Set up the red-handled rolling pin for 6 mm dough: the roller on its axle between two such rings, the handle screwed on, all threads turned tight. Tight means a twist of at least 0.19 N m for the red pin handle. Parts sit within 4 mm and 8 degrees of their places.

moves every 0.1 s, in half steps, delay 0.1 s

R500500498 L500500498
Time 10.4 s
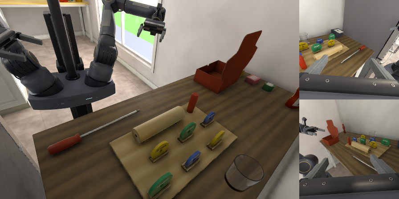C539 R396560385597522507505512401110e302528447 L500559454478533408402493521110e438534526

B500505498
B500518493
B500534486
B500545482
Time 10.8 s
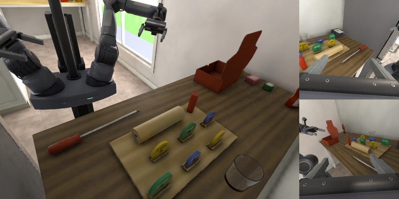C539 R399560388597522505503512401110e308528452 L505559454477533408403494522110e445534528

B500548481
L502500500 B499539484
B499522491
hold
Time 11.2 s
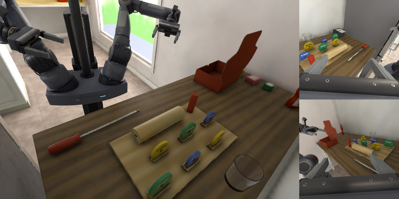C539 R413559396597523501498512401110e322528463 L521560457472532410404493527110e462534533

hold
hold
hold
hold
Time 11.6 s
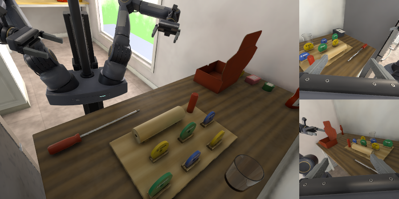C539 R411560395597522501498512401110e321528462 L520559456473533410404493527110e462534533

hold
hold
R500502498500500500460 L500500496500500500489
R504510492498498504460 L507506486502498500500
R513520484496494510460 L515514471504494500500
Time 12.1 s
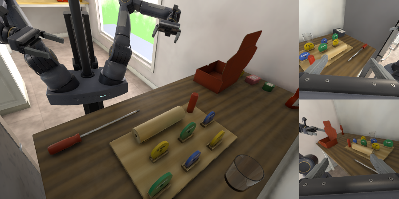C539 R412560395597523501498512401110e322527461 L520560456473533410404493527110e462533532

R521538471493486516460 L530526443510488500500
R530554459489482524463 L543538420514484501500
R532568449487478528500 L550546404516482503500
R530570447487478530500 L552548402516480503500e550464442
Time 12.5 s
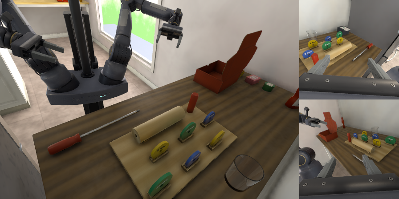C539 R416569389593536509507506400055e327518444 L527566444480539410402491518099e469527524

R528572447487478530500 L552550404518478501500
R526572447485478531500 L554550402518478501500
R522572447485478529500 L554550404518478501500
R520576443485478531500 L554550402518476501500
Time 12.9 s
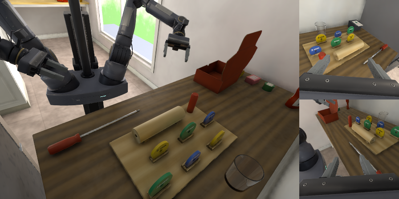C539 R422583378581556519523500403054e339513422 L538576424492550414401488503099e480519507

R518576443485478531500 L554550404518476501500
R516574443485478529500 L554548406518476501500
R512574440485478529500 L554548408520474501500
R512576438485478531500 L554548406520474501500
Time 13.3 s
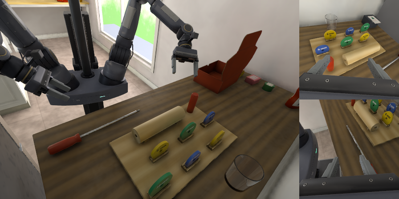C539 R427601364561576524541496409054e352514403 L550588401506562422402488482099e486513478

R512576438485478531500 L554546408520474501500e510510344
R512574438485478529500 L554546410520474501500
R510572438487478528500 L552544408520474501500
R510566442487480526500 L552542410520474501500
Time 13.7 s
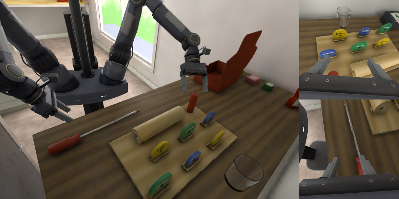C539 R429615352542588524554498416054e368520388 L560597385517572433407490466099e487517448

R508552454489484522500 L554542410520472501500
R505534470491490516500 L553542412520472501500
R501514486 L549536418520474501500
L543532428518478501500
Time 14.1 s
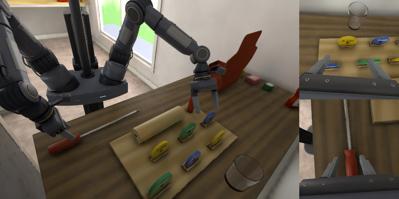C539 R431625343526594522563501422054e377525382 L571606366527581449415495448099e488532421

R498498502 L530524447514482501500
L519516467510488500500
L509504484504494500500
R500498502
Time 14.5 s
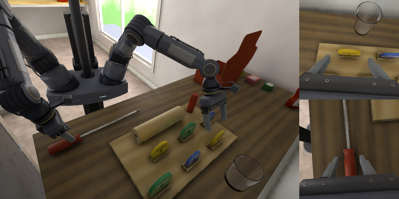C539 R431625343527594522563500422054e377525382 L577611356531586460421500438099e489543411

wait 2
L498498502
hold
R498498502 L498496504
R496498502 L496496504
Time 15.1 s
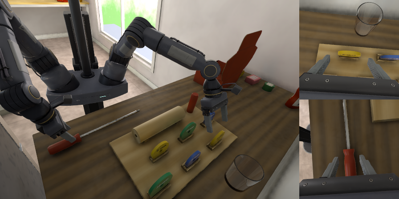C539 R431625343527594522563500422054e377525382 L577611355532586460421500438099e489542411

hold
hold
hold
R502510504 L502508498
R504522506 L506522494
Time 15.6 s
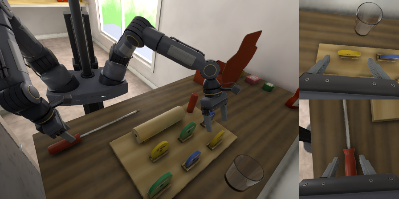C539 R431626343527594522562500422054e377525382 L577611355532586460421500438099e489542411

R508540510 L511544484
R510548510 L513556478e519546477
R508548510 L515560479e521552475
R504534506 L513548482
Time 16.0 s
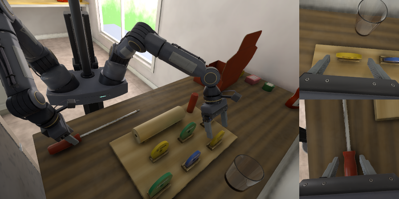C539 R433634345527594522563501422054e380528379 L580620352531586460421500438099e493550407

R502518506 L508534488
R500506504 L504518492
L502510498
hold
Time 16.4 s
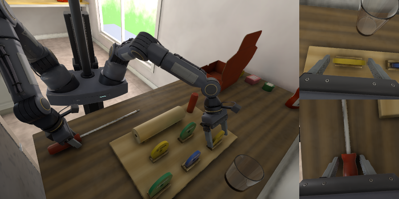C539 R434638346527594522563500422054e381529378 L582627349531586460421500438099e495555406

L498498502
R500498502500500500460 L498496502500500500460
R500498502500500500460 L498496502500500500460
R498500502500500500460 L498498502500500500460
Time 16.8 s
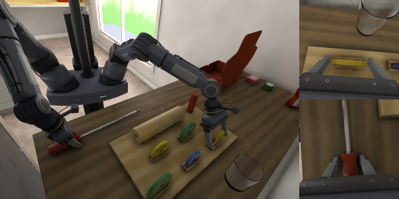C539 R434637346527594522563500422054e381529378 L582627349531586460421500438099e495555406

hold
hold
R500498502500500500460
R500498502500500500490
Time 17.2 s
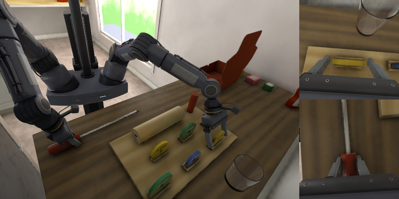C539 R434638346527594522562500422034e381529378 L582628349531586460421500438093e495555406

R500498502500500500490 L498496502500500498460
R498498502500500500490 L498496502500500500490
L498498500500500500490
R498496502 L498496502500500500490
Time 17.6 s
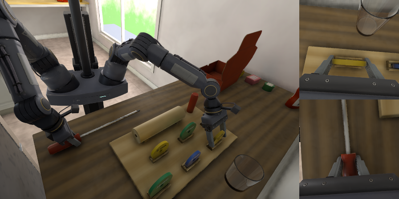C539 R434638346526594522562501422034e381529378 L582627349531586460421500438079e495555406

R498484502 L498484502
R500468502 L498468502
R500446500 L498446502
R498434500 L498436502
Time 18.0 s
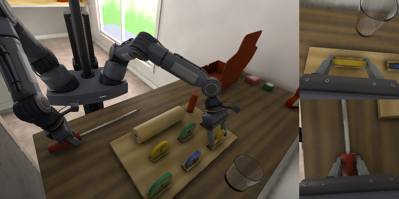C539 R434634346526594522562501422034e380527380 L582623349532586460421500438079e494552407

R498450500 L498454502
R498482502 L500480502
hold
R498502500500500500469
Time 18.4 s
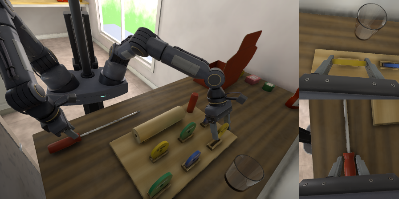C539 R434626346526594522562501422024e378525382 L582616349532586460421500438079e494551408

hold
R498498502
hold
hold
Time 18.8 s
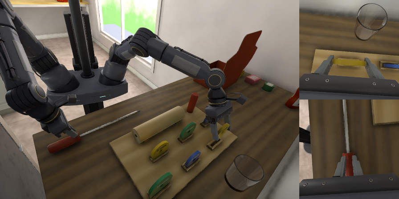C539 R434626346526594522562501422001e378525382 L582616349532586460421500438079e494551408

R498498500500500500540
R498498500500500500540
R498500502500500500540
R498500502500500500540
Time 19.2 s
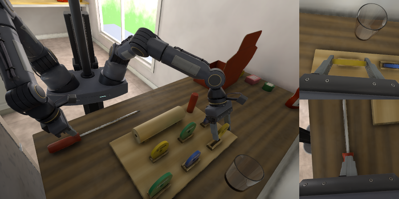C539 R434626345526594522562501422017e378525382 L582616349532586460421500438079e494551408

R498500502500500500540
R498498502500500500529
hold
hold
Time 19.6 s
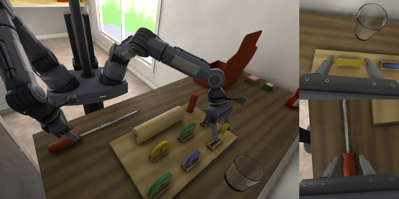C539 R434626345526594522562501422054e378525382 L582616349532586460421500438079e494551408

hold
R498512504
R498526506
R498542508498502500500
R498548506
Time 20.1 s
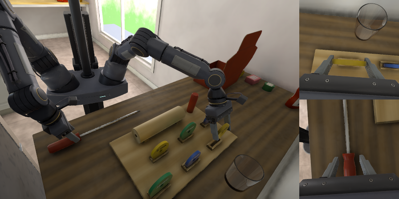C539 R434631346526594521562501422054e379526381 L582616349532586460421500438079e494551408

R498540504
R498526502
R498510502
hold
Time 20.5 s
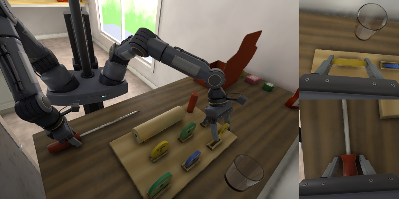C539 R433638347526594521562500421054e381529378 L582616349532586460421500438079e494551408

hold
R498498502500500498460
R498498502500500498460
R498500500500500500460
R500500500500500500460
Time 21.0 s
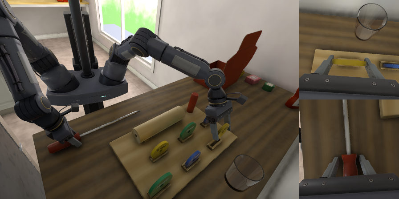C539 R433638347527594521562500421041e381529378 L582616349532586460421500438079e494551408

R500500502500500500490
R500500502500502500490
R500498502500500500490
R500488502
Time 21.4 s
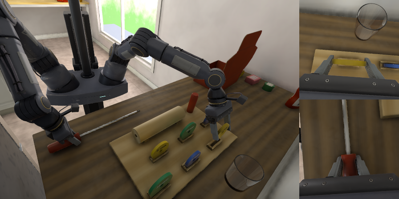C539 R433638347527594521561500421035e381529378 L582616349532586460421500438079e494551408

R500474502
R498450502
R498432500
R498446500
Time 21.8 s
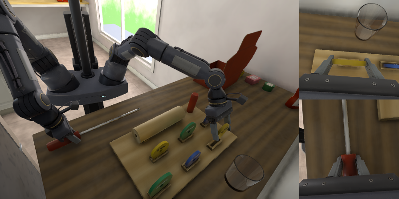C539 R433631347527594521562500421035e379525382 L582616349532586460421500438079e494551408

R498474502
R498494502
hold
hold
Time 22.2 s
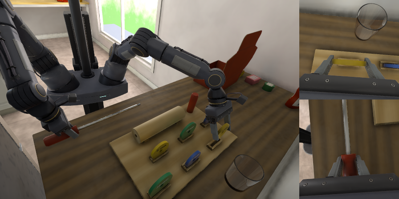C539 R433626347527594521562500421035e378524383 L582616349532586460421500438079e494551408

R502496500496502498500 L496494504500504498500
R508492498492504494500 L492492504500510498500
R518486497484506489500 L486486507500520496500
R526482495477506485500 L480480509498528494500
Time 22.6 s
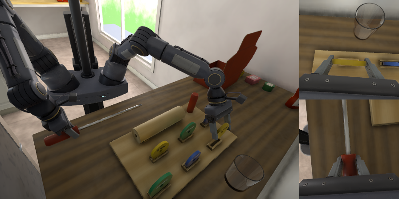C539 R435625346531594515560493420035e377523385 L581615350530586458417502444079e494549409

R532480493471508481500 L476474511498534494500
R534478491467510479500 L473474513500538494500
R534476489467510479500 L471478513500540492500
R534474489467510479500 L471478513498540492500
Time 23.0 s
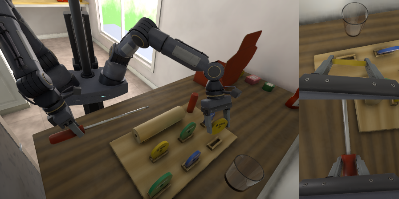C539 R443622344544590492552467421035e374519391 L576611352522584451406506467079e495541415

R532474491467508479500 L471478513498538494500
R534474491467508479500 L471480515500538494500
R534474491467510479500 L471482515500540492500
R534472489467510479500 L471482517500540492500
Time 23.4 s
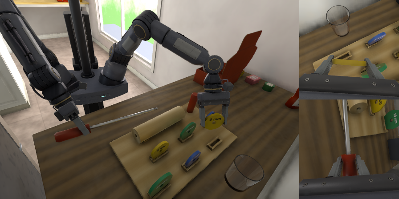C539 R450617342555578469540443428035e373517394 L570607354512583446401511495079e496536421

R532472491467510479500 L471482517500540492500
R532472491467510479500 L469484517498540494500
R532472493467510479500 L471484517498538494500e505492514
R532470491467508479500 L471484517500538492500
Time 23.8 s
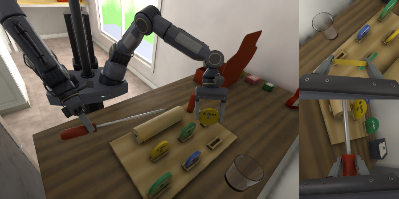C539 R457612340562559448525423442035e376517394 L565604358501582443404516522079e497533426

R532470491467510479500 L469486517500540492500
R530470493467510481500e550514494 L469488517500540492500
R526474497471508483500e550514496 L471490519498540492500
R520478497477506485500 L469490519498540492500
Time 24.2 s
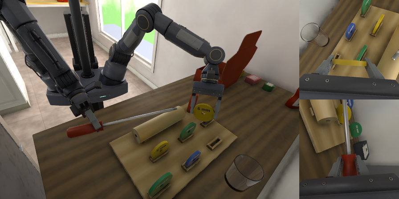C539 R464607338564537433511409460035e385520393 L559602361490582444415522548079e498531430

R510484496486504489500 L469490519500538494500
R504490498492502494500 L469490519500538494500
R500494500 L469492519500538492500
L469496519500540492500
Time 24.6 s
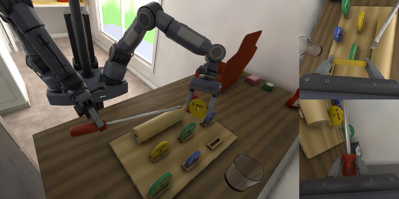C539 R466605338565530430506406466035e389521392 L553600364479583448433526569079e499530432

R498496502 L469496519500540492500
L471496519498538494500
L473496519498536494500
L473498517500534494500
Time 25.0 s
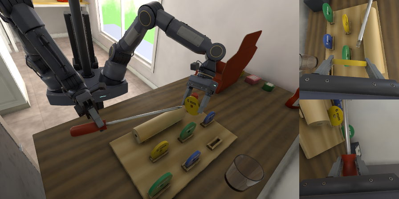C539 R466605338565530430506406466035e389521392 L548600368470584455455530584079e500529434

L476500511500526494500
L476500505500516496500
L480500499500508498500
L482498497
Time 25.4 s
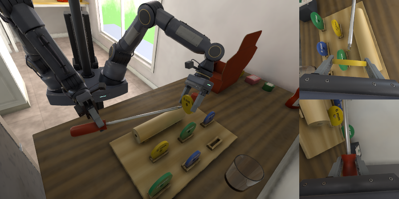C539 R466605338565530430506406466035e389521392 L543600369467585459468531590079e499529434

L486500497
L490498500
hold
hold
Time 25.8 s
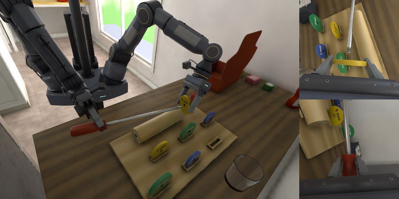C539 R466605338565530430506406466035e389521392 L542601369467585459468530590079e498528434

hold
L496498500
R502496502 L494500496
R506496504 L492500492
R508496506 L490500492
R508496506 L488500496
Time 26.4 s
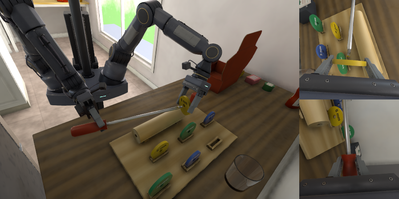C539 R467605338565530430506406466035e389521393 L541601367467585459468530590079e498528434

R508496504 L486500497
R508496506 L486498497
R510496506 L486498497
R510496506 L488498498
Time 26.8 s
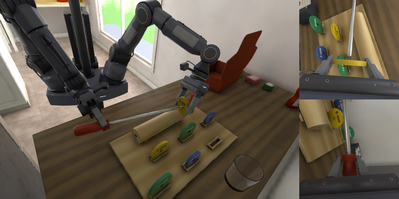C539 R469605339565530430506406466035e391521393 L539601366467585459468530590079e497527434

R508496504 L488498498
R508496506 L486498497
R508496506 L486498497
R508496506 L486498497
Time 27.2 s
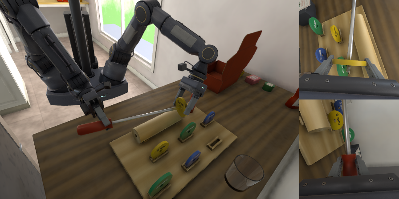C539 R472605340565530430506406466035e393522394 L537601365467585459468530590079e496527434

R506496504 L490498500
hold
hold
hold
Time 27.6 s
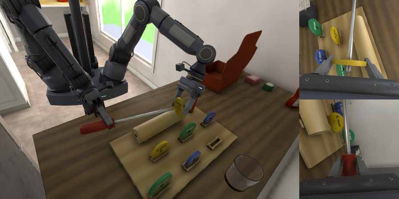C539 R473604340565530430506406466035e393522394 L535602365467585459468530590079e495526434

hold
hold
R496496500
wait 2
R496498502
hold
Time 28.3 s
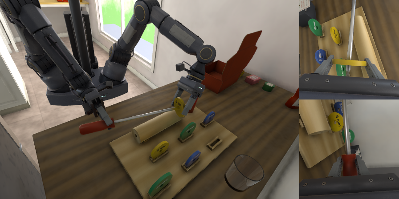C539 R473605340565530430506406466035e393522394 L535602365467585459468530590079e495526434

L496498502500500500518
hold
hold
hold
L498496502
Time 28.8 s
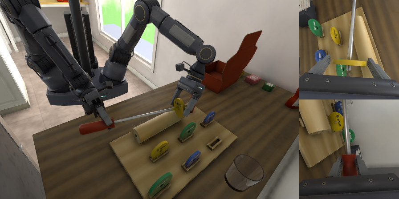C539 R473605340565530430506406466035e393522394 L535602365467585459468530590097e495526434

R496496498 L502486506
R490498494498500498500 L507472514
R477498481494498496500 L513458525500498500500
R463500467492496494500 L513454533504496502487e496492512
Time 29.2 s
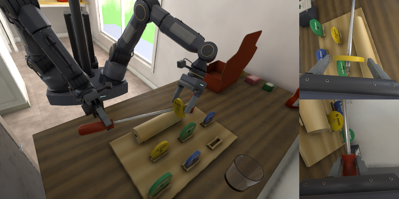C539 R471605338565528430506406467035e392522392 L537597368467585459468530590097e495525436

R452494450490496494500 L499478530510488506500
R450488444488496494500 L479518521516480513500
R448480444488496494500 L461548512519476517500
R452474446488496494500 L454562506521474519500
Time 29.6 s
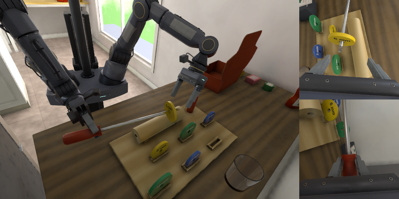C539 R461603327569520430503403475035e384524385 L534599372465586463455518587084e493524436

R450468444486496491500e459504480 L454566502519474517500
R448468444486494491500e459506482 L458564500517476515500
R444470444486494493500 L466550501514482511500
R442472446488496494500 L478530501508490506500
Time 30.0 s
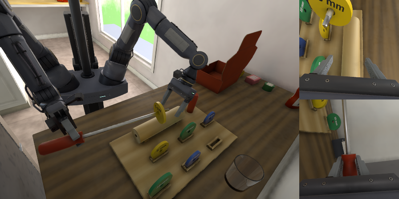C539 R451598315573511432500401484035e375525381 L526612372461586468440502580084e492526432

R450476456490498494500 L490514502504494502500
R461484468494498496500
R479490483496500498500 L498498502
R492494496498500498500
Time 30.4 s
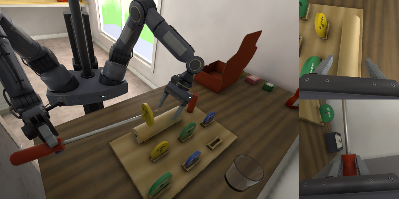C539 R443595308574506433498401489035e369526379 L525614372461587469438500578084e491526431

R500496502
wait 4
R500496502
hold
hold
L496508500
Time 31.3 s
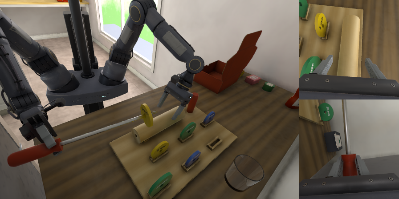C539 R443594308574505433498401489035e369526379 L525613372461587469438500578084e491526431

L490522496
L484540489
L480554487
L478556487
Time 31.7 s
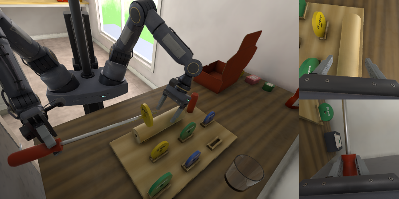C539 R443594308574505433498401489035e369526379 L523620370461587469438500578084e492529428

L480546487
L486532491
L490520496
L496508500
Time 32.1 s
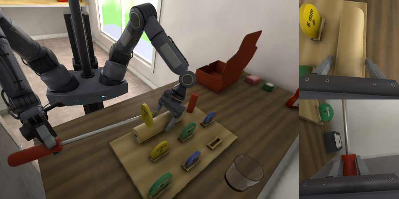C539 R443594308574505433498401489035e369526379 L520629368461587469438500578084e492531425

hold
hold
L500498502500502500460
L500498502500502500460
L498498502500500500460
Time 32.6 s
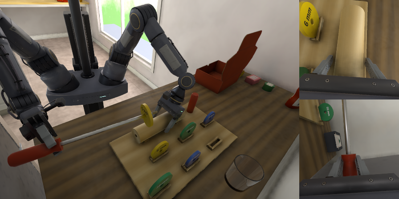C539 R443594308574505433498401489035e369526379 L519629368461587469438500579084e493532424

hold
L498498502500500500460
L500498502500500500460
L500498502500500500490
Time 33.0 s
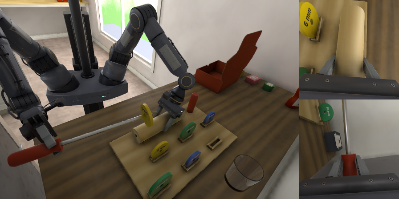C539 R443594308574505433498401489035e369526379 L519629368461587469438500579066e492532424

L500498502500500500490
L500498502500500500490
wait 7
L502498502
hold
hold
hold
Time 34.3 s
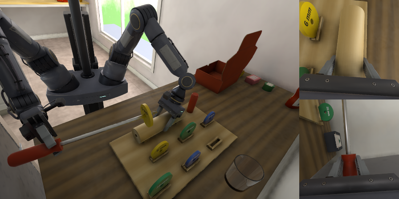C539 R443594308574505433498401489035e369526379 L520629368460587469438499579066e493532424

L500484502
L500466502e490490506
R500496504 L506440502498502500500e485482513
L518422505498504498500
L544418508498508496500
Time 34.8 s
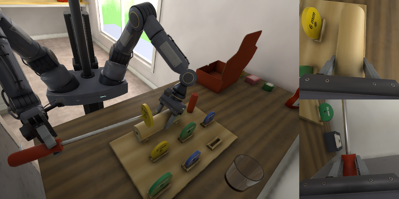C539 R443594308574505433498401489035e369526379 L521622368460587469439500579066e491528427

L568420509496512494500
L584422507496514492500
L582418503494514490500
L576414495494516490500
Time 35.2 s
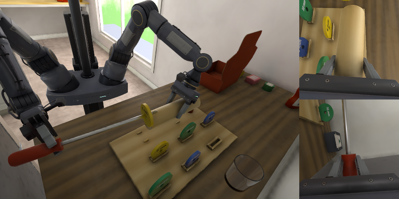C539 R443594308574505433498401489035e369526379 L537603369463588471447506585066e496530429

L561418486496514492500
L537432479498510494500
L511452478498506494500
L489474482
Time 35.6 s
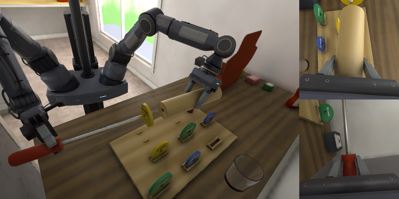C539 R444594308574506433498401489035e369526379 L546591366465589472454509588066e502536427

L479488485498502498500
L480496491
L486498495
hold
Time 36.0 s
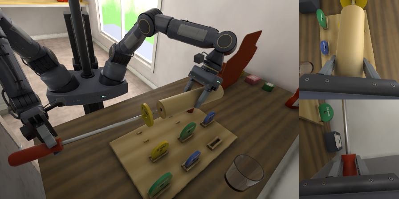C539 R443594308574505433498401489035e369526379 L543589363465590472455510589066e500535426

hold
hold
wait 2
L496496504
hold
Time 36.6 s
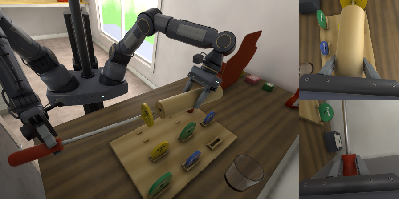C539 R443594308574505433498401489035e369526379 L543589363465590472455510589066e500535426

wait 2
L498496502
R502496504 L494498500
R504496506 L492498498498500502500
R506496506 L490498496
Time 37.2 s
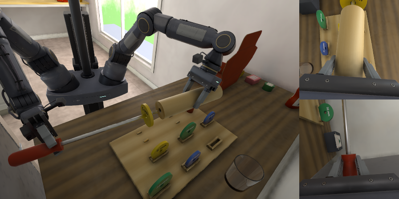C539 R444594308574505433498401489035e369526379 L542589362465590472455510589066e499534426

R508496506 L490496498
R508496506 L488496498
R508496506 L490496498
R506496506 L490498498
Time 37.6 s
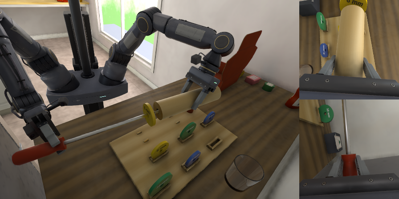C539 R446594309574505433498401489035e370526379 L540589361465589471455510589066e499534426

R506496506 L490498500
L492496500
hold
L498496502
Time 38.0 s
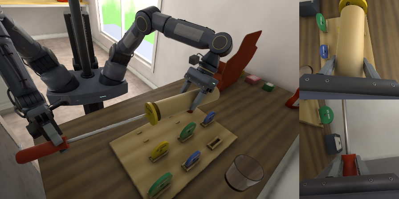C539 R447594310574505433498401489035e371526380 L539589361465589471455511589066e498533426

hold
R500498504 L496496504
R504500510502498496500 L488492512502498498500
R511504520504494494500 L475486519502496494500
R521510535506490490500 L453478534504490490500e441446532
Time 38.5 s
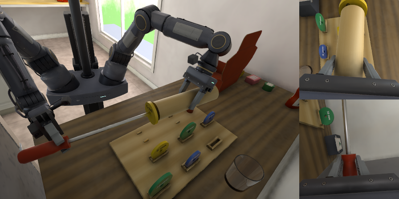C539 R448595311575505434496401488035e371526379 L537589362467590472454510588066e495530428

R532518551511486486500 L432472547507486486500
R543524566515482483500e523520479 L416470555511482480500
R549528574515478481500 L410474556513482478500
R553528576515478481500 L412486551513480478500
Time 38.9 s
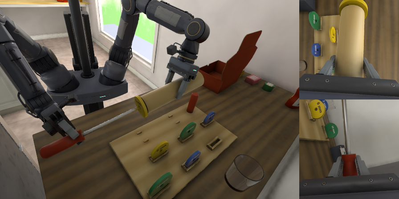C539 R457600324583502444488403478035e375530375 L521584372482595475445511583066e478516443

R551530576517478481500 L416496543513480478500
R551528576517478481500 L421506533513480478500
R549528576517478481500e537542469 L425514525513482478500
R549526576517478481500e541544472 L433524519513482478500
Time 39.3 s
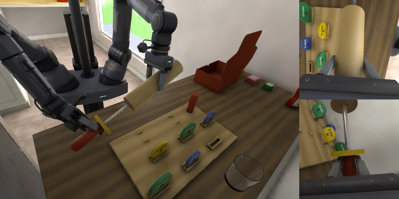C539 R468607341591495460479410463035e381538369 L504586380502599483434514574066e466510456

R549526574515478481500 L441530516513482478500
R542522564513482484500 L455530512511484482500
R530518549510486488500 L470526509509488486500
R521510537506490492500 L480520507506492490500
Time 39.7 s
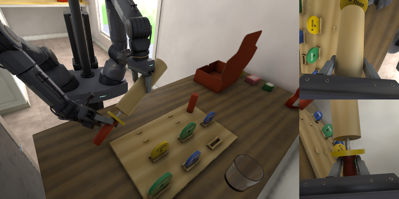C539 R476612351595489469475415453035e388547364 L496592382515598491429517569066e455510454

R513506523504494494500 L488512506504494494500
R506500512 L494504504
hold
hold
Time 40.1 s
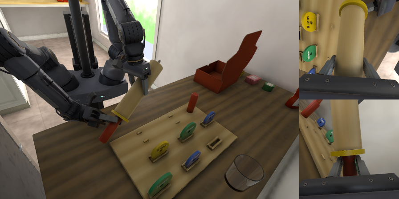C539 R478613354595488471475417451035e389549363 L495594382517598493428517567066e452510453

hold
L498498502500500500516
hold
hold
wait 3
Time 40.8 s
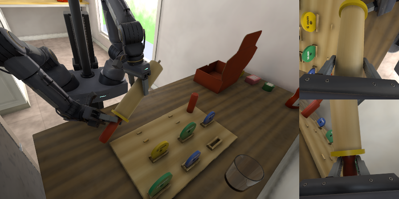C539 R478613354595489471476416451035e390549363 L495594382517598493428517567082e452510453

L498496502
L496480504
L492460506
L490434504498498500500
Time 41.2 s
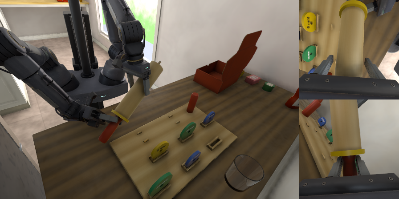C539 R478613354595489472475416451035e389549363 L494590382517598493428517567082e452510455

L488420500496494500517
L496434488492484502500
L505460474490476504500
L515486465486468505500
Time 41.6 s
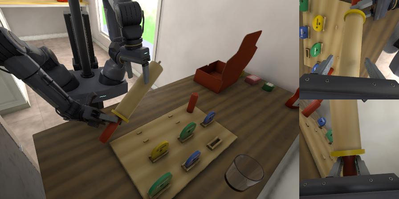C539 R478613354595488472475416452035e389549363 L493579380517598490423519561088e451510456

R500496500 L518500459484466505500
L520506459482464505500
L520510459482464505500
L522514459482464505500
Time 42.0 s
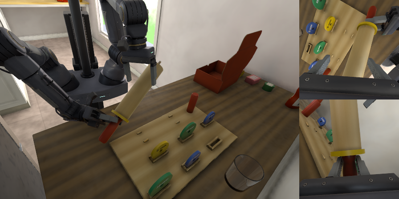C539 R478613354595489472475416451035e389549363 L497579372516597484410521538099e450511449

L522518457482464505500
L522520457482464505500
L520522459482464505500
L520528459482464505500
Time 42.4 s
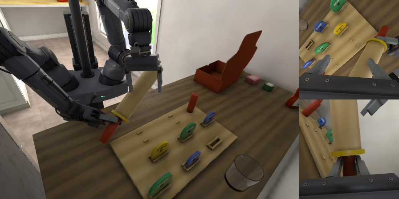C539 R478613354595489472475416451035e389549363 L502583362518596476403520510099e448515440

L520532459482464505500
L522536459482464505500
L522538459482464505500
L522542461482464505500
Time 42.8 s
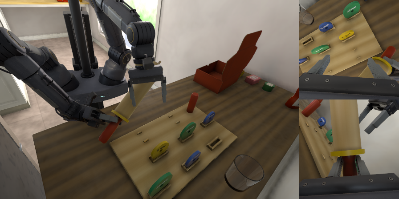C539 R478613354595489472475416451035e389549363 L506590353521593469403516482099e447519431

L522546459482464505500
L524550459482464505500
L522554459482464505500e492542446
L519552463482468505500e482550443
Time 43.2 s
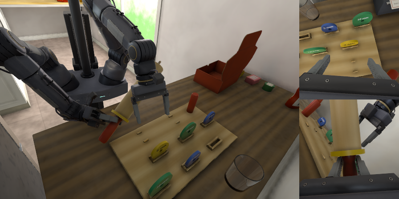C539 R478613354595489472475416451035e389549363 L511600344526590464411508456099e446526421

L517550469484470503500e476556443
L515538477488478502500e480548453
L509524486492486502500e487534467
L504508496
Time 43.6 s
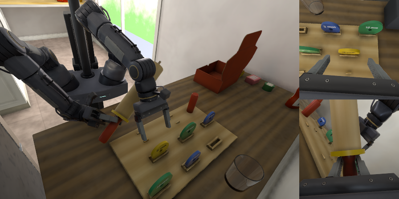C539 R478613354595489472475416451035e389549363 L515610338531587461420501439099e442535412

hold
L498498502500500500500
L498498502
hold
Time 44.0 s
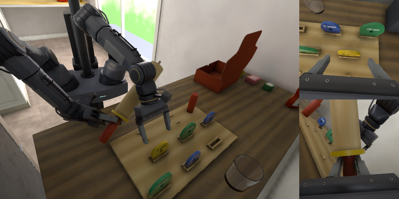C539 R478613354595488472475416451035e389549363 L515611337531587461422500438099e442536411

L500500502
L502510498
L506522494
L511542486
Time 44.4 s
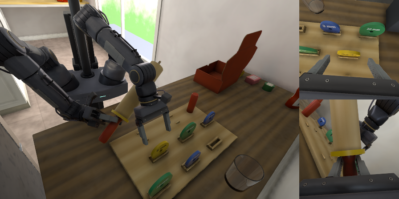C539 R478613354595488472475416451035e389549363 L516613337531587461422500438099e442537410

L515556481
L515560481
L513550482
L508534488
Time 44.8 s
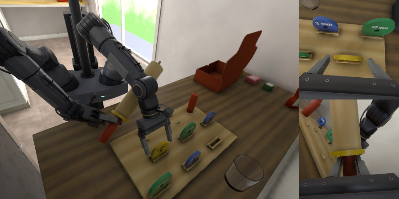C539 R478613354595489472475416451035e389549363 L519626332531587461421500438099e447543404

L504520494
L502508500
hold
hold
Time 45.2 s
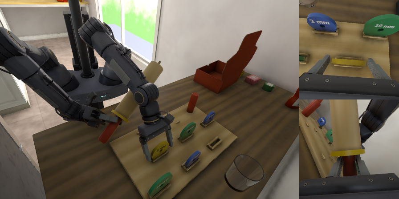C539 R478613354595488472475416451035e389549363 L519628331531587461422500438099e448545403

L500498502500502500460
L500498502500502500460
L500498502500500500460
L498498502500500500460
L498498502500500500460
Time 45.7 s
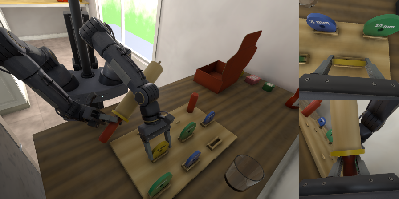C539 R478613354595488472475416451035e389549363 L520628331531587461421500438079e448545403

L498498502500500500490
L500498502500500500490
L500498502500500500490
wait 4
L500484502
L500468502
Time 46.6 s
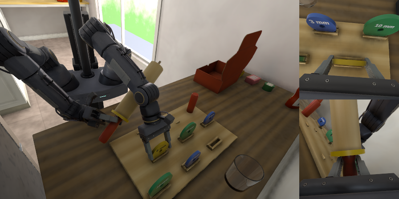C539 R478613354595489472475416451035e389549363 L520626331531587461421500438079e448544403

L498446508500502500500
L497432516502506498500
L499428536506514498500
L500428554512524498500
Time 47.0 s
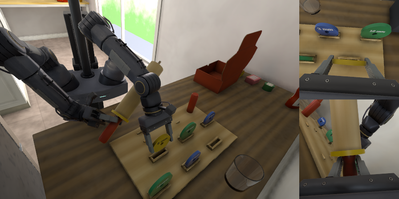C539 R478613354595488472475416451035e389549363 L519615334530587461418502442079e447538408

L503428572516530501500
L503424578516534499500
L505418582516536499500
L503414580518536499500
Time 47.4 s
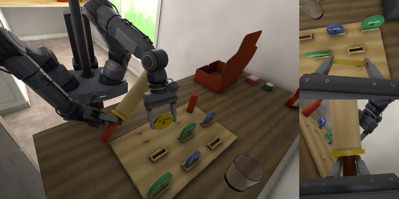C539 R478613354595488472475416451035e389549363 L520599349522591464407508463079e451525421

L507412580518534499500
L507412578518534499500e518466557
L505410580518536499500
L505412582518536499500
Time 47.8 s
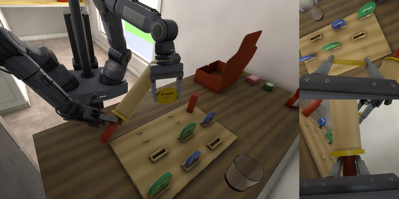C539 R478613354595489472475416451035e389549363 L521582365514595471401512489079e455517435

L505416584518536499500
L503424582518534499500
L501434582518536497500
L499442584518536497500
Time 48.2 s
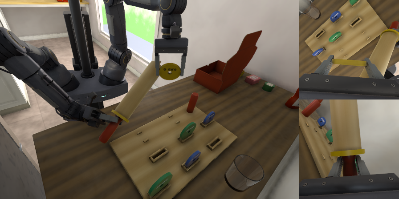C539 R478613354595489472475416451035e389549363 L523566382510598480402513516079e459512448

L497458584518536499500
L495472586520536499500
L491492588520536499500
L487508586518536499500
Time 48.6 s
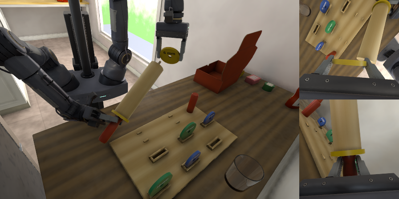C539 R478613354595489472475416451035e389549363 L522561399507599491409510541079e462509460

L483528581516534499500e500494562
L481540569514528499500e490498550
L480538547512520498500e487498530
L483530527508514498500e489500516
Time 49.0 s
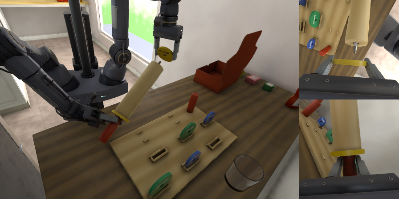C539 R478613354595489472475416451035e389549363 L519568413507600499420506560079e461508471

L486518507
L490510498
L492504496
L494502498
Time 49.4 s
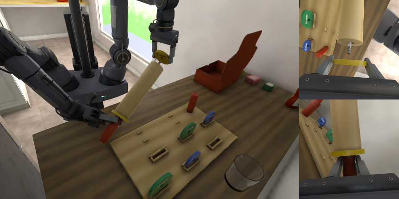C539 R478613354595489472475416451035e389549363 L517571413507600501422505562079e460508471

hold
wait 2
L498498500
L496502498
L494506496
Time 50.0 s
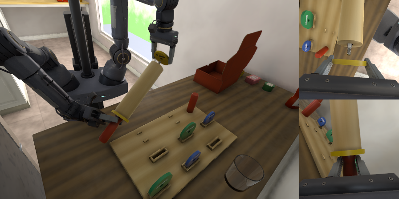C539 R478613354595489472475416451035e389549363 L517571413507600501422505562079e460508471

L494506494
L494506494
L492504494
L492504496
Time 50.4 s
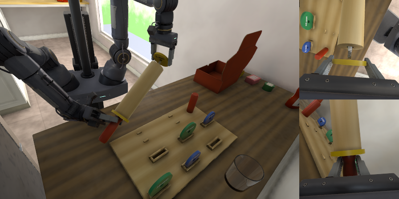C539 R478613354595489472475416451035e389549363 L516573411507600501422505562079e460508470

L492504496
L492504496
L492504494
L492504494
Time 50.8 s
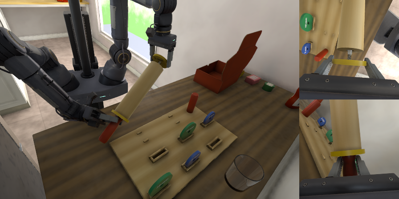C539 R478613354595489472475416451035e389549363 L515574409507600501422505562079e460508469

L492504496
L492504496
L492504496
L492504494
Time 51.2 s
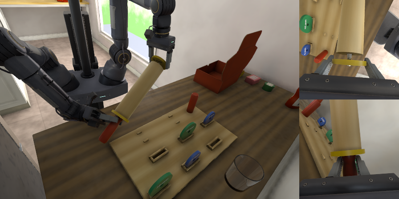C539 R478613354595489472475416451035e389549363 L514575408507600501422505562079e460508468

L492504494
L492504494
L492504496
L492502498
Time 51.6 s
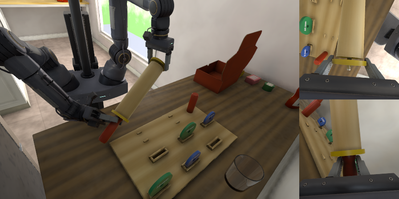C539 R478613354595489472475416451035e389549363 L513577406507600501422505562079e459508466

hold
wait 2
L498498502500500500518
hold
hold
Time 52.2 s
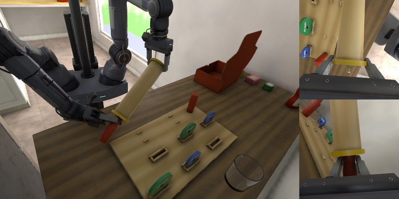C539 R478613354595489472475416451035e389549363 L512577406507600501422505562079e459508466

hold
hold
hold
L500498504
L504490510
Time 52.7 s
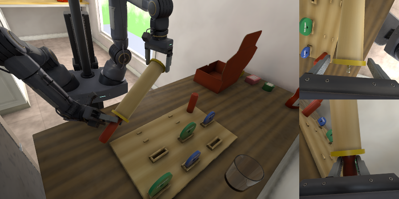C539 R478613354595489472476416452035e389549363 L512577406507600501422505562097e459508466

L511478518
L523466529
L537464533500500500460e525500521
L555488526500500502460
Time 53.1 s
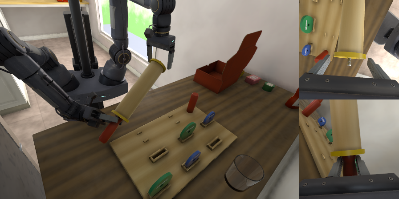C539 R478613354595489472476416452035e389549363 L517571410507600501422505562097e462508470

L568518509500498502460
L572540495500498502500e536506447
L569548487500500502461e525510425
L573554483498500502500e530516411
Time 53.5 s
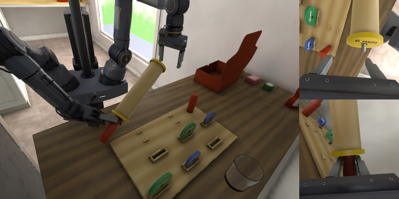C539 R478613354595489472476416452035e389549363 L530576411505600501421503562071e470509461

L579560481498498502500
L585564481498498502500
L589568481500498504500
L585566481
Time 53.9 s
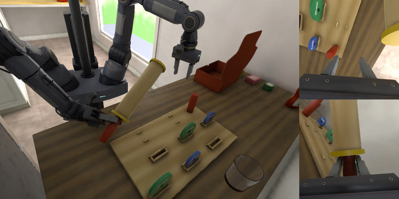C539 R478613354595489472476416452035e389549363 L546589406502600501421502561054e480516442

L579562483498500502500
L561546486498500502500
L540530492
L520516495
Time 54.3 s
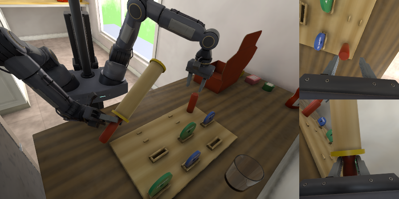C539 R478613354595489472476416452035e389549363 L561601403500600501420499560054e491525432

hold
hold
hold
hold
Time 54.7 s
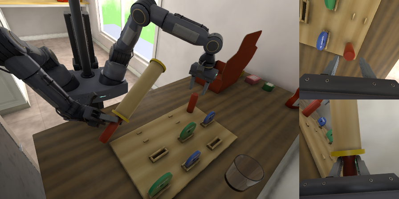C539 R478613354595489472476416452035e389549363 L563602403500600500420500561054e492526432

hold
L496496500
hold
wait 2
L498508502
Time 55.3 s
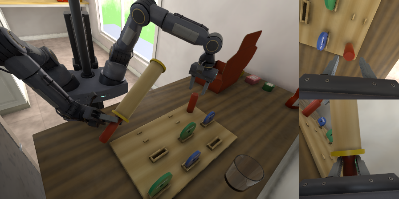C539 R478613354595489472476416452035e389549363 L563602402500600500420500560054e492526432

L498522502
L496542500
L496552500
L496556502
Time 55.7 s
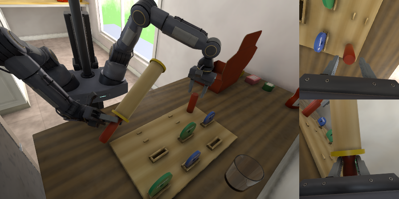C539 R478613354595489472476416452035e389549363 L563611402500600500420500560054e493528430

L498548502
L498532500
L498518500
L498508502
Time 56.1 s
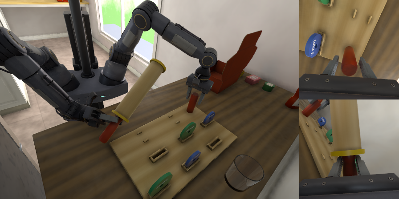C539 R478613354595489472476416452035e389549363 L563618402500600500420500560054e494530428

hold
hold
L496496502500500500460
L496496502500500500460
L498498502500500500460
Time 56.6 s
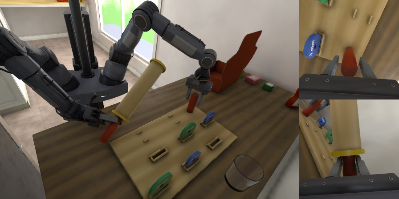C539 R478613354595489472476416452035e389549363 L563618402500600500420500560053e494530428

L498498502500500500460
L498498502500500500462
hold
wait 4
L498484500
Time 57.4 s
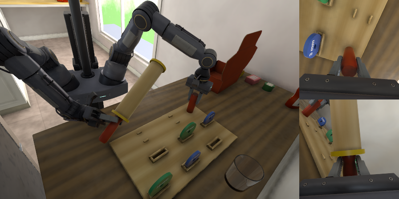C539 R478613354595489472476416452035e389549363 L563618402500600500420500560035e495530428

L496468502
L494444504498498502500
L490430506498494504500
L482430511496486512500
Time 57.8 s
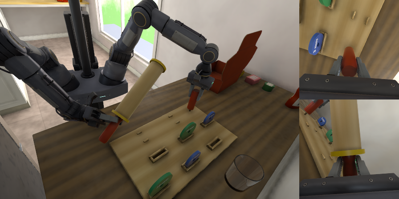C539 R478613354595489472476416452035e389549363 L562607403498600499419498558035e493527431

L471442517493480518500
L465450523491476524500e503488524
L461452524489474528500e503488526
L459454524489472528500
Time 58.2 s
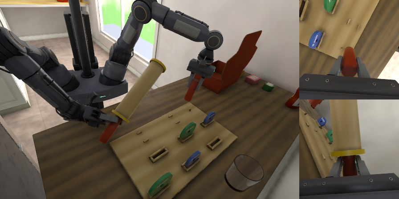C539 R478613354595489472476416452035e389549363 L555597407482598491411487544035e493524437

L461454524489472528500
L459452524489472528500
L461454524489472528500
L461454524491472528500
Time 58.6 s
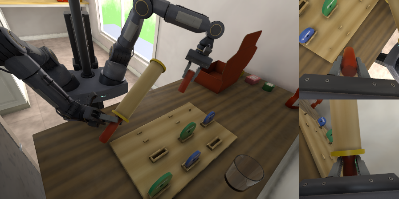C539 R478613354595489472476416452035e389549363 L548589411468592479408474528035e493520445

L461454522491472528500
L461452522489472528500
L461452524489470528500
L463452525489472528500
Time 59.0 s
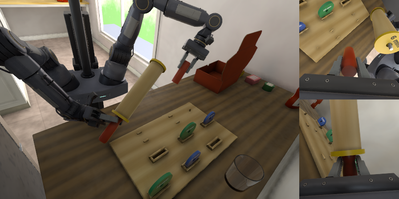C539 R478613354595489472476416452035e389549363 L541579416456583465410457512035e491517454

L463452523491472528500
L463452523491472526500
L463450523489472526500
L463450523489474528500
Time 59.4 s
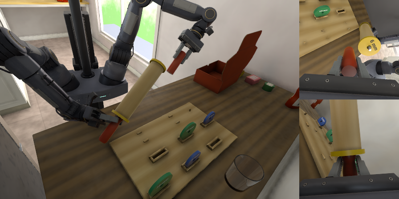C539 R478613354595489472476416452035e390549363 L534570420450570450419441498035e488513467

L465452523489474528500
L467456521491474526500
L469460519491476522500
L474472511493482516500
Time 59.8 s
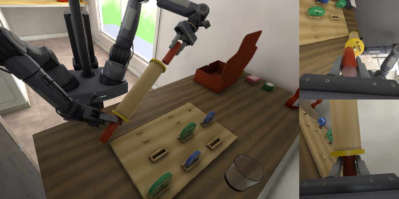C539 R478613354595489472476416452035e390549363 L528561424449557436433427489035e485514487

L480484503496488510500e498516562
L484496495e501510530
L488502494e502504512
L492504494e502500500
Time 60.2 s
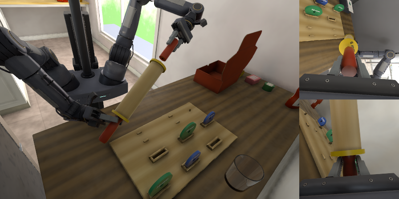C539 R478613354595489472476416452035e389549363 L525560424450554432437424487035e484516496

L494502498502498504500
L496498500513484521500
L496498502527470537500
L496498502536462547500
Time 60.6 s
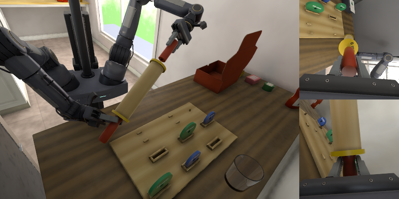C539 R478613354595489472476416452035e389549363 L525560423450553432450418473035e484515496

L496498502534464545500
L496498500521478529500
L496498502508492512500
hold
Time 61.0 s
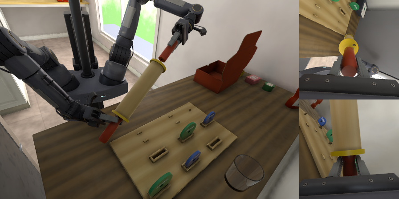C539 R478613354595489472476416452035e389549363 L525560423449553432475415453035e483515494

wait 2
L496500498
L494504496
L492506494
L492506494
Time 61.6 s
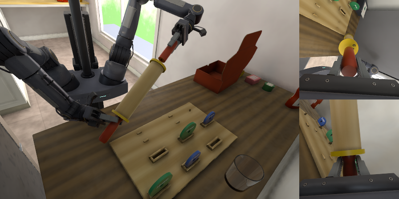C539 R478613354595489472476416452035e389549363 L525561422449553432475415453035e484515493

L492504494
L492502494500500500500
L490502494
L490504494
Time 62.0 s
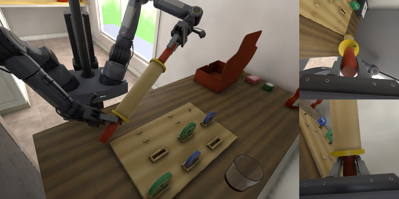C539 R478613354595489472476416452035e389549363 L523562421449553432475415453035e484515493

L490504496
L492504496
L492502494
L490502494
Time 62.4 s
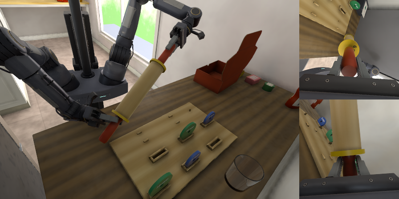C539 R478613354595489472476416452035e389549363 L522564419449553432475415453035e484515493

L490504496
L490504494
R498496502500500500500 L496498502
hold
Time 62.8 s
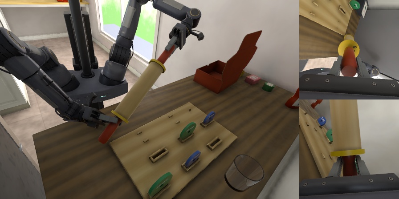C539 R477613354595489471476416452035e389549363 L522564418449553432475415453035e484515493

L498496504
hold
hold
hold
L496498502477524467500
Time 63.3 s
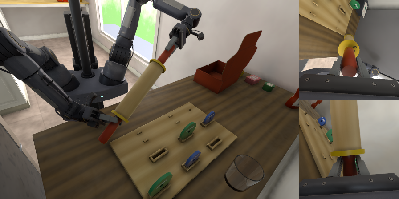C539 R478613354595489472476416451035e389549363 L522564419449553432475415453035e484515494

L496498500454550436500
L496500500443560422500
L496500500443562420500
L496498502441562418500e507510522
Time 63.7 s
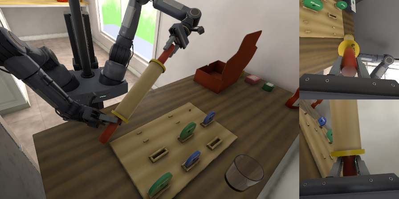C539 R477613354595489472476416451035e389549363 L522564419449553432432427495035e484515495

L496498502443560420500
R498496502 L496500502443560420500e513516533
L498500500445558422500
L498500500456546436500
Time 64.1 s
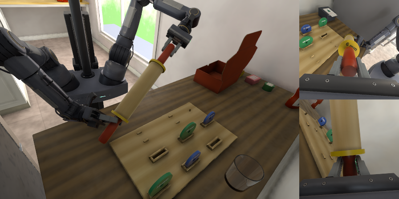C539 R477613354595489472476416451035e389549363 L521564419449553432415482550035e487518501

L498498500470530457500
L498498500479520469500e511514520
L498498500481520471500
L498498500481518471500
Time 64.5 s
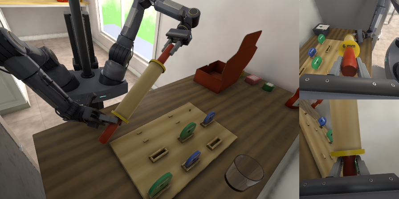C539 R477613354595489472476416451035e389549363 L521564419450553432429519568035e489521505

L498500500481518471500
L498500500481518471500
L498500500481518471500
L498498500481518471500
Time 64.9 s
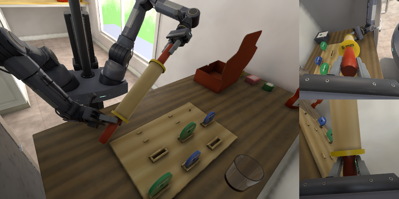C539 R477613354595489472476416451035e389549363 L522564419450553432447543573035e491524509

L498498500481518471500
L498498500481518471500
L498498500477522469500
L496498500464534451500e527538535
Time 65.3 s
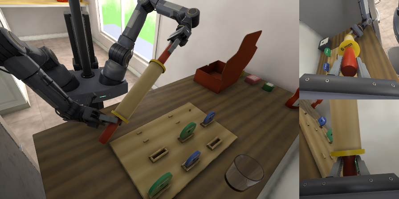C539 R477613354595489472476416451035e389549363 L522564419450553432466560572035e494527512

L496500500451550432500
L498500500441560420500
L498498500441558422500
R498494502500500498500 L496498500456542442500
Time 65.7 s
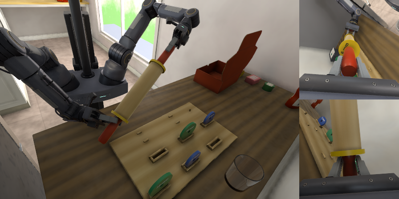C539 R477613354595489471476416452035e389549363 L522564419450553432524584548035e503540521

L496498500472528461500
L496498498477522469500
L496498500479520473500
L496498500481518473500e520530509
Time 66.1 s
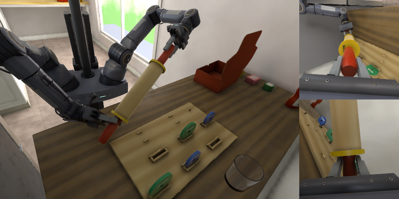C539 R477613354595489471476416452035e389549363 L522564419450553432556580521035e507546523

L496498500477520469500
L496498500464534453500
L496498500451550434500
L496498500443558424500
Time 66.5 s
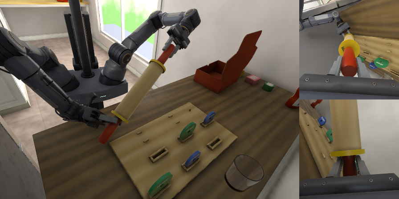C539 R477613354595489471476416452035e389549363 L522564419450553431578563491035e514556524

L496498500439562420500
L496498500441562420500
L496498500441560422500
L496498500441562422500e547578468
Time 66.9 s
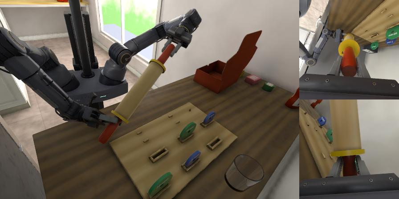C539 R477613354595489471476416451035e389549363 L522564419449552432580500440035e524571521

L496498500439562420500
L494498500439562420500
L494498500441560422523
L494498500449554430500
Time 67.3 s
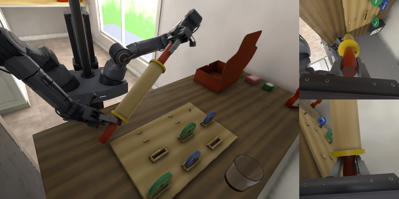C539 R477613354595489471476416452035e389549363 L522564418449552432531437428035e532585513

L496500500458544444500
L496500502477524469500
L496498502492508488500
hold
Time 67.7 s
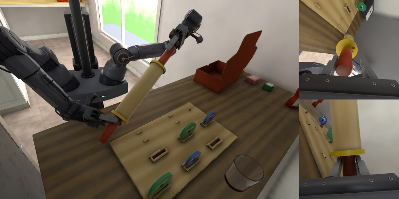C539 R478613354595490472477415453035e389548363 L522564418449553432490418444058e535590509

L496498502500500500500
hold
hold
hold
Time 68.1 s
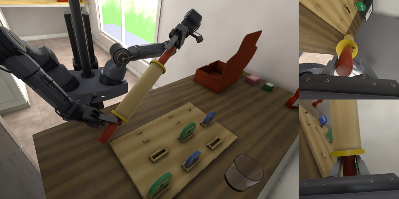C539 R477613354595490472477415453035e389548363 L522564418449553432490418444058e535590509

L496498502523476531500e491482516
L496500502548450562500
L496500504559438578500
L496498504559438580500e466442543
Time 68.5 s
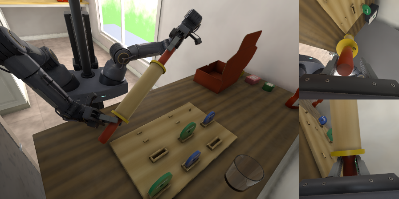C539 R478613354595490472477415453035e389548363 L522565418449553432525434429058e531583515

L498498502559438580500
L498500502561438580500
L498500502559440578500
L498498502559440578500
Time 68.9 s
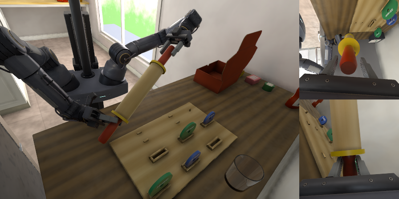C539 R477613354595490472477415453035e389549363 L522565419449552432578495437058e522569522

L498498502559438580500e455428514
L496500502559438578500
L496500504561438580500
L498498502559440578500
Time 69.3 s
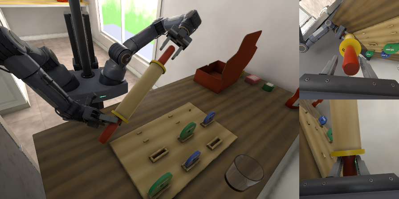C539 R477613354595490472477415453035e389549363 L522565419449552432579560486058e512553524

L498498502559438580500
L498500502559440578500e453432480
L496500504559440580500
L496498504559440578500
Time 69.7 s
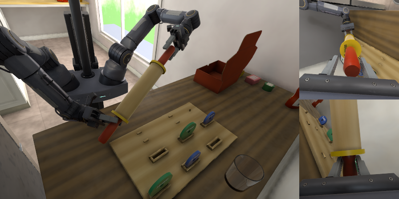C539 R477613354595490472477415453035e389549363 L522565419449552431520585549058e502539520

L496500502561438580500
L496500502561438580500
L498500502559440580500e464448451
L498498502557440578500
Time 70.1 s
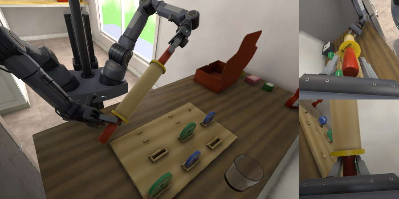C539 R477613354595490472477415453035e389549363 L522566419449552431458555573058e492525510

L498498504557440578500
L496500502559440580500
L496500502559442580500
L496500502561440580500
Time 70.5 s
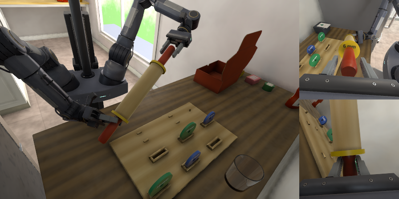C539 R477613354595490472477415453035e389549363 L522566419449552431416489554058e486517499

L496498504559440578500
L496498504559440580500
L496500502559440580500
L496500502559442580460
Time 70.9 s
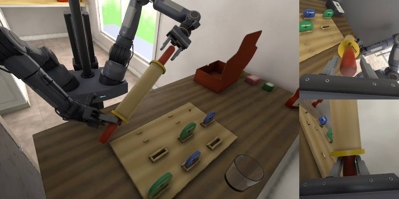C539 R477613354595490472477415453035e389548363 L522566419449551431429429500058e484515493

L496498502551450568460
L498498502542460554460
L496498502525476531500
hold
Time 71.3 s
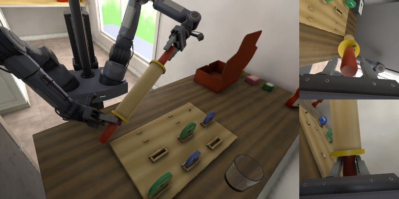C539 R477613354595490472477415453035e389549363 L522566419448552432473414456052e484514491

L496498502500498502460
L498498502500500500490
L498498502500500500490
L496498502498500500490
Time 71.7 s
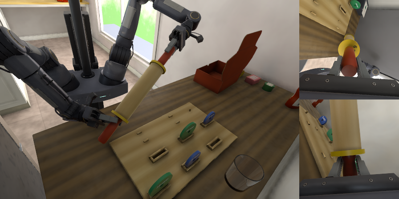C539 R477613354595490472477415453035e389548363 L522566419448552432476415454035e484514491

hold
hold
hold
L496498500475524467500
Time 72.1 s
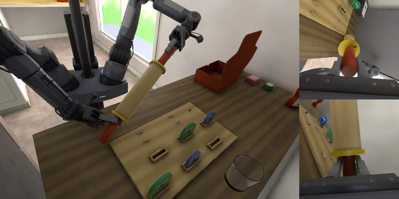C539 R477613354595490472477415453035e389548363 L522566419448551431474414455035e484514492

L496498500452548436500e506504510
L496498502439558420500
L498498502439560420500
L498498502439560420500
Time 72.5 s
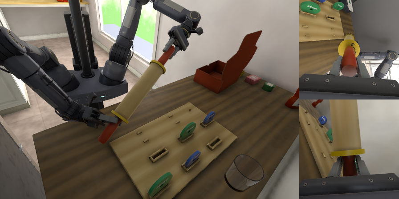C539 R477613354595490472477415453035e389549363 L522566419449552431423437510035e485516495

L496498500439560420500
L496498502437560417500e513514531
L496498502441558422500
L496498502456544442500
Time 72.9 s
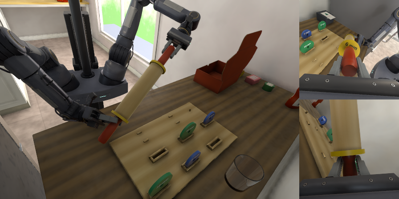C539 R477613354595490472477415453035e389549363 L522566419449551431417491555035e487518500

L496498500470532459500
L496498502477522471500e511514518
L496498502479520473500
L496498502481520475500
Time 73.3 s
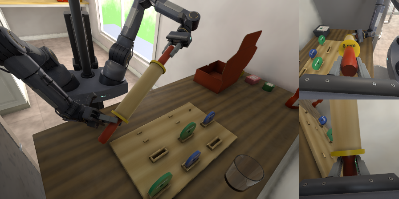C539 R477613354595490472477415453035e389549363 L522566419449551431432525569035e489521504

L496496502479520473500
L494498502479520473500
L494498502481520473500
L496498502481520473500
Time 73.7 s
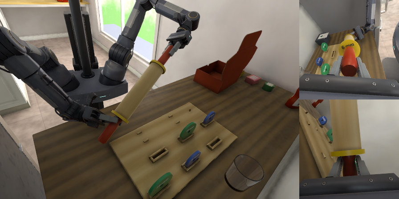C539 R477613354595490472477415453035e389549363 L522566419449551431447544572035e491524508

L496498502479520473500
L496498502479520473500
L496498502477524471500e521524523
L496498500466536453500
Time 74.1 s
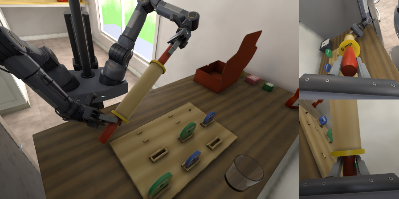C539 R477613354595490472477415453035e389549363 L522566419449551431468564570035e494527512

L496498502451550434500
L496498502441560422500
L496498502441560422500
L494498502441560420500e555578532
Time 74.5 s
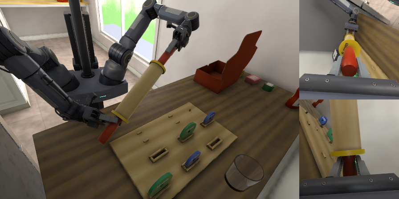C539 R477613354595490472477415453035e389549363 L522566419449551431531586540035e502539521

L494498502441560420500
L496500502441560420500
L496500500441560422500
L496498502439562420500
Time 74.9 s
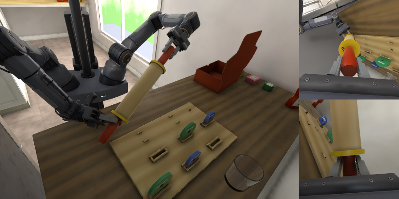C539 R477614354595490472477415453035e389549363 L522566419449550431580558483035e513556525

L496498502439562418500
L496498502441560420500
L496500500441560420500
L496500502441560420500
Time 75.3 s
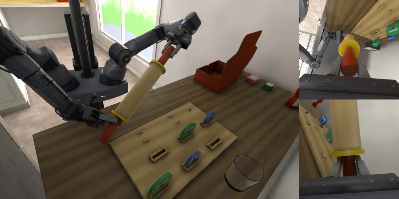C539 R477613354595490472477415453035e389549363 L522566419448551431576491436035e523572523

L496500502441560420500e543576466
L496498502441558420500
L496498500441560420523
L496498500451550432500
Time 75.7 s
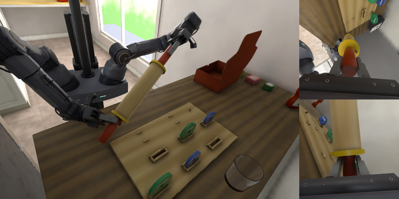C539 R477613354595490472477415453035e389549363 L522566419448551431523431431035e531587515

L496498500458542444500
L496498502475524467500
hold
hold
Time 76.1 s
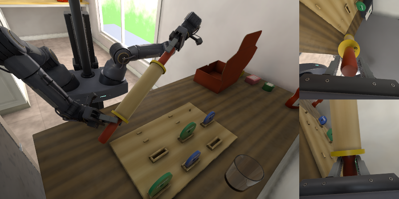C539 R477613354595490472477415453035e389548363 L522566419449551431490417445058e533592511

hold
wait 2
L496498502525476533500
L496498502548452564500e479454533
L496498502561440580500
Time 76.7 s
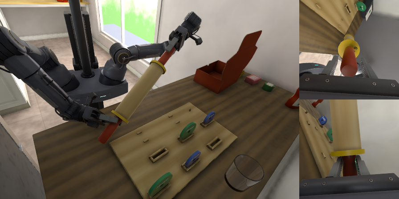C539 R478613354595490472477415453035e389549363 L522566419448551431508423437058e531588515

L496498502561440580500
L498498502561440580500
L498498502561440580500
L498498502561440580500
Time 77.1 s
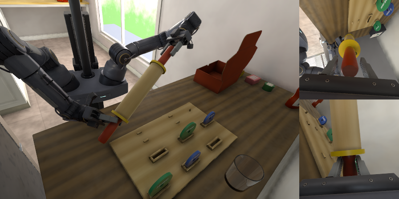C539 R477613354595490472477415453035e389549363 L522566419448551432573486434058e523573522

L496498502559440580500e459428516
L496498502559440578500
L496498502561440580500
L496498502559440580500
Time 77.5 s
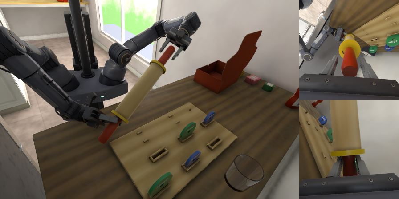C539 R478613354595490472477415453035e389549363 L522566419448551431584546471058e514557525

L496498502559440578500
L498498502561440580500e453424480
L498498500559442580500
L498498502559442580500
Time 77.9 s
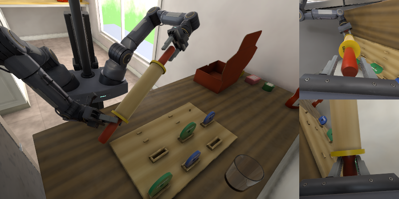C539 R477613354595490472477415453035e389549363 L522566419449551431536586536058e504541521

L496498502561440580500
L496498502559442578500
L496498502559440578500e460442450
L496498502561440580500
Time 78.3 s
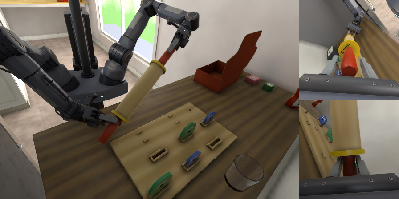C539 R477613354595490472477415453035e389548363 L522566419449551431476569569058e494527512

L496498502561440582500
L496498502559440580500
L496498502561440580500e474468449
L496498502559442578500
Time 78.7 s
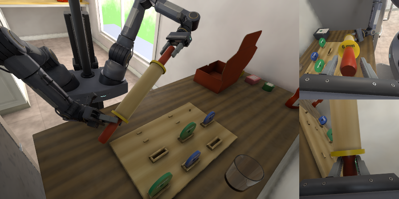C539 R477613354595490472477415453035e389549363 L522566419449551431422506562058e487518501

L496496500559442578500
L496498502559442578500
L496498502561440582500
L496498502561440580500
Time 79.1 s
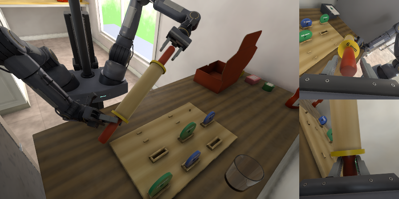C539 R477613354595490472477415453035e389548363 L522566419449551431420442516058e485515494

L496498502559440578460
L496498502551448568460
L496498502542458556460
L498498500525476533500
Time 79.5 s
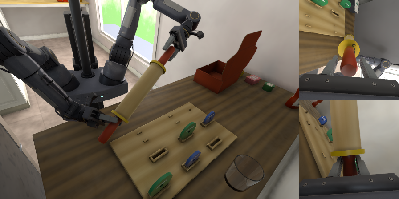C539 R477613354595490472477415453035e389548363 L522566419449551431465414462057e484514492

L498498502510490512460
L496498502502498502464
hold
hold
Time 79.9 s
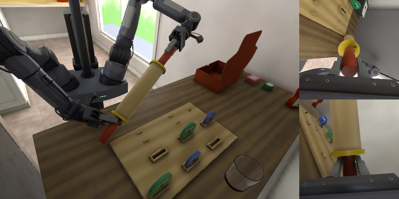C539 R477613354595490472477415453035e389548363 L522566419449551431477414454035e484514492

hold
L496498502475524467507
L496498502451548434500e504504510
L496498502439560418500
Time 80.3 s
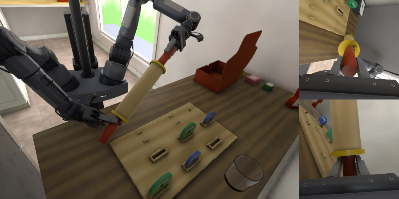C539 R477613354595489472477415453035e389549363 L522566419449551431452416473035e484515493

L498498502439560418500
L498498502441560420500e508506512
L498498500443558422500
L496498502454546440500
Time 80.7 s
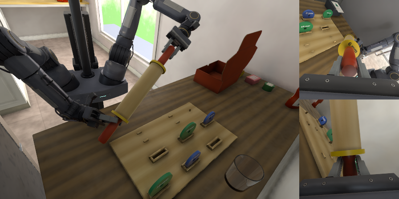C539 R477613354595489472477415453035e389549363 L522566419449552431415457531035e485516496

L496498502470530459500
L496498502477522471500
L496498502479520473500
L496498502479520473500e508508512
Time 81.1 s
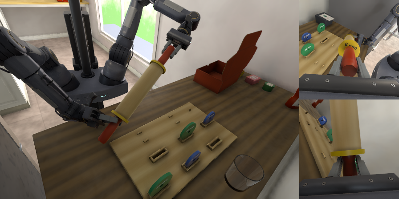C539 R477613354595489472477415453035e389549363 L522567419449551431416487552035e486517498

R498498502500500500500 L496498502502498504500
hold
L496498500508492510500
hold
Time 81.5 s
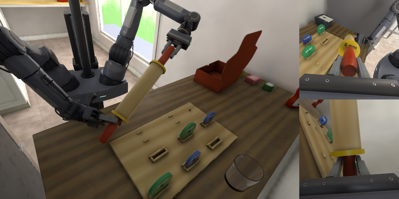C539 R477614354595490472477415453035e389549363 L522567419449551431416485551035e486517498

hold
L496496502490508488500
L496496502483518475500
L496496502477522469500
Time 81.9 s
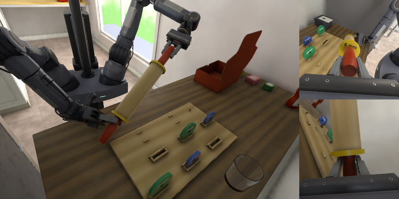C539 R477614354595490472477415453035e389549363 L522567419449552431418495557035e486518499

L498498502477522471500
L498498502477522471500
L496496502481520473500
L496496502489512484500
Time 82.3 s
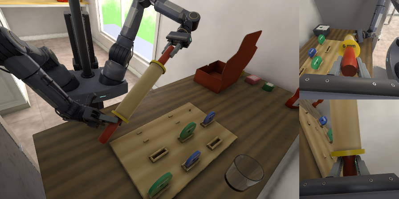C539 R478614354595490472477415453035e389549363 L522567419449551431429520567035e488519502

R496496500
hold
L496498502500500500500
L496498502498502498490
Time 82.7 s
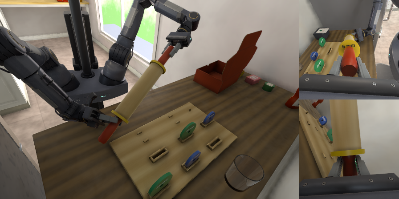C539 R477614354595490472477415453035e389549363 L522567419449551431431523568035e488520502

L496496502490510488500
L496496502483516477500
L496496502483516477500
R498496502 L496498502489512484500
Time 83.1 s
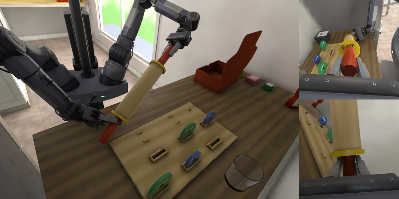C539 R477614354595490472477415453035e389549363 L522567419449551431441537571035e489521505

L498498502494506492500
hold
hold
L496496502
L496496502498502498500
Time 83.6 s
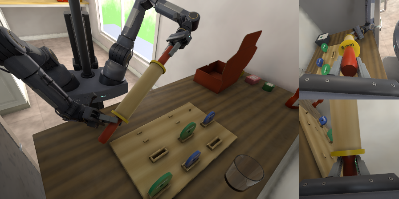C539 R477614354595490472477415453035e389549363 L522567419449551431444541572035e490521505

L496496502490510488500
L496498502483518477500
L496498502483518477500
L496498502489512484500
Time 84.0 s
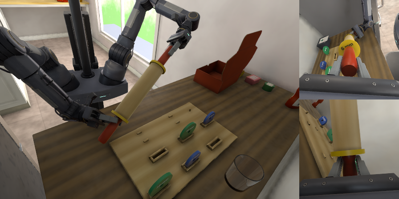C539 R477614354595490472477415453035e389549363 L522567419449551431456554572035e491523508

L496496502494506492500
hold
hold
L496498502500500500523
hold
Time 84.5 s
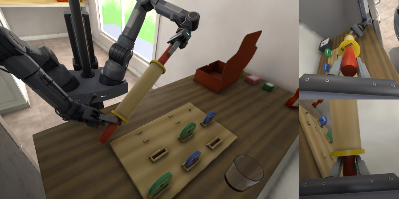C539 R477614354595490472477415453035e389549363 L522567419449551431460557572035e491524508

hold
hold
hold
hold
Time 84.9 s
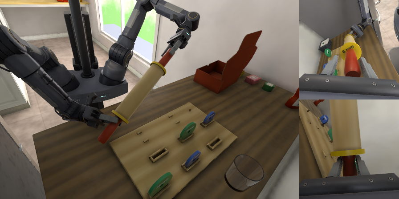C539 R477614354596491472479413455035e389548364 L522567419449551431460557572058e491524508

hold
R498494500504500494500
hold
hold
hold
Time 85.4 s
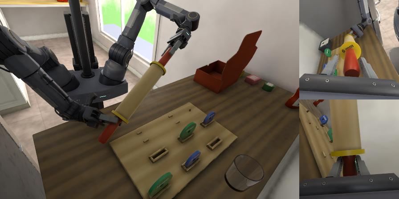C539 R477614354596490472478414454035e389548364 L522567419449551431460557572058e491524508

Le496492490
Le483476469
L496498502e474466449
Le472466443
Le476470445
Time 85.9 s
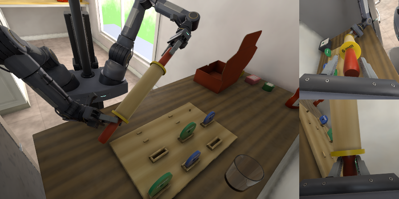C539 R477614354596491472478414455035e389548363 L522567419449551431460557572058e487518500

Le482476453
Le488482459
Le489488468
hold
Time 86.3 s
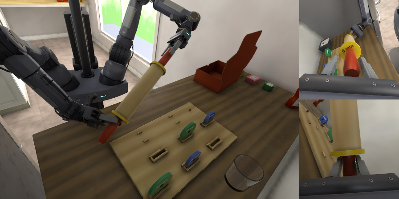C539 R478614354596491472478414454035e389548363 L522567419449551431460557572058e484514492

Le495494478
hold
L498498502e497494480
Le497496484
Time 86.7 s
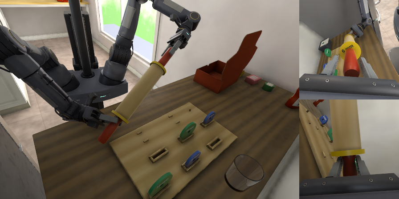C539 R477614354596490472478414454035e389548363 L522567419449551431460557572058e483513489

hold
hold
Le498496490
hold
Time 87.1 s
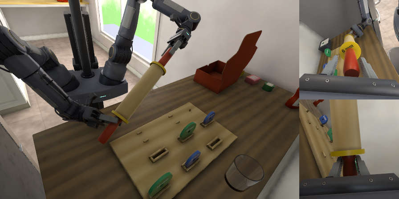C539 R477614354596490472478414454035e389548363 L522567419449551431460557572058e482513488

hold
hold
Le498498490
hold
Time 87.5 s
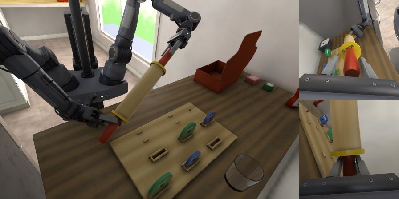C539 R477614354596490472478414454035e389548363 L522566419449551431460557572058e482513487

hold
hold
Le500498490
hold
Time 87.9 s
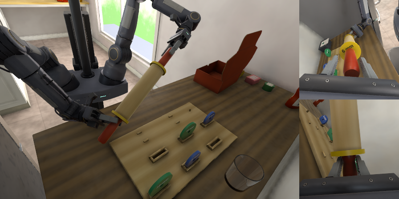C539 R477614354596490472478414454035e389548363 L522566419449551431460557572058e482512485

hold
hold
Le500500492
hold
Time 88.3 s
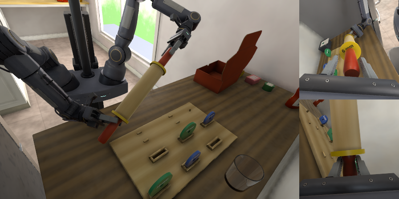C539 R477614354596490472478414454035e389548363 L522567419449551431460557572058e481512484

L498498502502498500500
L496498502519482525500
L496498502540458556500
L498500504555444576500
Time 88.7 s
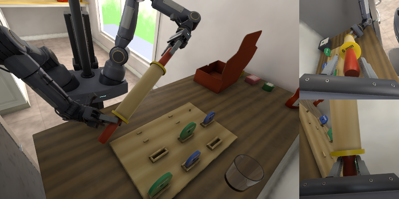C539 R477614354596490472478414454035e389548363 L522567419449551431448545573058e481512484

L498500502559440582500
L498500502561440582500
L496500502561440582500
L496500502561440582500
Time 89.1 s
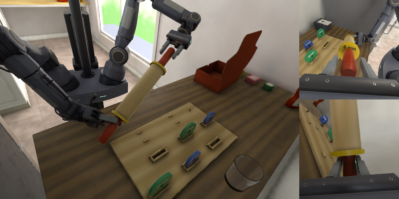C539 R478614354596490472478414454035e389548363 L522567419449551431415477547058e482512484

L498500502561440580500
L498498502561438582500
L498498504561438582500
L496498504559440580500
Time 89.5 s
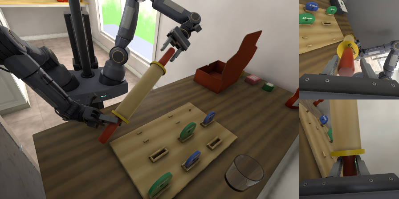C539 R478614354596490472478414454035e389548363 L522567419449550430437423490058e481512484

L496500502559444578500e500498492
L496500502544458560500
L500500502527474535500
L498498502513488517500
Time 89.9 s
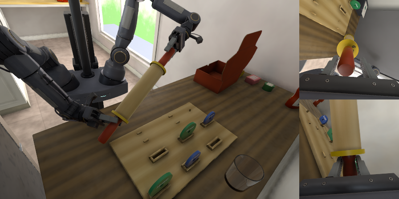C539 R477614354596490472478414454035e389548363 L522567420449550431489416447058e481512483

L496496502506494506500
L496498502504494506500
L496498500506494508500e500500492
L498496502506494508500
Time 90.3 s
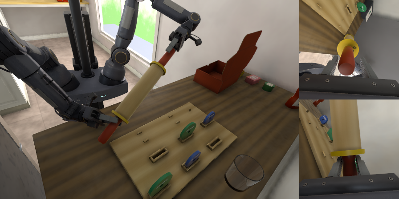C539 R477614354596490472478414454035e389548363 L522567420449551430495418444058e481512482

L498492504506494506500e491494474
L494492504504494506500e488492459
L496502502506494508500e492494446
L498506500506496508500e500500456
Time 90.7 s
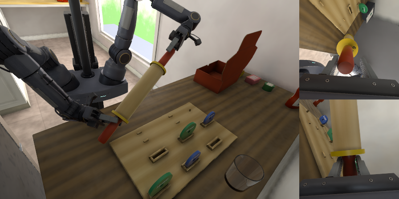C539 R477614354596490472478414454035e389548363 L522566420449551430502420441058e479510475

L498504500504496506500
L496498504
L496498504502498502500
hold
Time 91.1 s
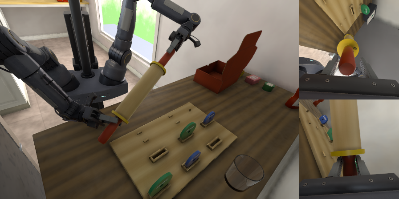C539 R477614354596490472478414454035e389548364 L522567420449550430506421439058e479511472

hold
L496498502
hold
hold
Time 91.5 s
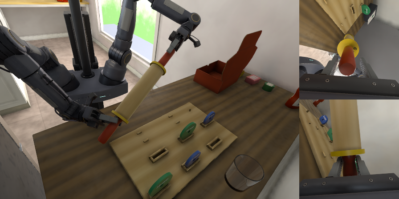C539 R477614354596490472478414454035e389548364 L522567420449550430507422438058e479511472

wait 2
L496498502500500500460
L496498502500500500460
L496498502500500500460
hold
L498498502500500498460
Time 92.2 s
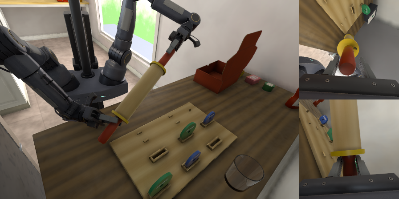C539 R477614354595490472478414454035e389548363 L522567420449550431507422438038e479511472

L498498502500500498490
L498498502500500500490
L498498502500500500490
hold
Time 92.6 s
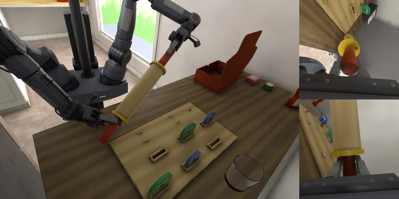C539 R478614354595490472478414454035e389548364 L522568420449550431507422438035e479511472

hold
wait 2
L496496502475522467507e501500524
L496498502453546434500e504502544
L496498502441558420500
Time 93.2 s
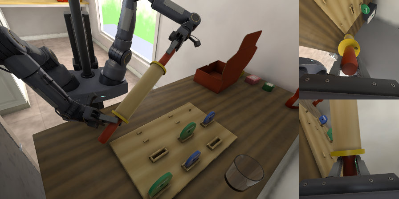C539 R478614354595490472477414454035e389548363 L522567420449551431479414453035e479511476

L498500502439558420500
L498498502439558420500
L496498500441556422500
L496496502456542440500
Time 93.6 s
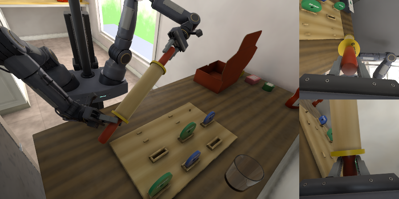C539 R478614354595490472477415453035e389549363 L522568420449550430430429500035e480511479

L496496502470530459500
L496498502477522471500
L496498500479520473500
L496498502479520473500
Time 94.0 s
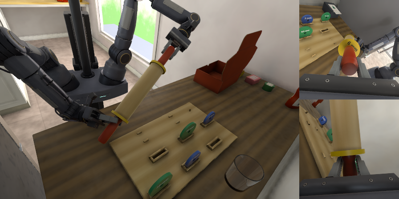C539 R477614354595490472477415453035e389549363 L522568420449550430416455529035e480511479

L496496502479520473500
R498498502 L496498502508492510500
hold
hold
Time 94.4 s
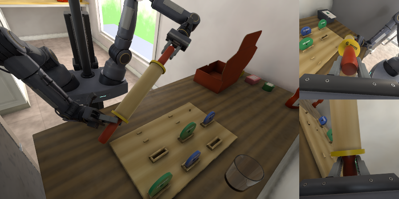C539 R477614354595490472477415453035e389549363 L522568420449551430415460533035e480511479

hold
hold
L498498502490510488500
L498498502481518475500
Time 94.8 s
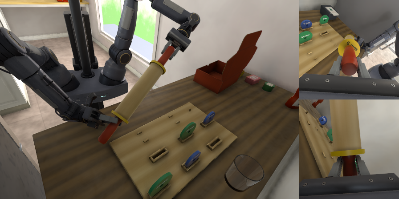C539 R477614354595490472477415453035e389549363 L522568420449551430414462535035e480511479

L498498502477522469500
L496496502477522469500
L496496502477522469500
L496498502481520473500
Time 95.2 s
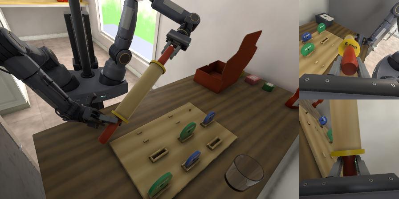C539 R477614354595489472477415453035e389549363 L522568420449550430416488553035e480511480

L496498502489512484500
hold
hold
L496498502490508488490
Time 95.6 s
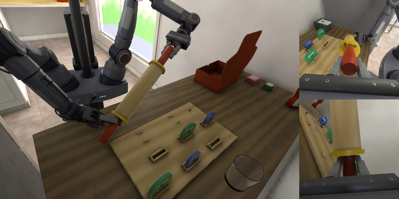C539 R477614354595489472477415453035e389549363 L522568420449550430418497557035e480511480

L498498502483518477500
L498496502483518477500
L496496502489512484500
L496496502492506492500
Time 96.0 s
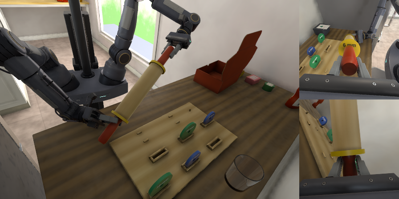C539 R477614354596489472477415453035e389549363 L522568420449550430425514565035e480511480

R496496500
hold
L496498502500500500500
R498496500
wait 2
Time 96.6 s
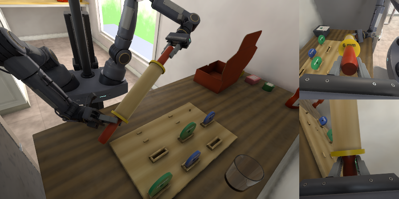C539 R477614354596489473477415453035e389549363 L522568420449550430426516565035e480511480

L498496502490510488500
L498496502483518475500
L496498502483518475500
L496498502489512484500
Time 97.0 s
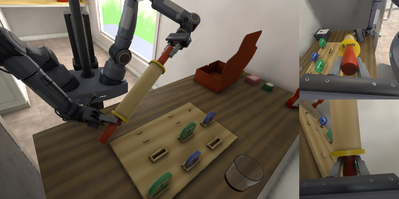C539 R477614354596489473477415453035e389549363 L522568420449550430435530570035e480511480

L496498502494506492500
hold
hold
L496498502500500500523
hold
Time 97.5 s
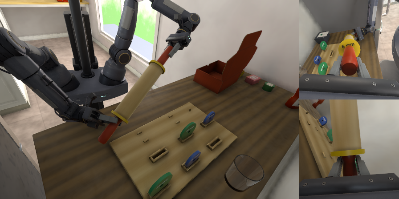C539 R477614354596489473477415453035e389549363 L522568419449550430438534570035e480511480

hold
hold
hold
L498498502
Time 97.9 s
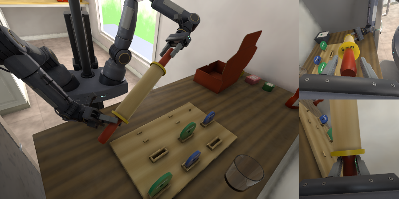C539 R477614354596491472478414455035e389548363 L522568420449550430438534570058e480511480

hold
hold
hold
L496498502523478531500
L496498502548454564500
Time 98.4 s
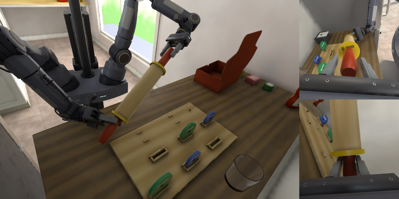C539 R477614354596490472478414454035e389548363 L522568420449550430437533570058e481511480

L498498502559442580500
L498498502559440580500
L498500502559440580500
L496500502561440582500e500500494
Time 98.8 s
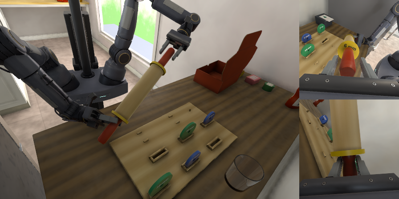C539 R477614354596490472478414454035e389548363 L522568420449550430414465538058e480511480

L498498502561442582500
L498498502559442582500
L496498502559442580500
L496500502557444578500
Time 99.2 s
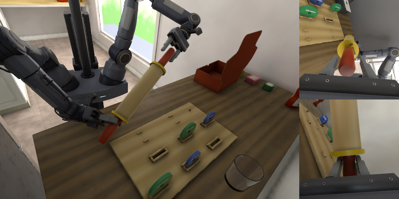C539 R477614354596490472478414454035e389548363 L522568420449550430446418481058e481511480

L496498502542458558500
L498498502525476535500
L498498502517484523500
L498498502515486519500
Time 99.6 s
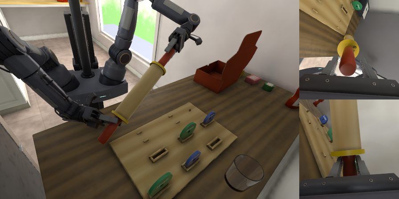C539 R477614354596490472478414454035e389548363 L522568420448550430490416447058e481512480

L496498502515486517500e497498486
L494496502513486517500e491494468
L494498504511486516500e486494443
L494500502508492510500e492496452
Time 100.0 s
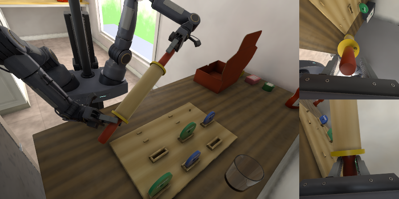C539 R477614354596491472478414454035e389548363 L522568420449550430504420440058e479510474

hold
hold
hold
hold
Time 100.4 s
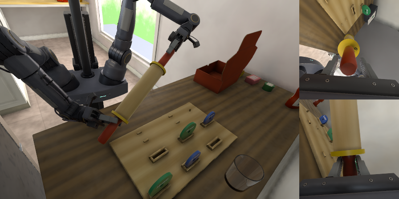C539 R477614354596490472478414454035e389548363 L522568420449550430508422438058e479510471

L496498502500500500460
L496498502500500500460
L496498502500500500460
hold
L498498502500500500460
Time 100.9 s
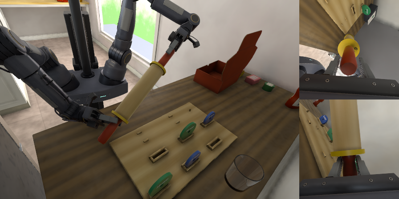C539 R477614354596490472478414454035e389548363 L521568420449550430508422438036e479510471

L498498502500500500464
hold
hold
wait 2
L496496502475524467507e503502530
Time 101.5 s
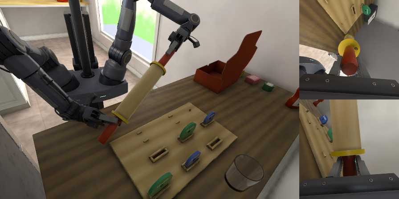C539 R477614354595491472478414454035e389548363 L522568420449550430508422438035e479510471

L496498502453546434500e508504550
L496498502439558418500
L498498502441560420500
L498498502441560418500
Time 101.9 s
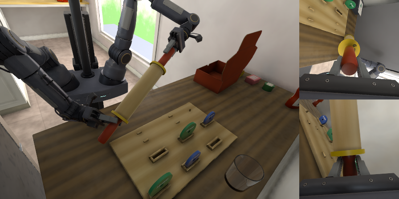C539 R477614354595490472477414454035e389548363 L522568420449550430449417478035e480511478

L496498502443556422500
L496498502456544440500
L496498502472530459500
L496498502479522469500
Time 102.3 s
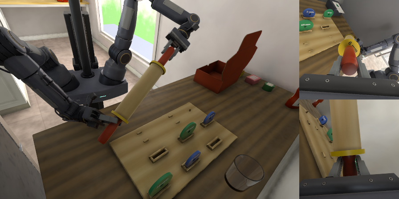C539 R477614354595490472477415453035e389549363 L522568420449550430418447522035e480511479

R498498502500500500500 L496498502504496506500
hold
hold
hold
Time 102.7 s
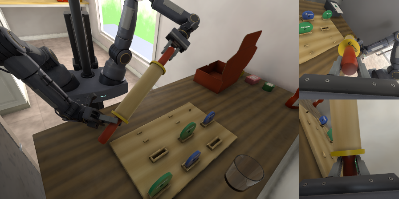C539 R477614354596490472477415453035e389549363 L522568420449550430419445519035e480511479

hold
L498496502490508488500
L498496502483518475500
R498496500 L498498502477522469500
L496498502477522469500
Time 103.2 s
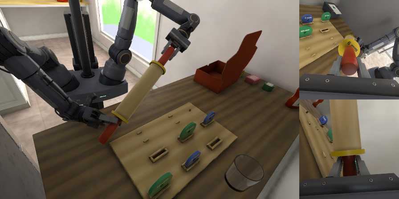C539 R477614354595490472477415453035e389549363 L522568420449550430415456530035e480511480

L496498502477522471500
L496496502481518473500
L496496502489512484500
hold
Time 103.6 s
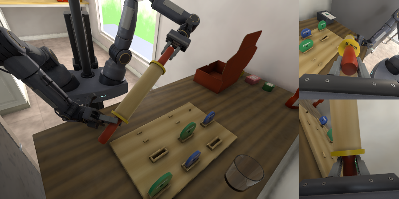C539 R477614354596490472477415453035e389549363 L522568420449550430414478547035e480511480

hold
L498498502490510488490
L498498502483518477500
L496498502483518475500
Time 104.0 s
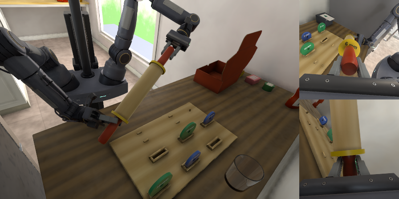C539 R477614354596490472477415453035e389549363 L522568420449550430415486552035e481511480

L496496502489512484500
L496496502494506492500
hold
hold
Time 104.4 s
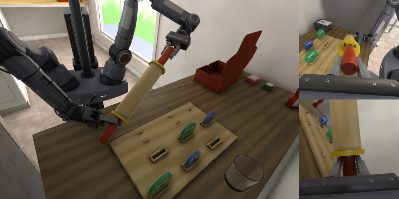C539 R477614354596490473477415453035e389549363 L522568420449550430419498558035e481511480

hold
hold
L496498502490510488500
L496498502483518475500
L496498502483516475500
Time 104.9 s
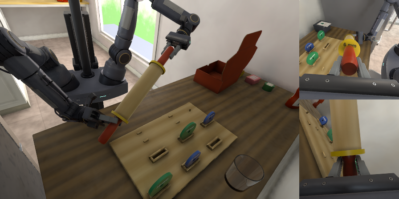C539 R477614354596490473477415453035e389549363 L522568420449550430423509563035e481511480

L496498502489512484500
L498498502494506492500
L498496502498502496500
hold
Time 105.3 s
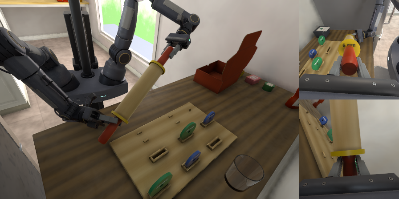C539 R477614354596490473477415453035e389549363 L522568420449550430427518566035e481511480

hold
L496498502500500500523
hold
hold
hold
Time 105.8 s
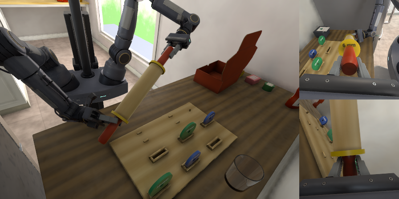C539 R477614354596491472478414454035e389549363 L522568420449550430427518566046e480511480

hold
hold
hold
R496494502504500494500
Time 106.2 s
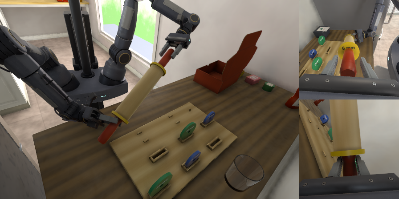C539 R477614354596491472479413455035e389548364 L522568420449550430427518566058e480511480

hold
R498494502
hold
L498498502504496504500
L498498502523478531500
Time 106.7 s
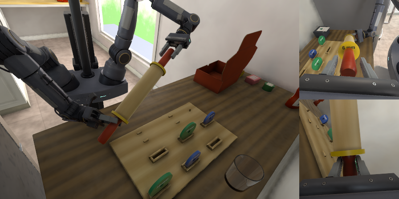C539 R477614354596491472479413455035e389548363 L522568420449550430426517566058e480511480

L498498502546456562500
L496500502557444580500
L496500502559442580500
L496498502561440582500
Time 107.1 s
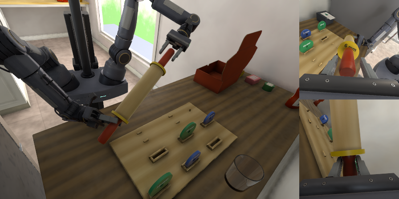C539 R477614354596491472479413455035e389548363 L522568420449550430415458532058e481511480

L498498502561440582500e500500494
L498498502559442582500
L498500502559442582500
L496498502559442582500
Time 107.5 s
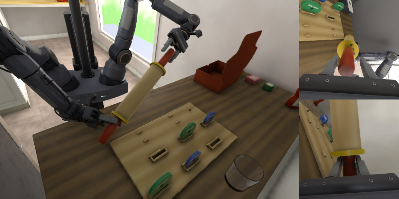C539 R477614354596491472479413455035e389548363 L522568420449549430453415475058e481511480

L496498502559444578500
L496498502540462554500
L498498502523480529500
L496496504511488514500e495496476
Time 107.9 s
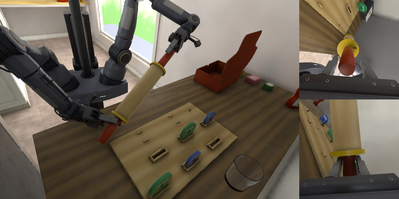C539 R477614354596491472479413455035e389548364 L522569420449550430501419442058e481511480

L496496504508492512500e490494450
L496502502506494508500
L496502500502498504500
hold
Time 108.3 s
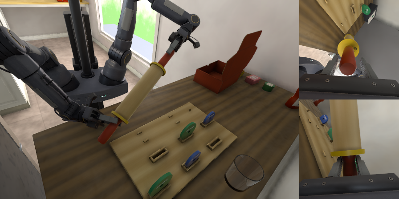C539 R477614354596491472479413455035e389548363 L522569420449550430508421439058e480511473

hold
hold
L498498502
hold
hold
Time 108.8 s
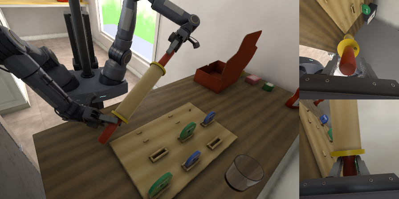C539 R477614354596491472479413455035e389548364 L522569420448549430508421439058e480511474

hold
hold
L496498502500500500460
L496498502500500500460
L496498502500500500460
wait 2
L496498502500500498460
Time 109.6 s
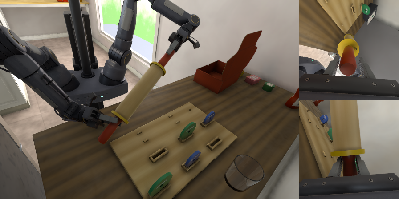C539 R477614354596491472478414455035e389548363 L522569420448549430508421439035e480511474

L496498502500500498490
L496498502500500500490
L498498502500500500490
hold
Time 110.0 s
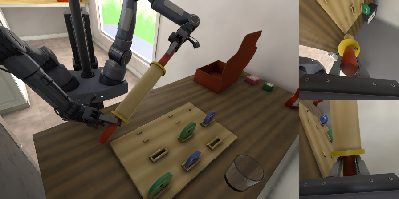C539 R477614354596491472478414455035e389548363 L522569420448549430508421439035e480511473

hold
hold
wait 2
L496498502475522467507e501500518
L496498502453544434500e505502536
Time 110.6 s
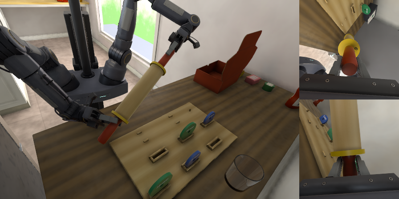C539 R477614354596491472478414455035e389548363 L522569420448549430506420440035e480511475

L496498502441556420500
L498498500439558418500
L498498500439556420500
L496498500439556420500
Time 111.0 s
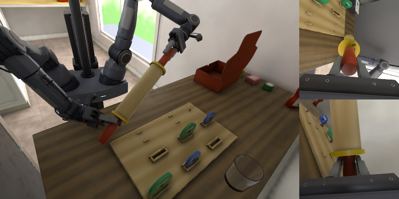C539 R477614354595490472478414454035e389548363 L522569420448550430443419485035e481511479

L496498502452542438500
L496496502468528459500
R498496502 L496496502477520471500
L496496500479520473500
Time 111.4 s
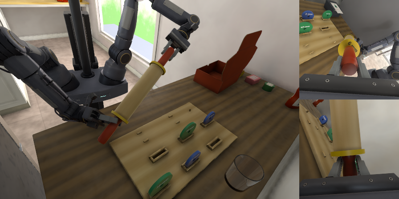C539 R477614354596490472478414454035e389549363 L522569420449549430417452527035e481511479

R498496502500500500500 L496498502502498504500
R498496502
L496498502508492510500
hold
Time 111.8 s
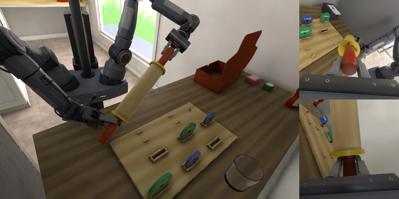C539 R477614354596490472478414454035e389548363 L522569420449549430417450526035e481511480

hold
L498498502490508488500
L498498502481518475500
L496498502477522469500
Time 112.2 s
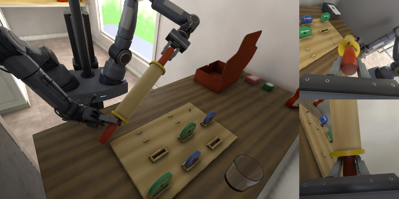C539 R477614354596490472478414454035e389548363 L522569420449549430416456531035e481511480

L496496502477522469500
L496496502477520469500
L496496502481518473500
L496498502489512484500
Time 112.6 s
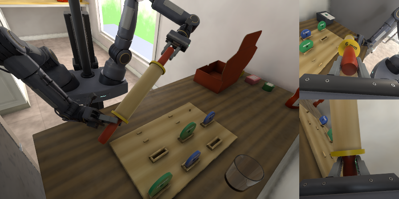C539 R477614354596490473478414454035e389549363 L522569420449549430415483550035e481511480

hold
hold
L498498502500500500500
L496498502498502498490
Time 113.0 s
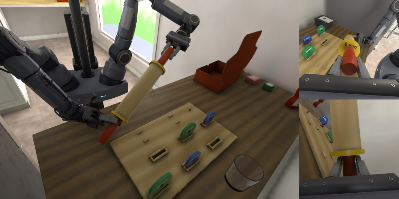C539 R477614354596490473478414454035e389549363 L522569420449549430416487552035e481511480

L496496502490508488500
L496496502483516477500
L496496500483516477500
L498498502487512483500
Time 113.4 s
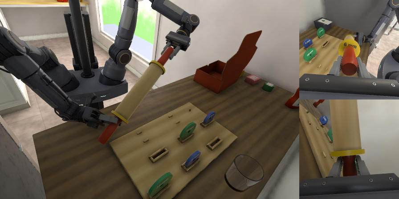C539 R477614354596490473478414454035e389549363 L522569420449549430419500559035e481511480

hold
hold
hold
L496496500490510488500
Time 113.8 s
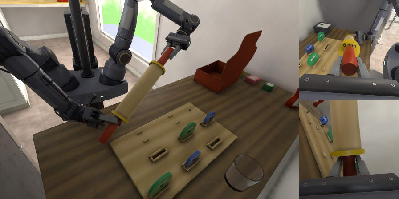C539 R477614354596490473478414454035e389549363 L522569420449549430421506561035e481511480

L496496500483518475500
L496498502481518475500
L496498502487512483500
hold
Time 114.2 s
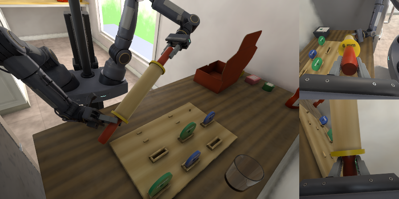C539 R477614354596490473478414454035e389549363 L522569420449549430430523567035e481511481

L496496502498502498500
hold
hold
L496498502500500500523
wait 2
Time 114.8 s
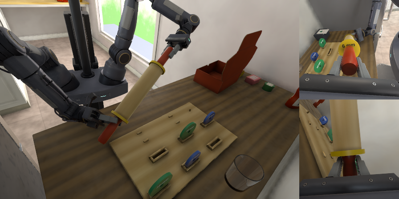C539 R477614354596490473478414454035e389549363 L522569420449549430431525568035e481511480

hold
hold
hold
hold
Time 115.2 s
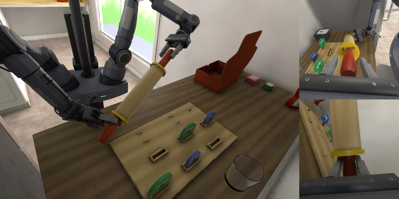C539 R477614354596492472479413456035e389548364 L521569420449549430431525568058e481511480

hold
L498498502523478531500
L498498502548454564500
L498500502559442582500
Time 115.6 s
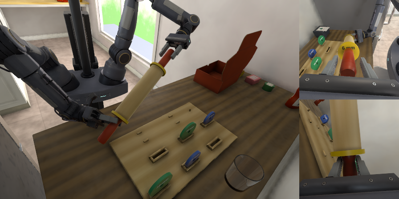C539 R477614354596491472479413455035e389548364 L522569420449549430419499559058e481511480

L498500502559442582500
L498500502559442582500
L498498502561444582500
L496498502561442582500
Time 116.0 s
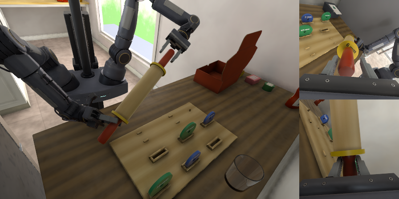C539 R477614354596491472479413455035e389548364 L522569420448549430425435510058e482512481

L498498502561442582500e500500494
L498500502559444580500
L498500502557446578500
L496498502540462556500
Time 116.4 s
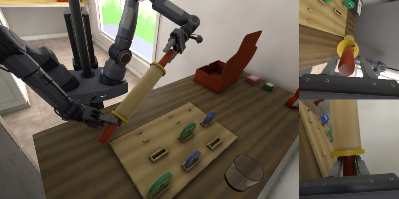C539 R477614354596491472479413455035e389548364 L522569420448549430478413456058e482512480

L496498502523478531500
L496498502511488516500
L498498502510492512500
L498496502510492510500e497498486
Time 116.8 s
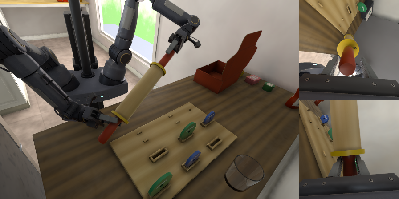C539 R477614354596491472479413455035e389548364 L522569420448549430500418443058e482512480

L496498502510492510500e493494466
L496500502508492510500e495496464
L496500502504496506500
hold
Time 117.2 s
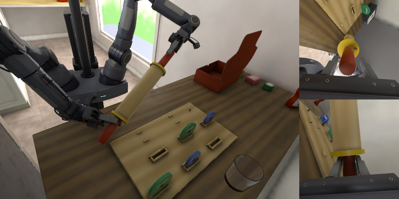C539 R477614354596491472479413455035e389548364 L522569420448549430508421439058e481511475

hold
L496498502
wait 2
L496498502500500500460
L496498502500500500460
L496498502500500500460
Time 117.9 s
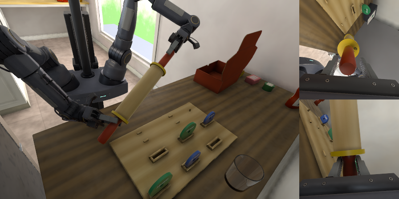C539 R477614354596491472479413455035e389548364 L522569420448549430508421439057e481511474

L496498502500500500460
L496498502500500500460
L496498502500500500490
L496498502500500500490
L496498502500500500490
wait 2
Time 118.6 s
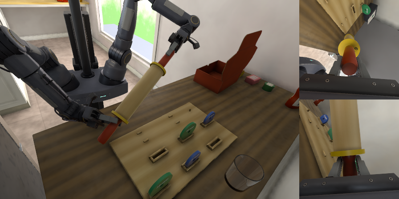C539 R477614354596491472479413455035e389548364 L522569420448549430508421439035e480511474

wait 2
L496498502475522467507e503502522
L496498502451544434500e507504536
L496498502441556420500
L498498500439556420500
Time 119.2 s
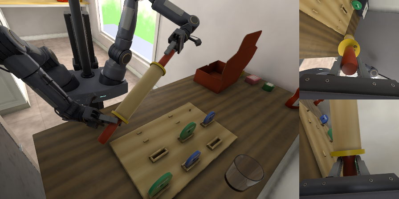C539 R477614354596491472479413455035e389548363 L522569420449549430465413465035e481511479

L498498500437558417500
L496498502437558417500
L496496502439558418500
L494496500443556422500
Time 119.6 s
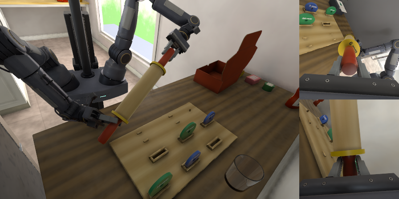C539 R477614354596491472478414454035e389548363 L522570420449549429418447523035e481511480

R498498502500500500500 L496498502523478531500
hold
R498496502
L498498502
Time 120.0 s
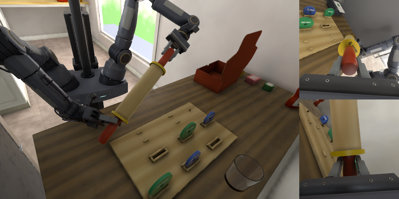C539 R477614354596491472479414454035e389548363 L522570420449549430425434509035e481511480

hold
L498498502494506492500
L496496502485514479500
L496496502479520471500
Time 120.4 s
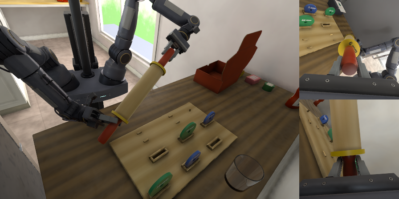C539 R477614354596491472479414454035e389548363 L522570420449549429420442518035e482512480

L496498502477522469500
L498498502477520471500
L498498502479520471500
L496496500485516477500
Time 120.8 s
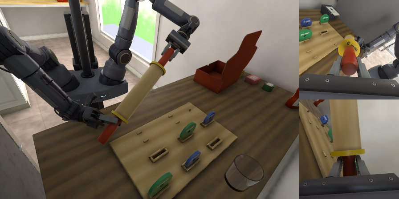C539 R477614354596491472479414454035e389548363 L522570420449549429415464537035e482512481

L496496502492508490500
L496498502
hold
hold
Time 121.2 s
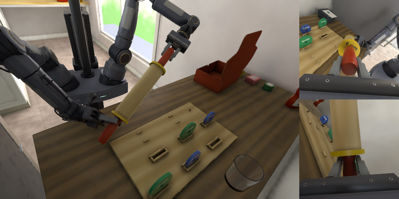C539 R477614354596491472479414454035e389548363 L522570420448549429414467539035e482512481

L496496502490508488490
L496496502483516475500
L496496502483518475500
L496498502487512483500
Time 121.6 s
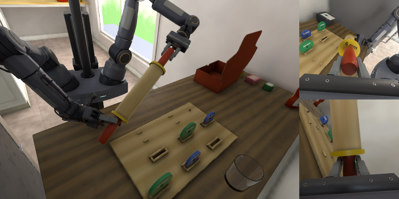C539 R477614354596491472478414454035e389548363 L522570420449549430415481549035e481512481

L498498502492506492500
hold
hold
L496498502500500500500
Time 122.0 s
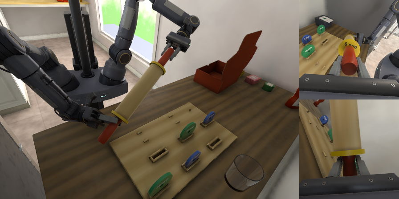C539 R477614354596491473479414454035e389548363 L522570420449549429416486552035e482512481

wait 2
L496496502490510488500
L496496502483518475500
L496496502483518475500
L496498502489512484500
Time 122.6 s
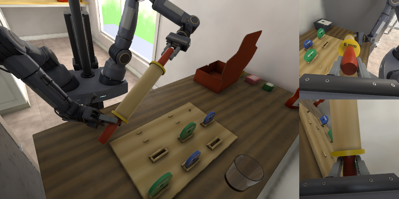C539 R477614354596491473478414454035e389548363 L522570420449549429419501559035e482512481

L496498502494506492500
hold
hold
L496498502500502500523
hold
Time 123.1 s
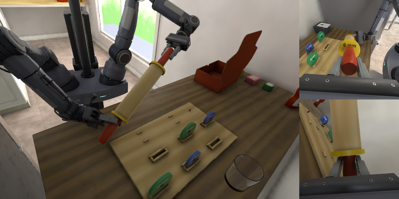C539 R477614354596491473479414454035e389548363 L522570420448549429421505561035e482512481

hold
L496496502500500500500
hold
hold
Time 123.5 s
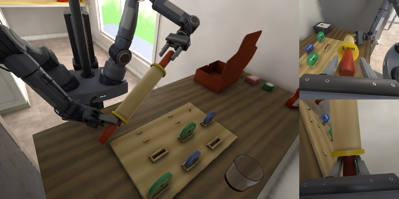C539 R477614354596493472480412456035e389547364 L522569420448549429421505561058e482512481

hold
hold
L498500502523478531500
L498500502548456564500
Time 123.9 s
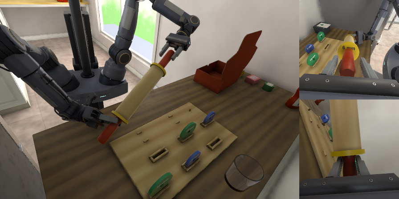C539 R477614354596492472480412456035e389547364 L522570420448549429416487553058e482512481

L498500502559444580500
L498498502559444582500
L498500502559444582500
L498500502561442584500
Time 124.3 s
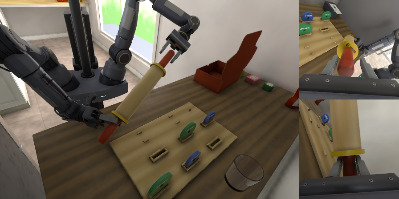C539 R477614354596492472480413456035e389548364 L522570420448548429427433508058e483512482

L498500502561444580500
L496498502557448576500
L496498502540464554500
L496498502521480529500
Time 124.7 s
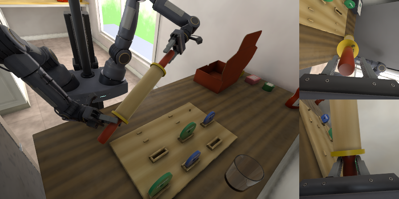C539 R477614354596492472480413456035e389548364 L522570420448548429474412459058e483512482

L498498502511490514500
L498498502508492510500
L498498502508492510500
L496498502508492512500
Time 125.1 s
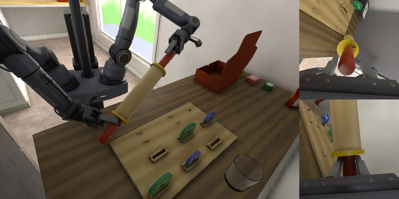C539 R477614354596492472480413456035e389548364 L522570420448548429485414452058e483512482

L496498502510492512500
L496498502510492512500
L498498502510492510500
L498498502508492510500
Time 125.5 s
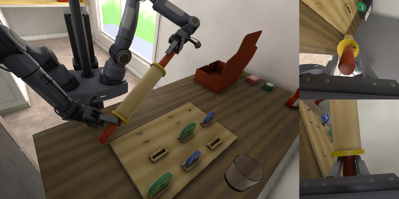C539 R477614354596492472480413456035e389548364 L522570420448548430497417445058e483512482

L498498502508492510500
L496496504508492510500e495496486
L494496504508492510500e487494465
L494500502508492510500e490494456
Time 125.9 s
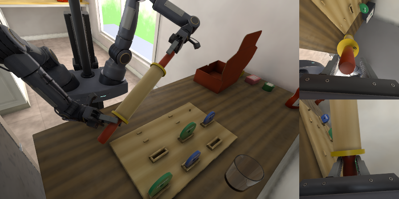C539 R477614354596492472480412456035e389548364 L522570421449548429505419441058e481511479

L494502500
L496500502502498502500
L496498504
hold
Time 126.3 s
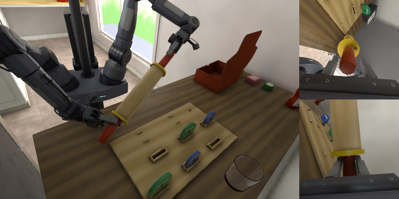C539 R477614354596492472480413456035e389548364 L522570421449548429509421439058e481511475

hold
hold
L498498502500500500460
L498498502500500500460
L496498502500500500460
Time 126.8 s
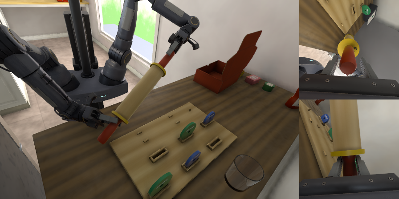C539 R477614354596492472480413456035e389548364 L522570421449548429509421439057e481511475

L496498502500500500460
L496498502500500500460
L496498502500500500490
L496498502500500500490
L496498502498500500490
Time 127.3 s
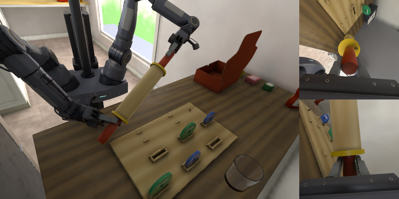C539 R477614354596492472480413456035e389548364 L522570421449548429509421439035e481511475

hold
hold
L496496502500500500500
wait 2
L496498502475522467507e505502526
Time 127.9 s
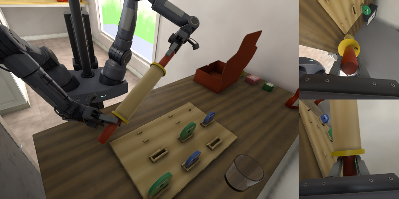C539 R477614354596492472480413455035e389548364 L522570421449549429509421439035e481511475

L496498502451544434500
L496498502439558418500e509506534
L498498500441556420500
L496498500439558416500
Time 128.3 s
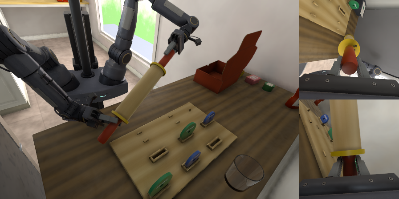C539 R477614354596492472479413455035e389548364 L522570421449548429458414472035e482512480

L496498502439558418500
L496498502439558416500
L496498502443556420500
L496498502456542438500
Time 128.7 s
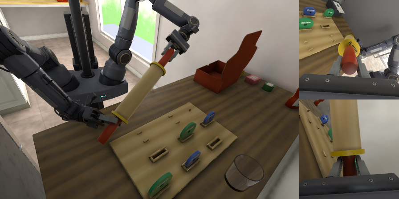C539 R477614354596491472479414454035e389548363 L522570421449548429417453529035e482512481

L496498502470528459500
L496498502477522469500
L496498500479520471500
L496498500481520471500
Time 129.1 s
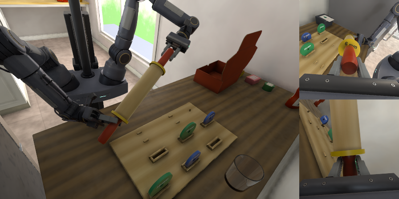C539 R477614354596491473479414454035e389548363 L522570421449548429416488553035e482512481

L496498502481520473500
L496498502481518473500
L496498502481518473500
L494498502481520471500
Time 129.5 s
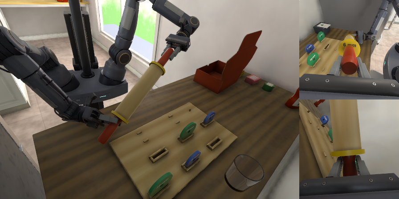C539 R477614354596491473479414454035e389548363 L522570421448548429424512563035e482512481

L496498502481520471500
L496498502481520471500
L496498502479522469500
L496498502466534451500
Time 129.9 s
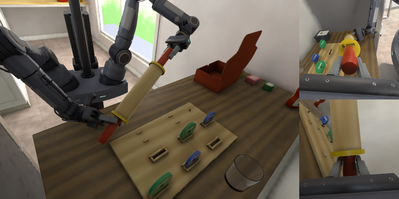C539 R477614354596491473479414454035e389548363 L522570421449548429438536570035e482512481

L496498502453544434500
L496498502458542440500
L496498500470530457500
R498496502500500500500 L496498502506494508500
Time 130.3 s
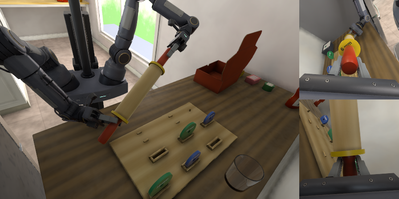C539 R477614354596491472479413455035e389548363 L522570421449548429477572566036e482512482

R498496502 L496498504515484523507
hold
hold
hold
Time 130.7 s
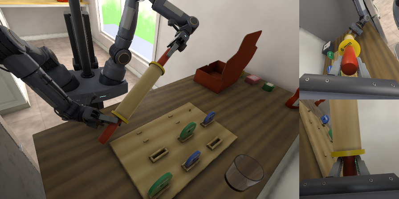C539 R477614354596492473480413455035e389548364 L522570421449548429469567567035e482512481

L498498500492508488507
L498498500483516475500
L498498502477522469500
L496496502477522469500
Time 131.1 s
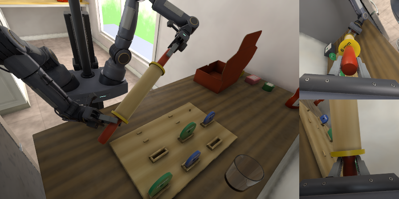C539 R477614354596491472479413456035e389548363 L522571421449548429484576563035e482512482

L496496502477522469500
L496498502479520469500
L498498502487514479500
hold
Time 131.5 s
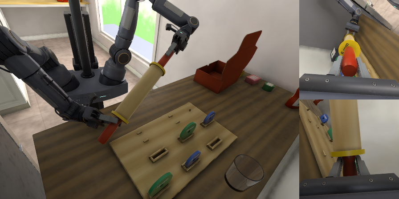C539 R477614354595491471479413456035e390548364 L522570421449548429506585553035e482512482

hold
hold
L496498502490508488490
L496498502483516475500
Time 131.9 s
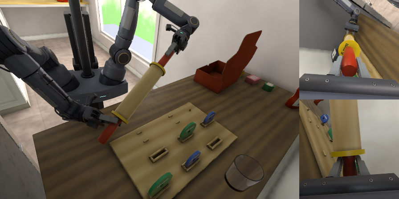C539 R477614354596491472479413456035e389548364 L522570421449548429510586551035e482512482

L496498502479518471500
L498498502483516475500
L498498502489512484500
hold
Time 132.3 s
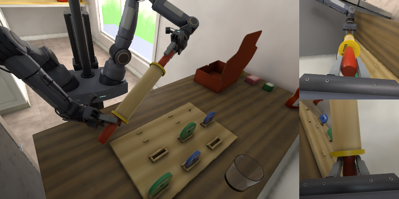C539 R477614354595490472478413457035e390549363 L522570421449548429527588539035e482512482

hold
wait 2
L496498502500502498527
hold
hold
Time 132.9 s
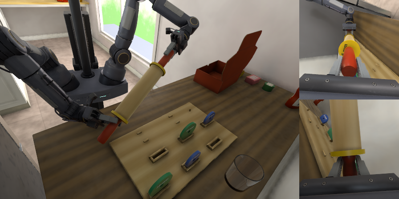C539 R477614354596491472479413456035e390548363 L522570421449548429528588539039e482512482

hold
hold
L498498502
R498496502504500494500 L502494508
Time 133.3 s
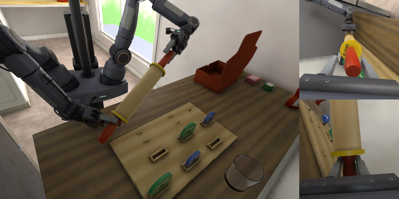C539 R477614354596492473481412457035e389548364 L522570421448548429529588539062e482512482

L509486518
L521478533500498500500
L530468547502498502500
R500494500502502496500 L532466549506494506500
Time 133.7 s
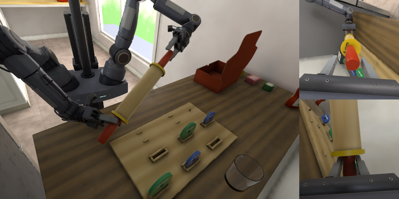C539 R477614354596492473480412457035e389548364 L526566427449548429528588539062e483512482

R502496496500502500500 L526470541509490514500
R508498492496504506500 L517478529515486523500
R517498487490508512500 L511486520517484527500
R525500483485512515500 L507488516519482527500
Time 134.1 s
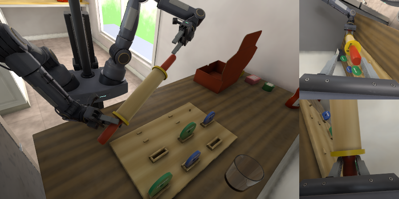C539 R479615352595497470485408463035e391546366 L531562433449548429512586550062e486513484

R529500479481512517500 L507490516519482525500
R527500479481512519500 L506490512515486521500
R525498479481512519500 L502492508509490514500
R525498479481512517500 L498496506506494508500
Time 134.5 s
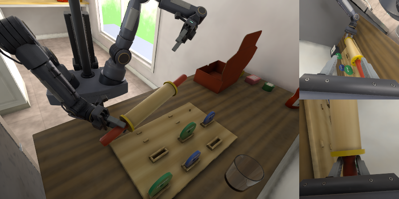C539 R486616348591508460500402480035e398541372 L533560435449548429493580559062e487514485

R525498481483512515500
R521500483485510513500e535494527 L496498502
R519498487490508510500
R512498488492506508500
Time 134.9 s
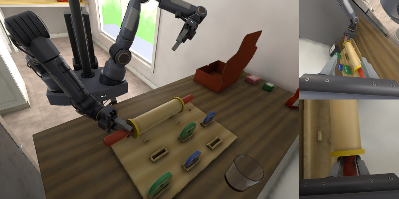C539 R491617344586515451514401494035e405539379 L533560436449548429492580560062e487514484

R508496490496504504500
R504498496504502504500
R500504496510504508500
R498508498517504515500
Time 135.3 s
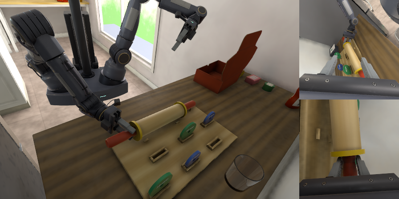C539 R493618342584520450519402492035e406538381 L533560436449548429492580560062e487514484

R496510500525504519500
R496512502531504521500
R496514502531502521500
R496514504533502521500
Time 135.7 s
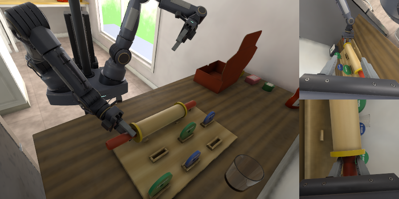C539 R493621342578542454532410471035e402534382 L533560436449548429492580560062e487514484

R496514504533502519500
R496512506531502519500
R496512504531502519500
R494510506533502519500
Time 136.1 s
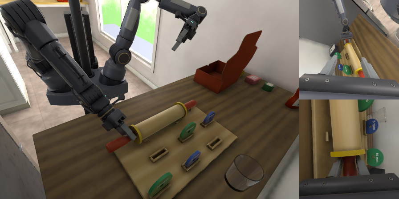C539 R492625342570563465544424451035e400532383 L533560436449548429492580560062e487514484

R494510504533502519500
R494508504531502517500
R494506504529502515500
R496504504524502511500
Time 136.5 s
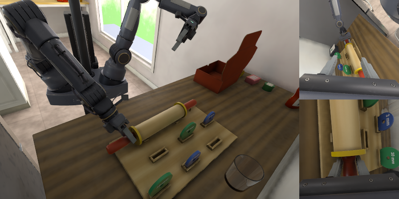C539 R491627343559578480553444436035e402533383 L533560436449548429492580560062e487514484

R496502504516502507500
R496502504510502502500
hold
R496502504504500498500
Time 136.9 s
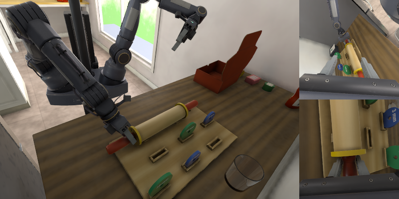C539 R491628343556582485554451432035e403534383 L533560436449548429492580560062e487514484

hold
hold
R496496502500500498500
hold
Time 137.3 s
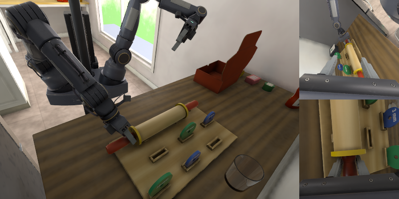C539 R491628343556582485554451432034e403534383 L533560436449548429492580560062e487514484

R498496500
R498496500
hold
hold
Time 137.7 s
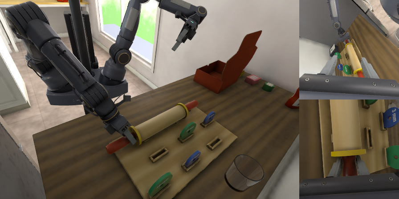C539 R491628343556582485554451432034e403534383 L533560436449548429492580560062e487514484

hold
hold
hold
hold
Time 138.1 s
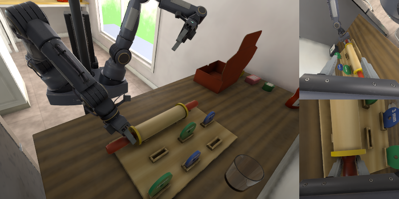C539 R491628343556582485554451432034e403534383 L533560436449548429492580560062e487514484

R498498502500500500513
hold
hold
hold
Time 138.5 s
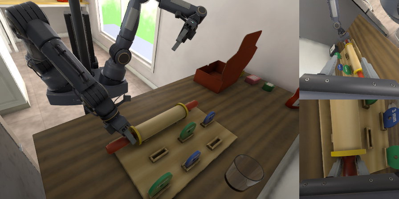C539 R491628343556582485554451432046e403534383 L533560436449548429492580560062e487514484

R496498500
R488490502
R478476505502500500500
R460452508
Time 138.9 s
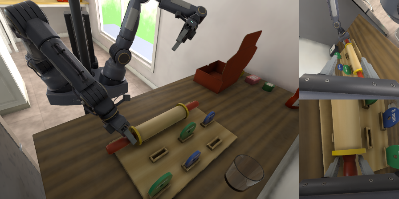C539 R489625344556582486554451431047e401532384 L533560436449548429492580560062e487514484

R444428510
R444426510
R458442508
R476468505
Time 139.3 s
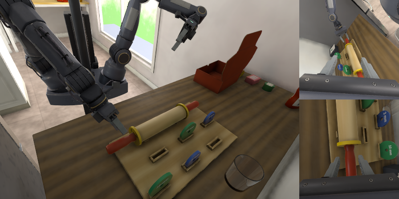C539 R480612345556582486554451431047e390524389 L533560436449548429492580560062e487514484

R490486502
hold
hold
hold
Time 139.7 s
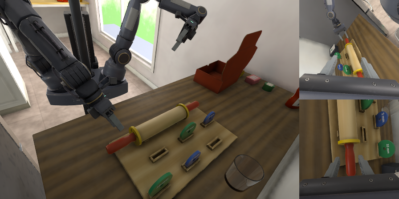C539 R479611345556582486554452431047e389523389 L533560436449548429492580560062e487514485

hold
hold
R496500500
hold
hold
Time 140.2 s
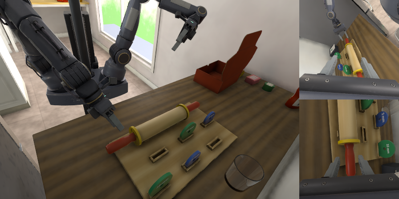C539 R478611345556582486554451431047e389523389 L533560436449548429492580560062e487514484

hold
hold
hold
hold
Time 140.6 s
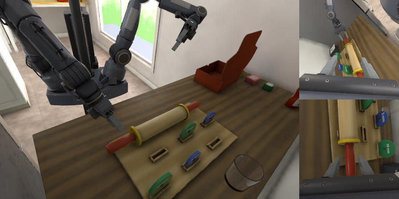C539 R478611345556582486554451431047e389523389 L533560436449548429492580560062e487514485

hold
hold
hold
hold
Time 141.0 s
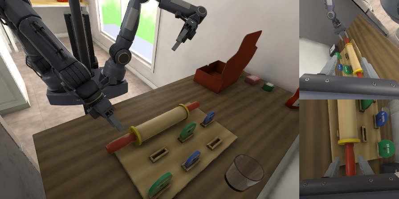C539 R478611345556582486554451431047e389523389 L533560436449548429492580560062e487514485

done
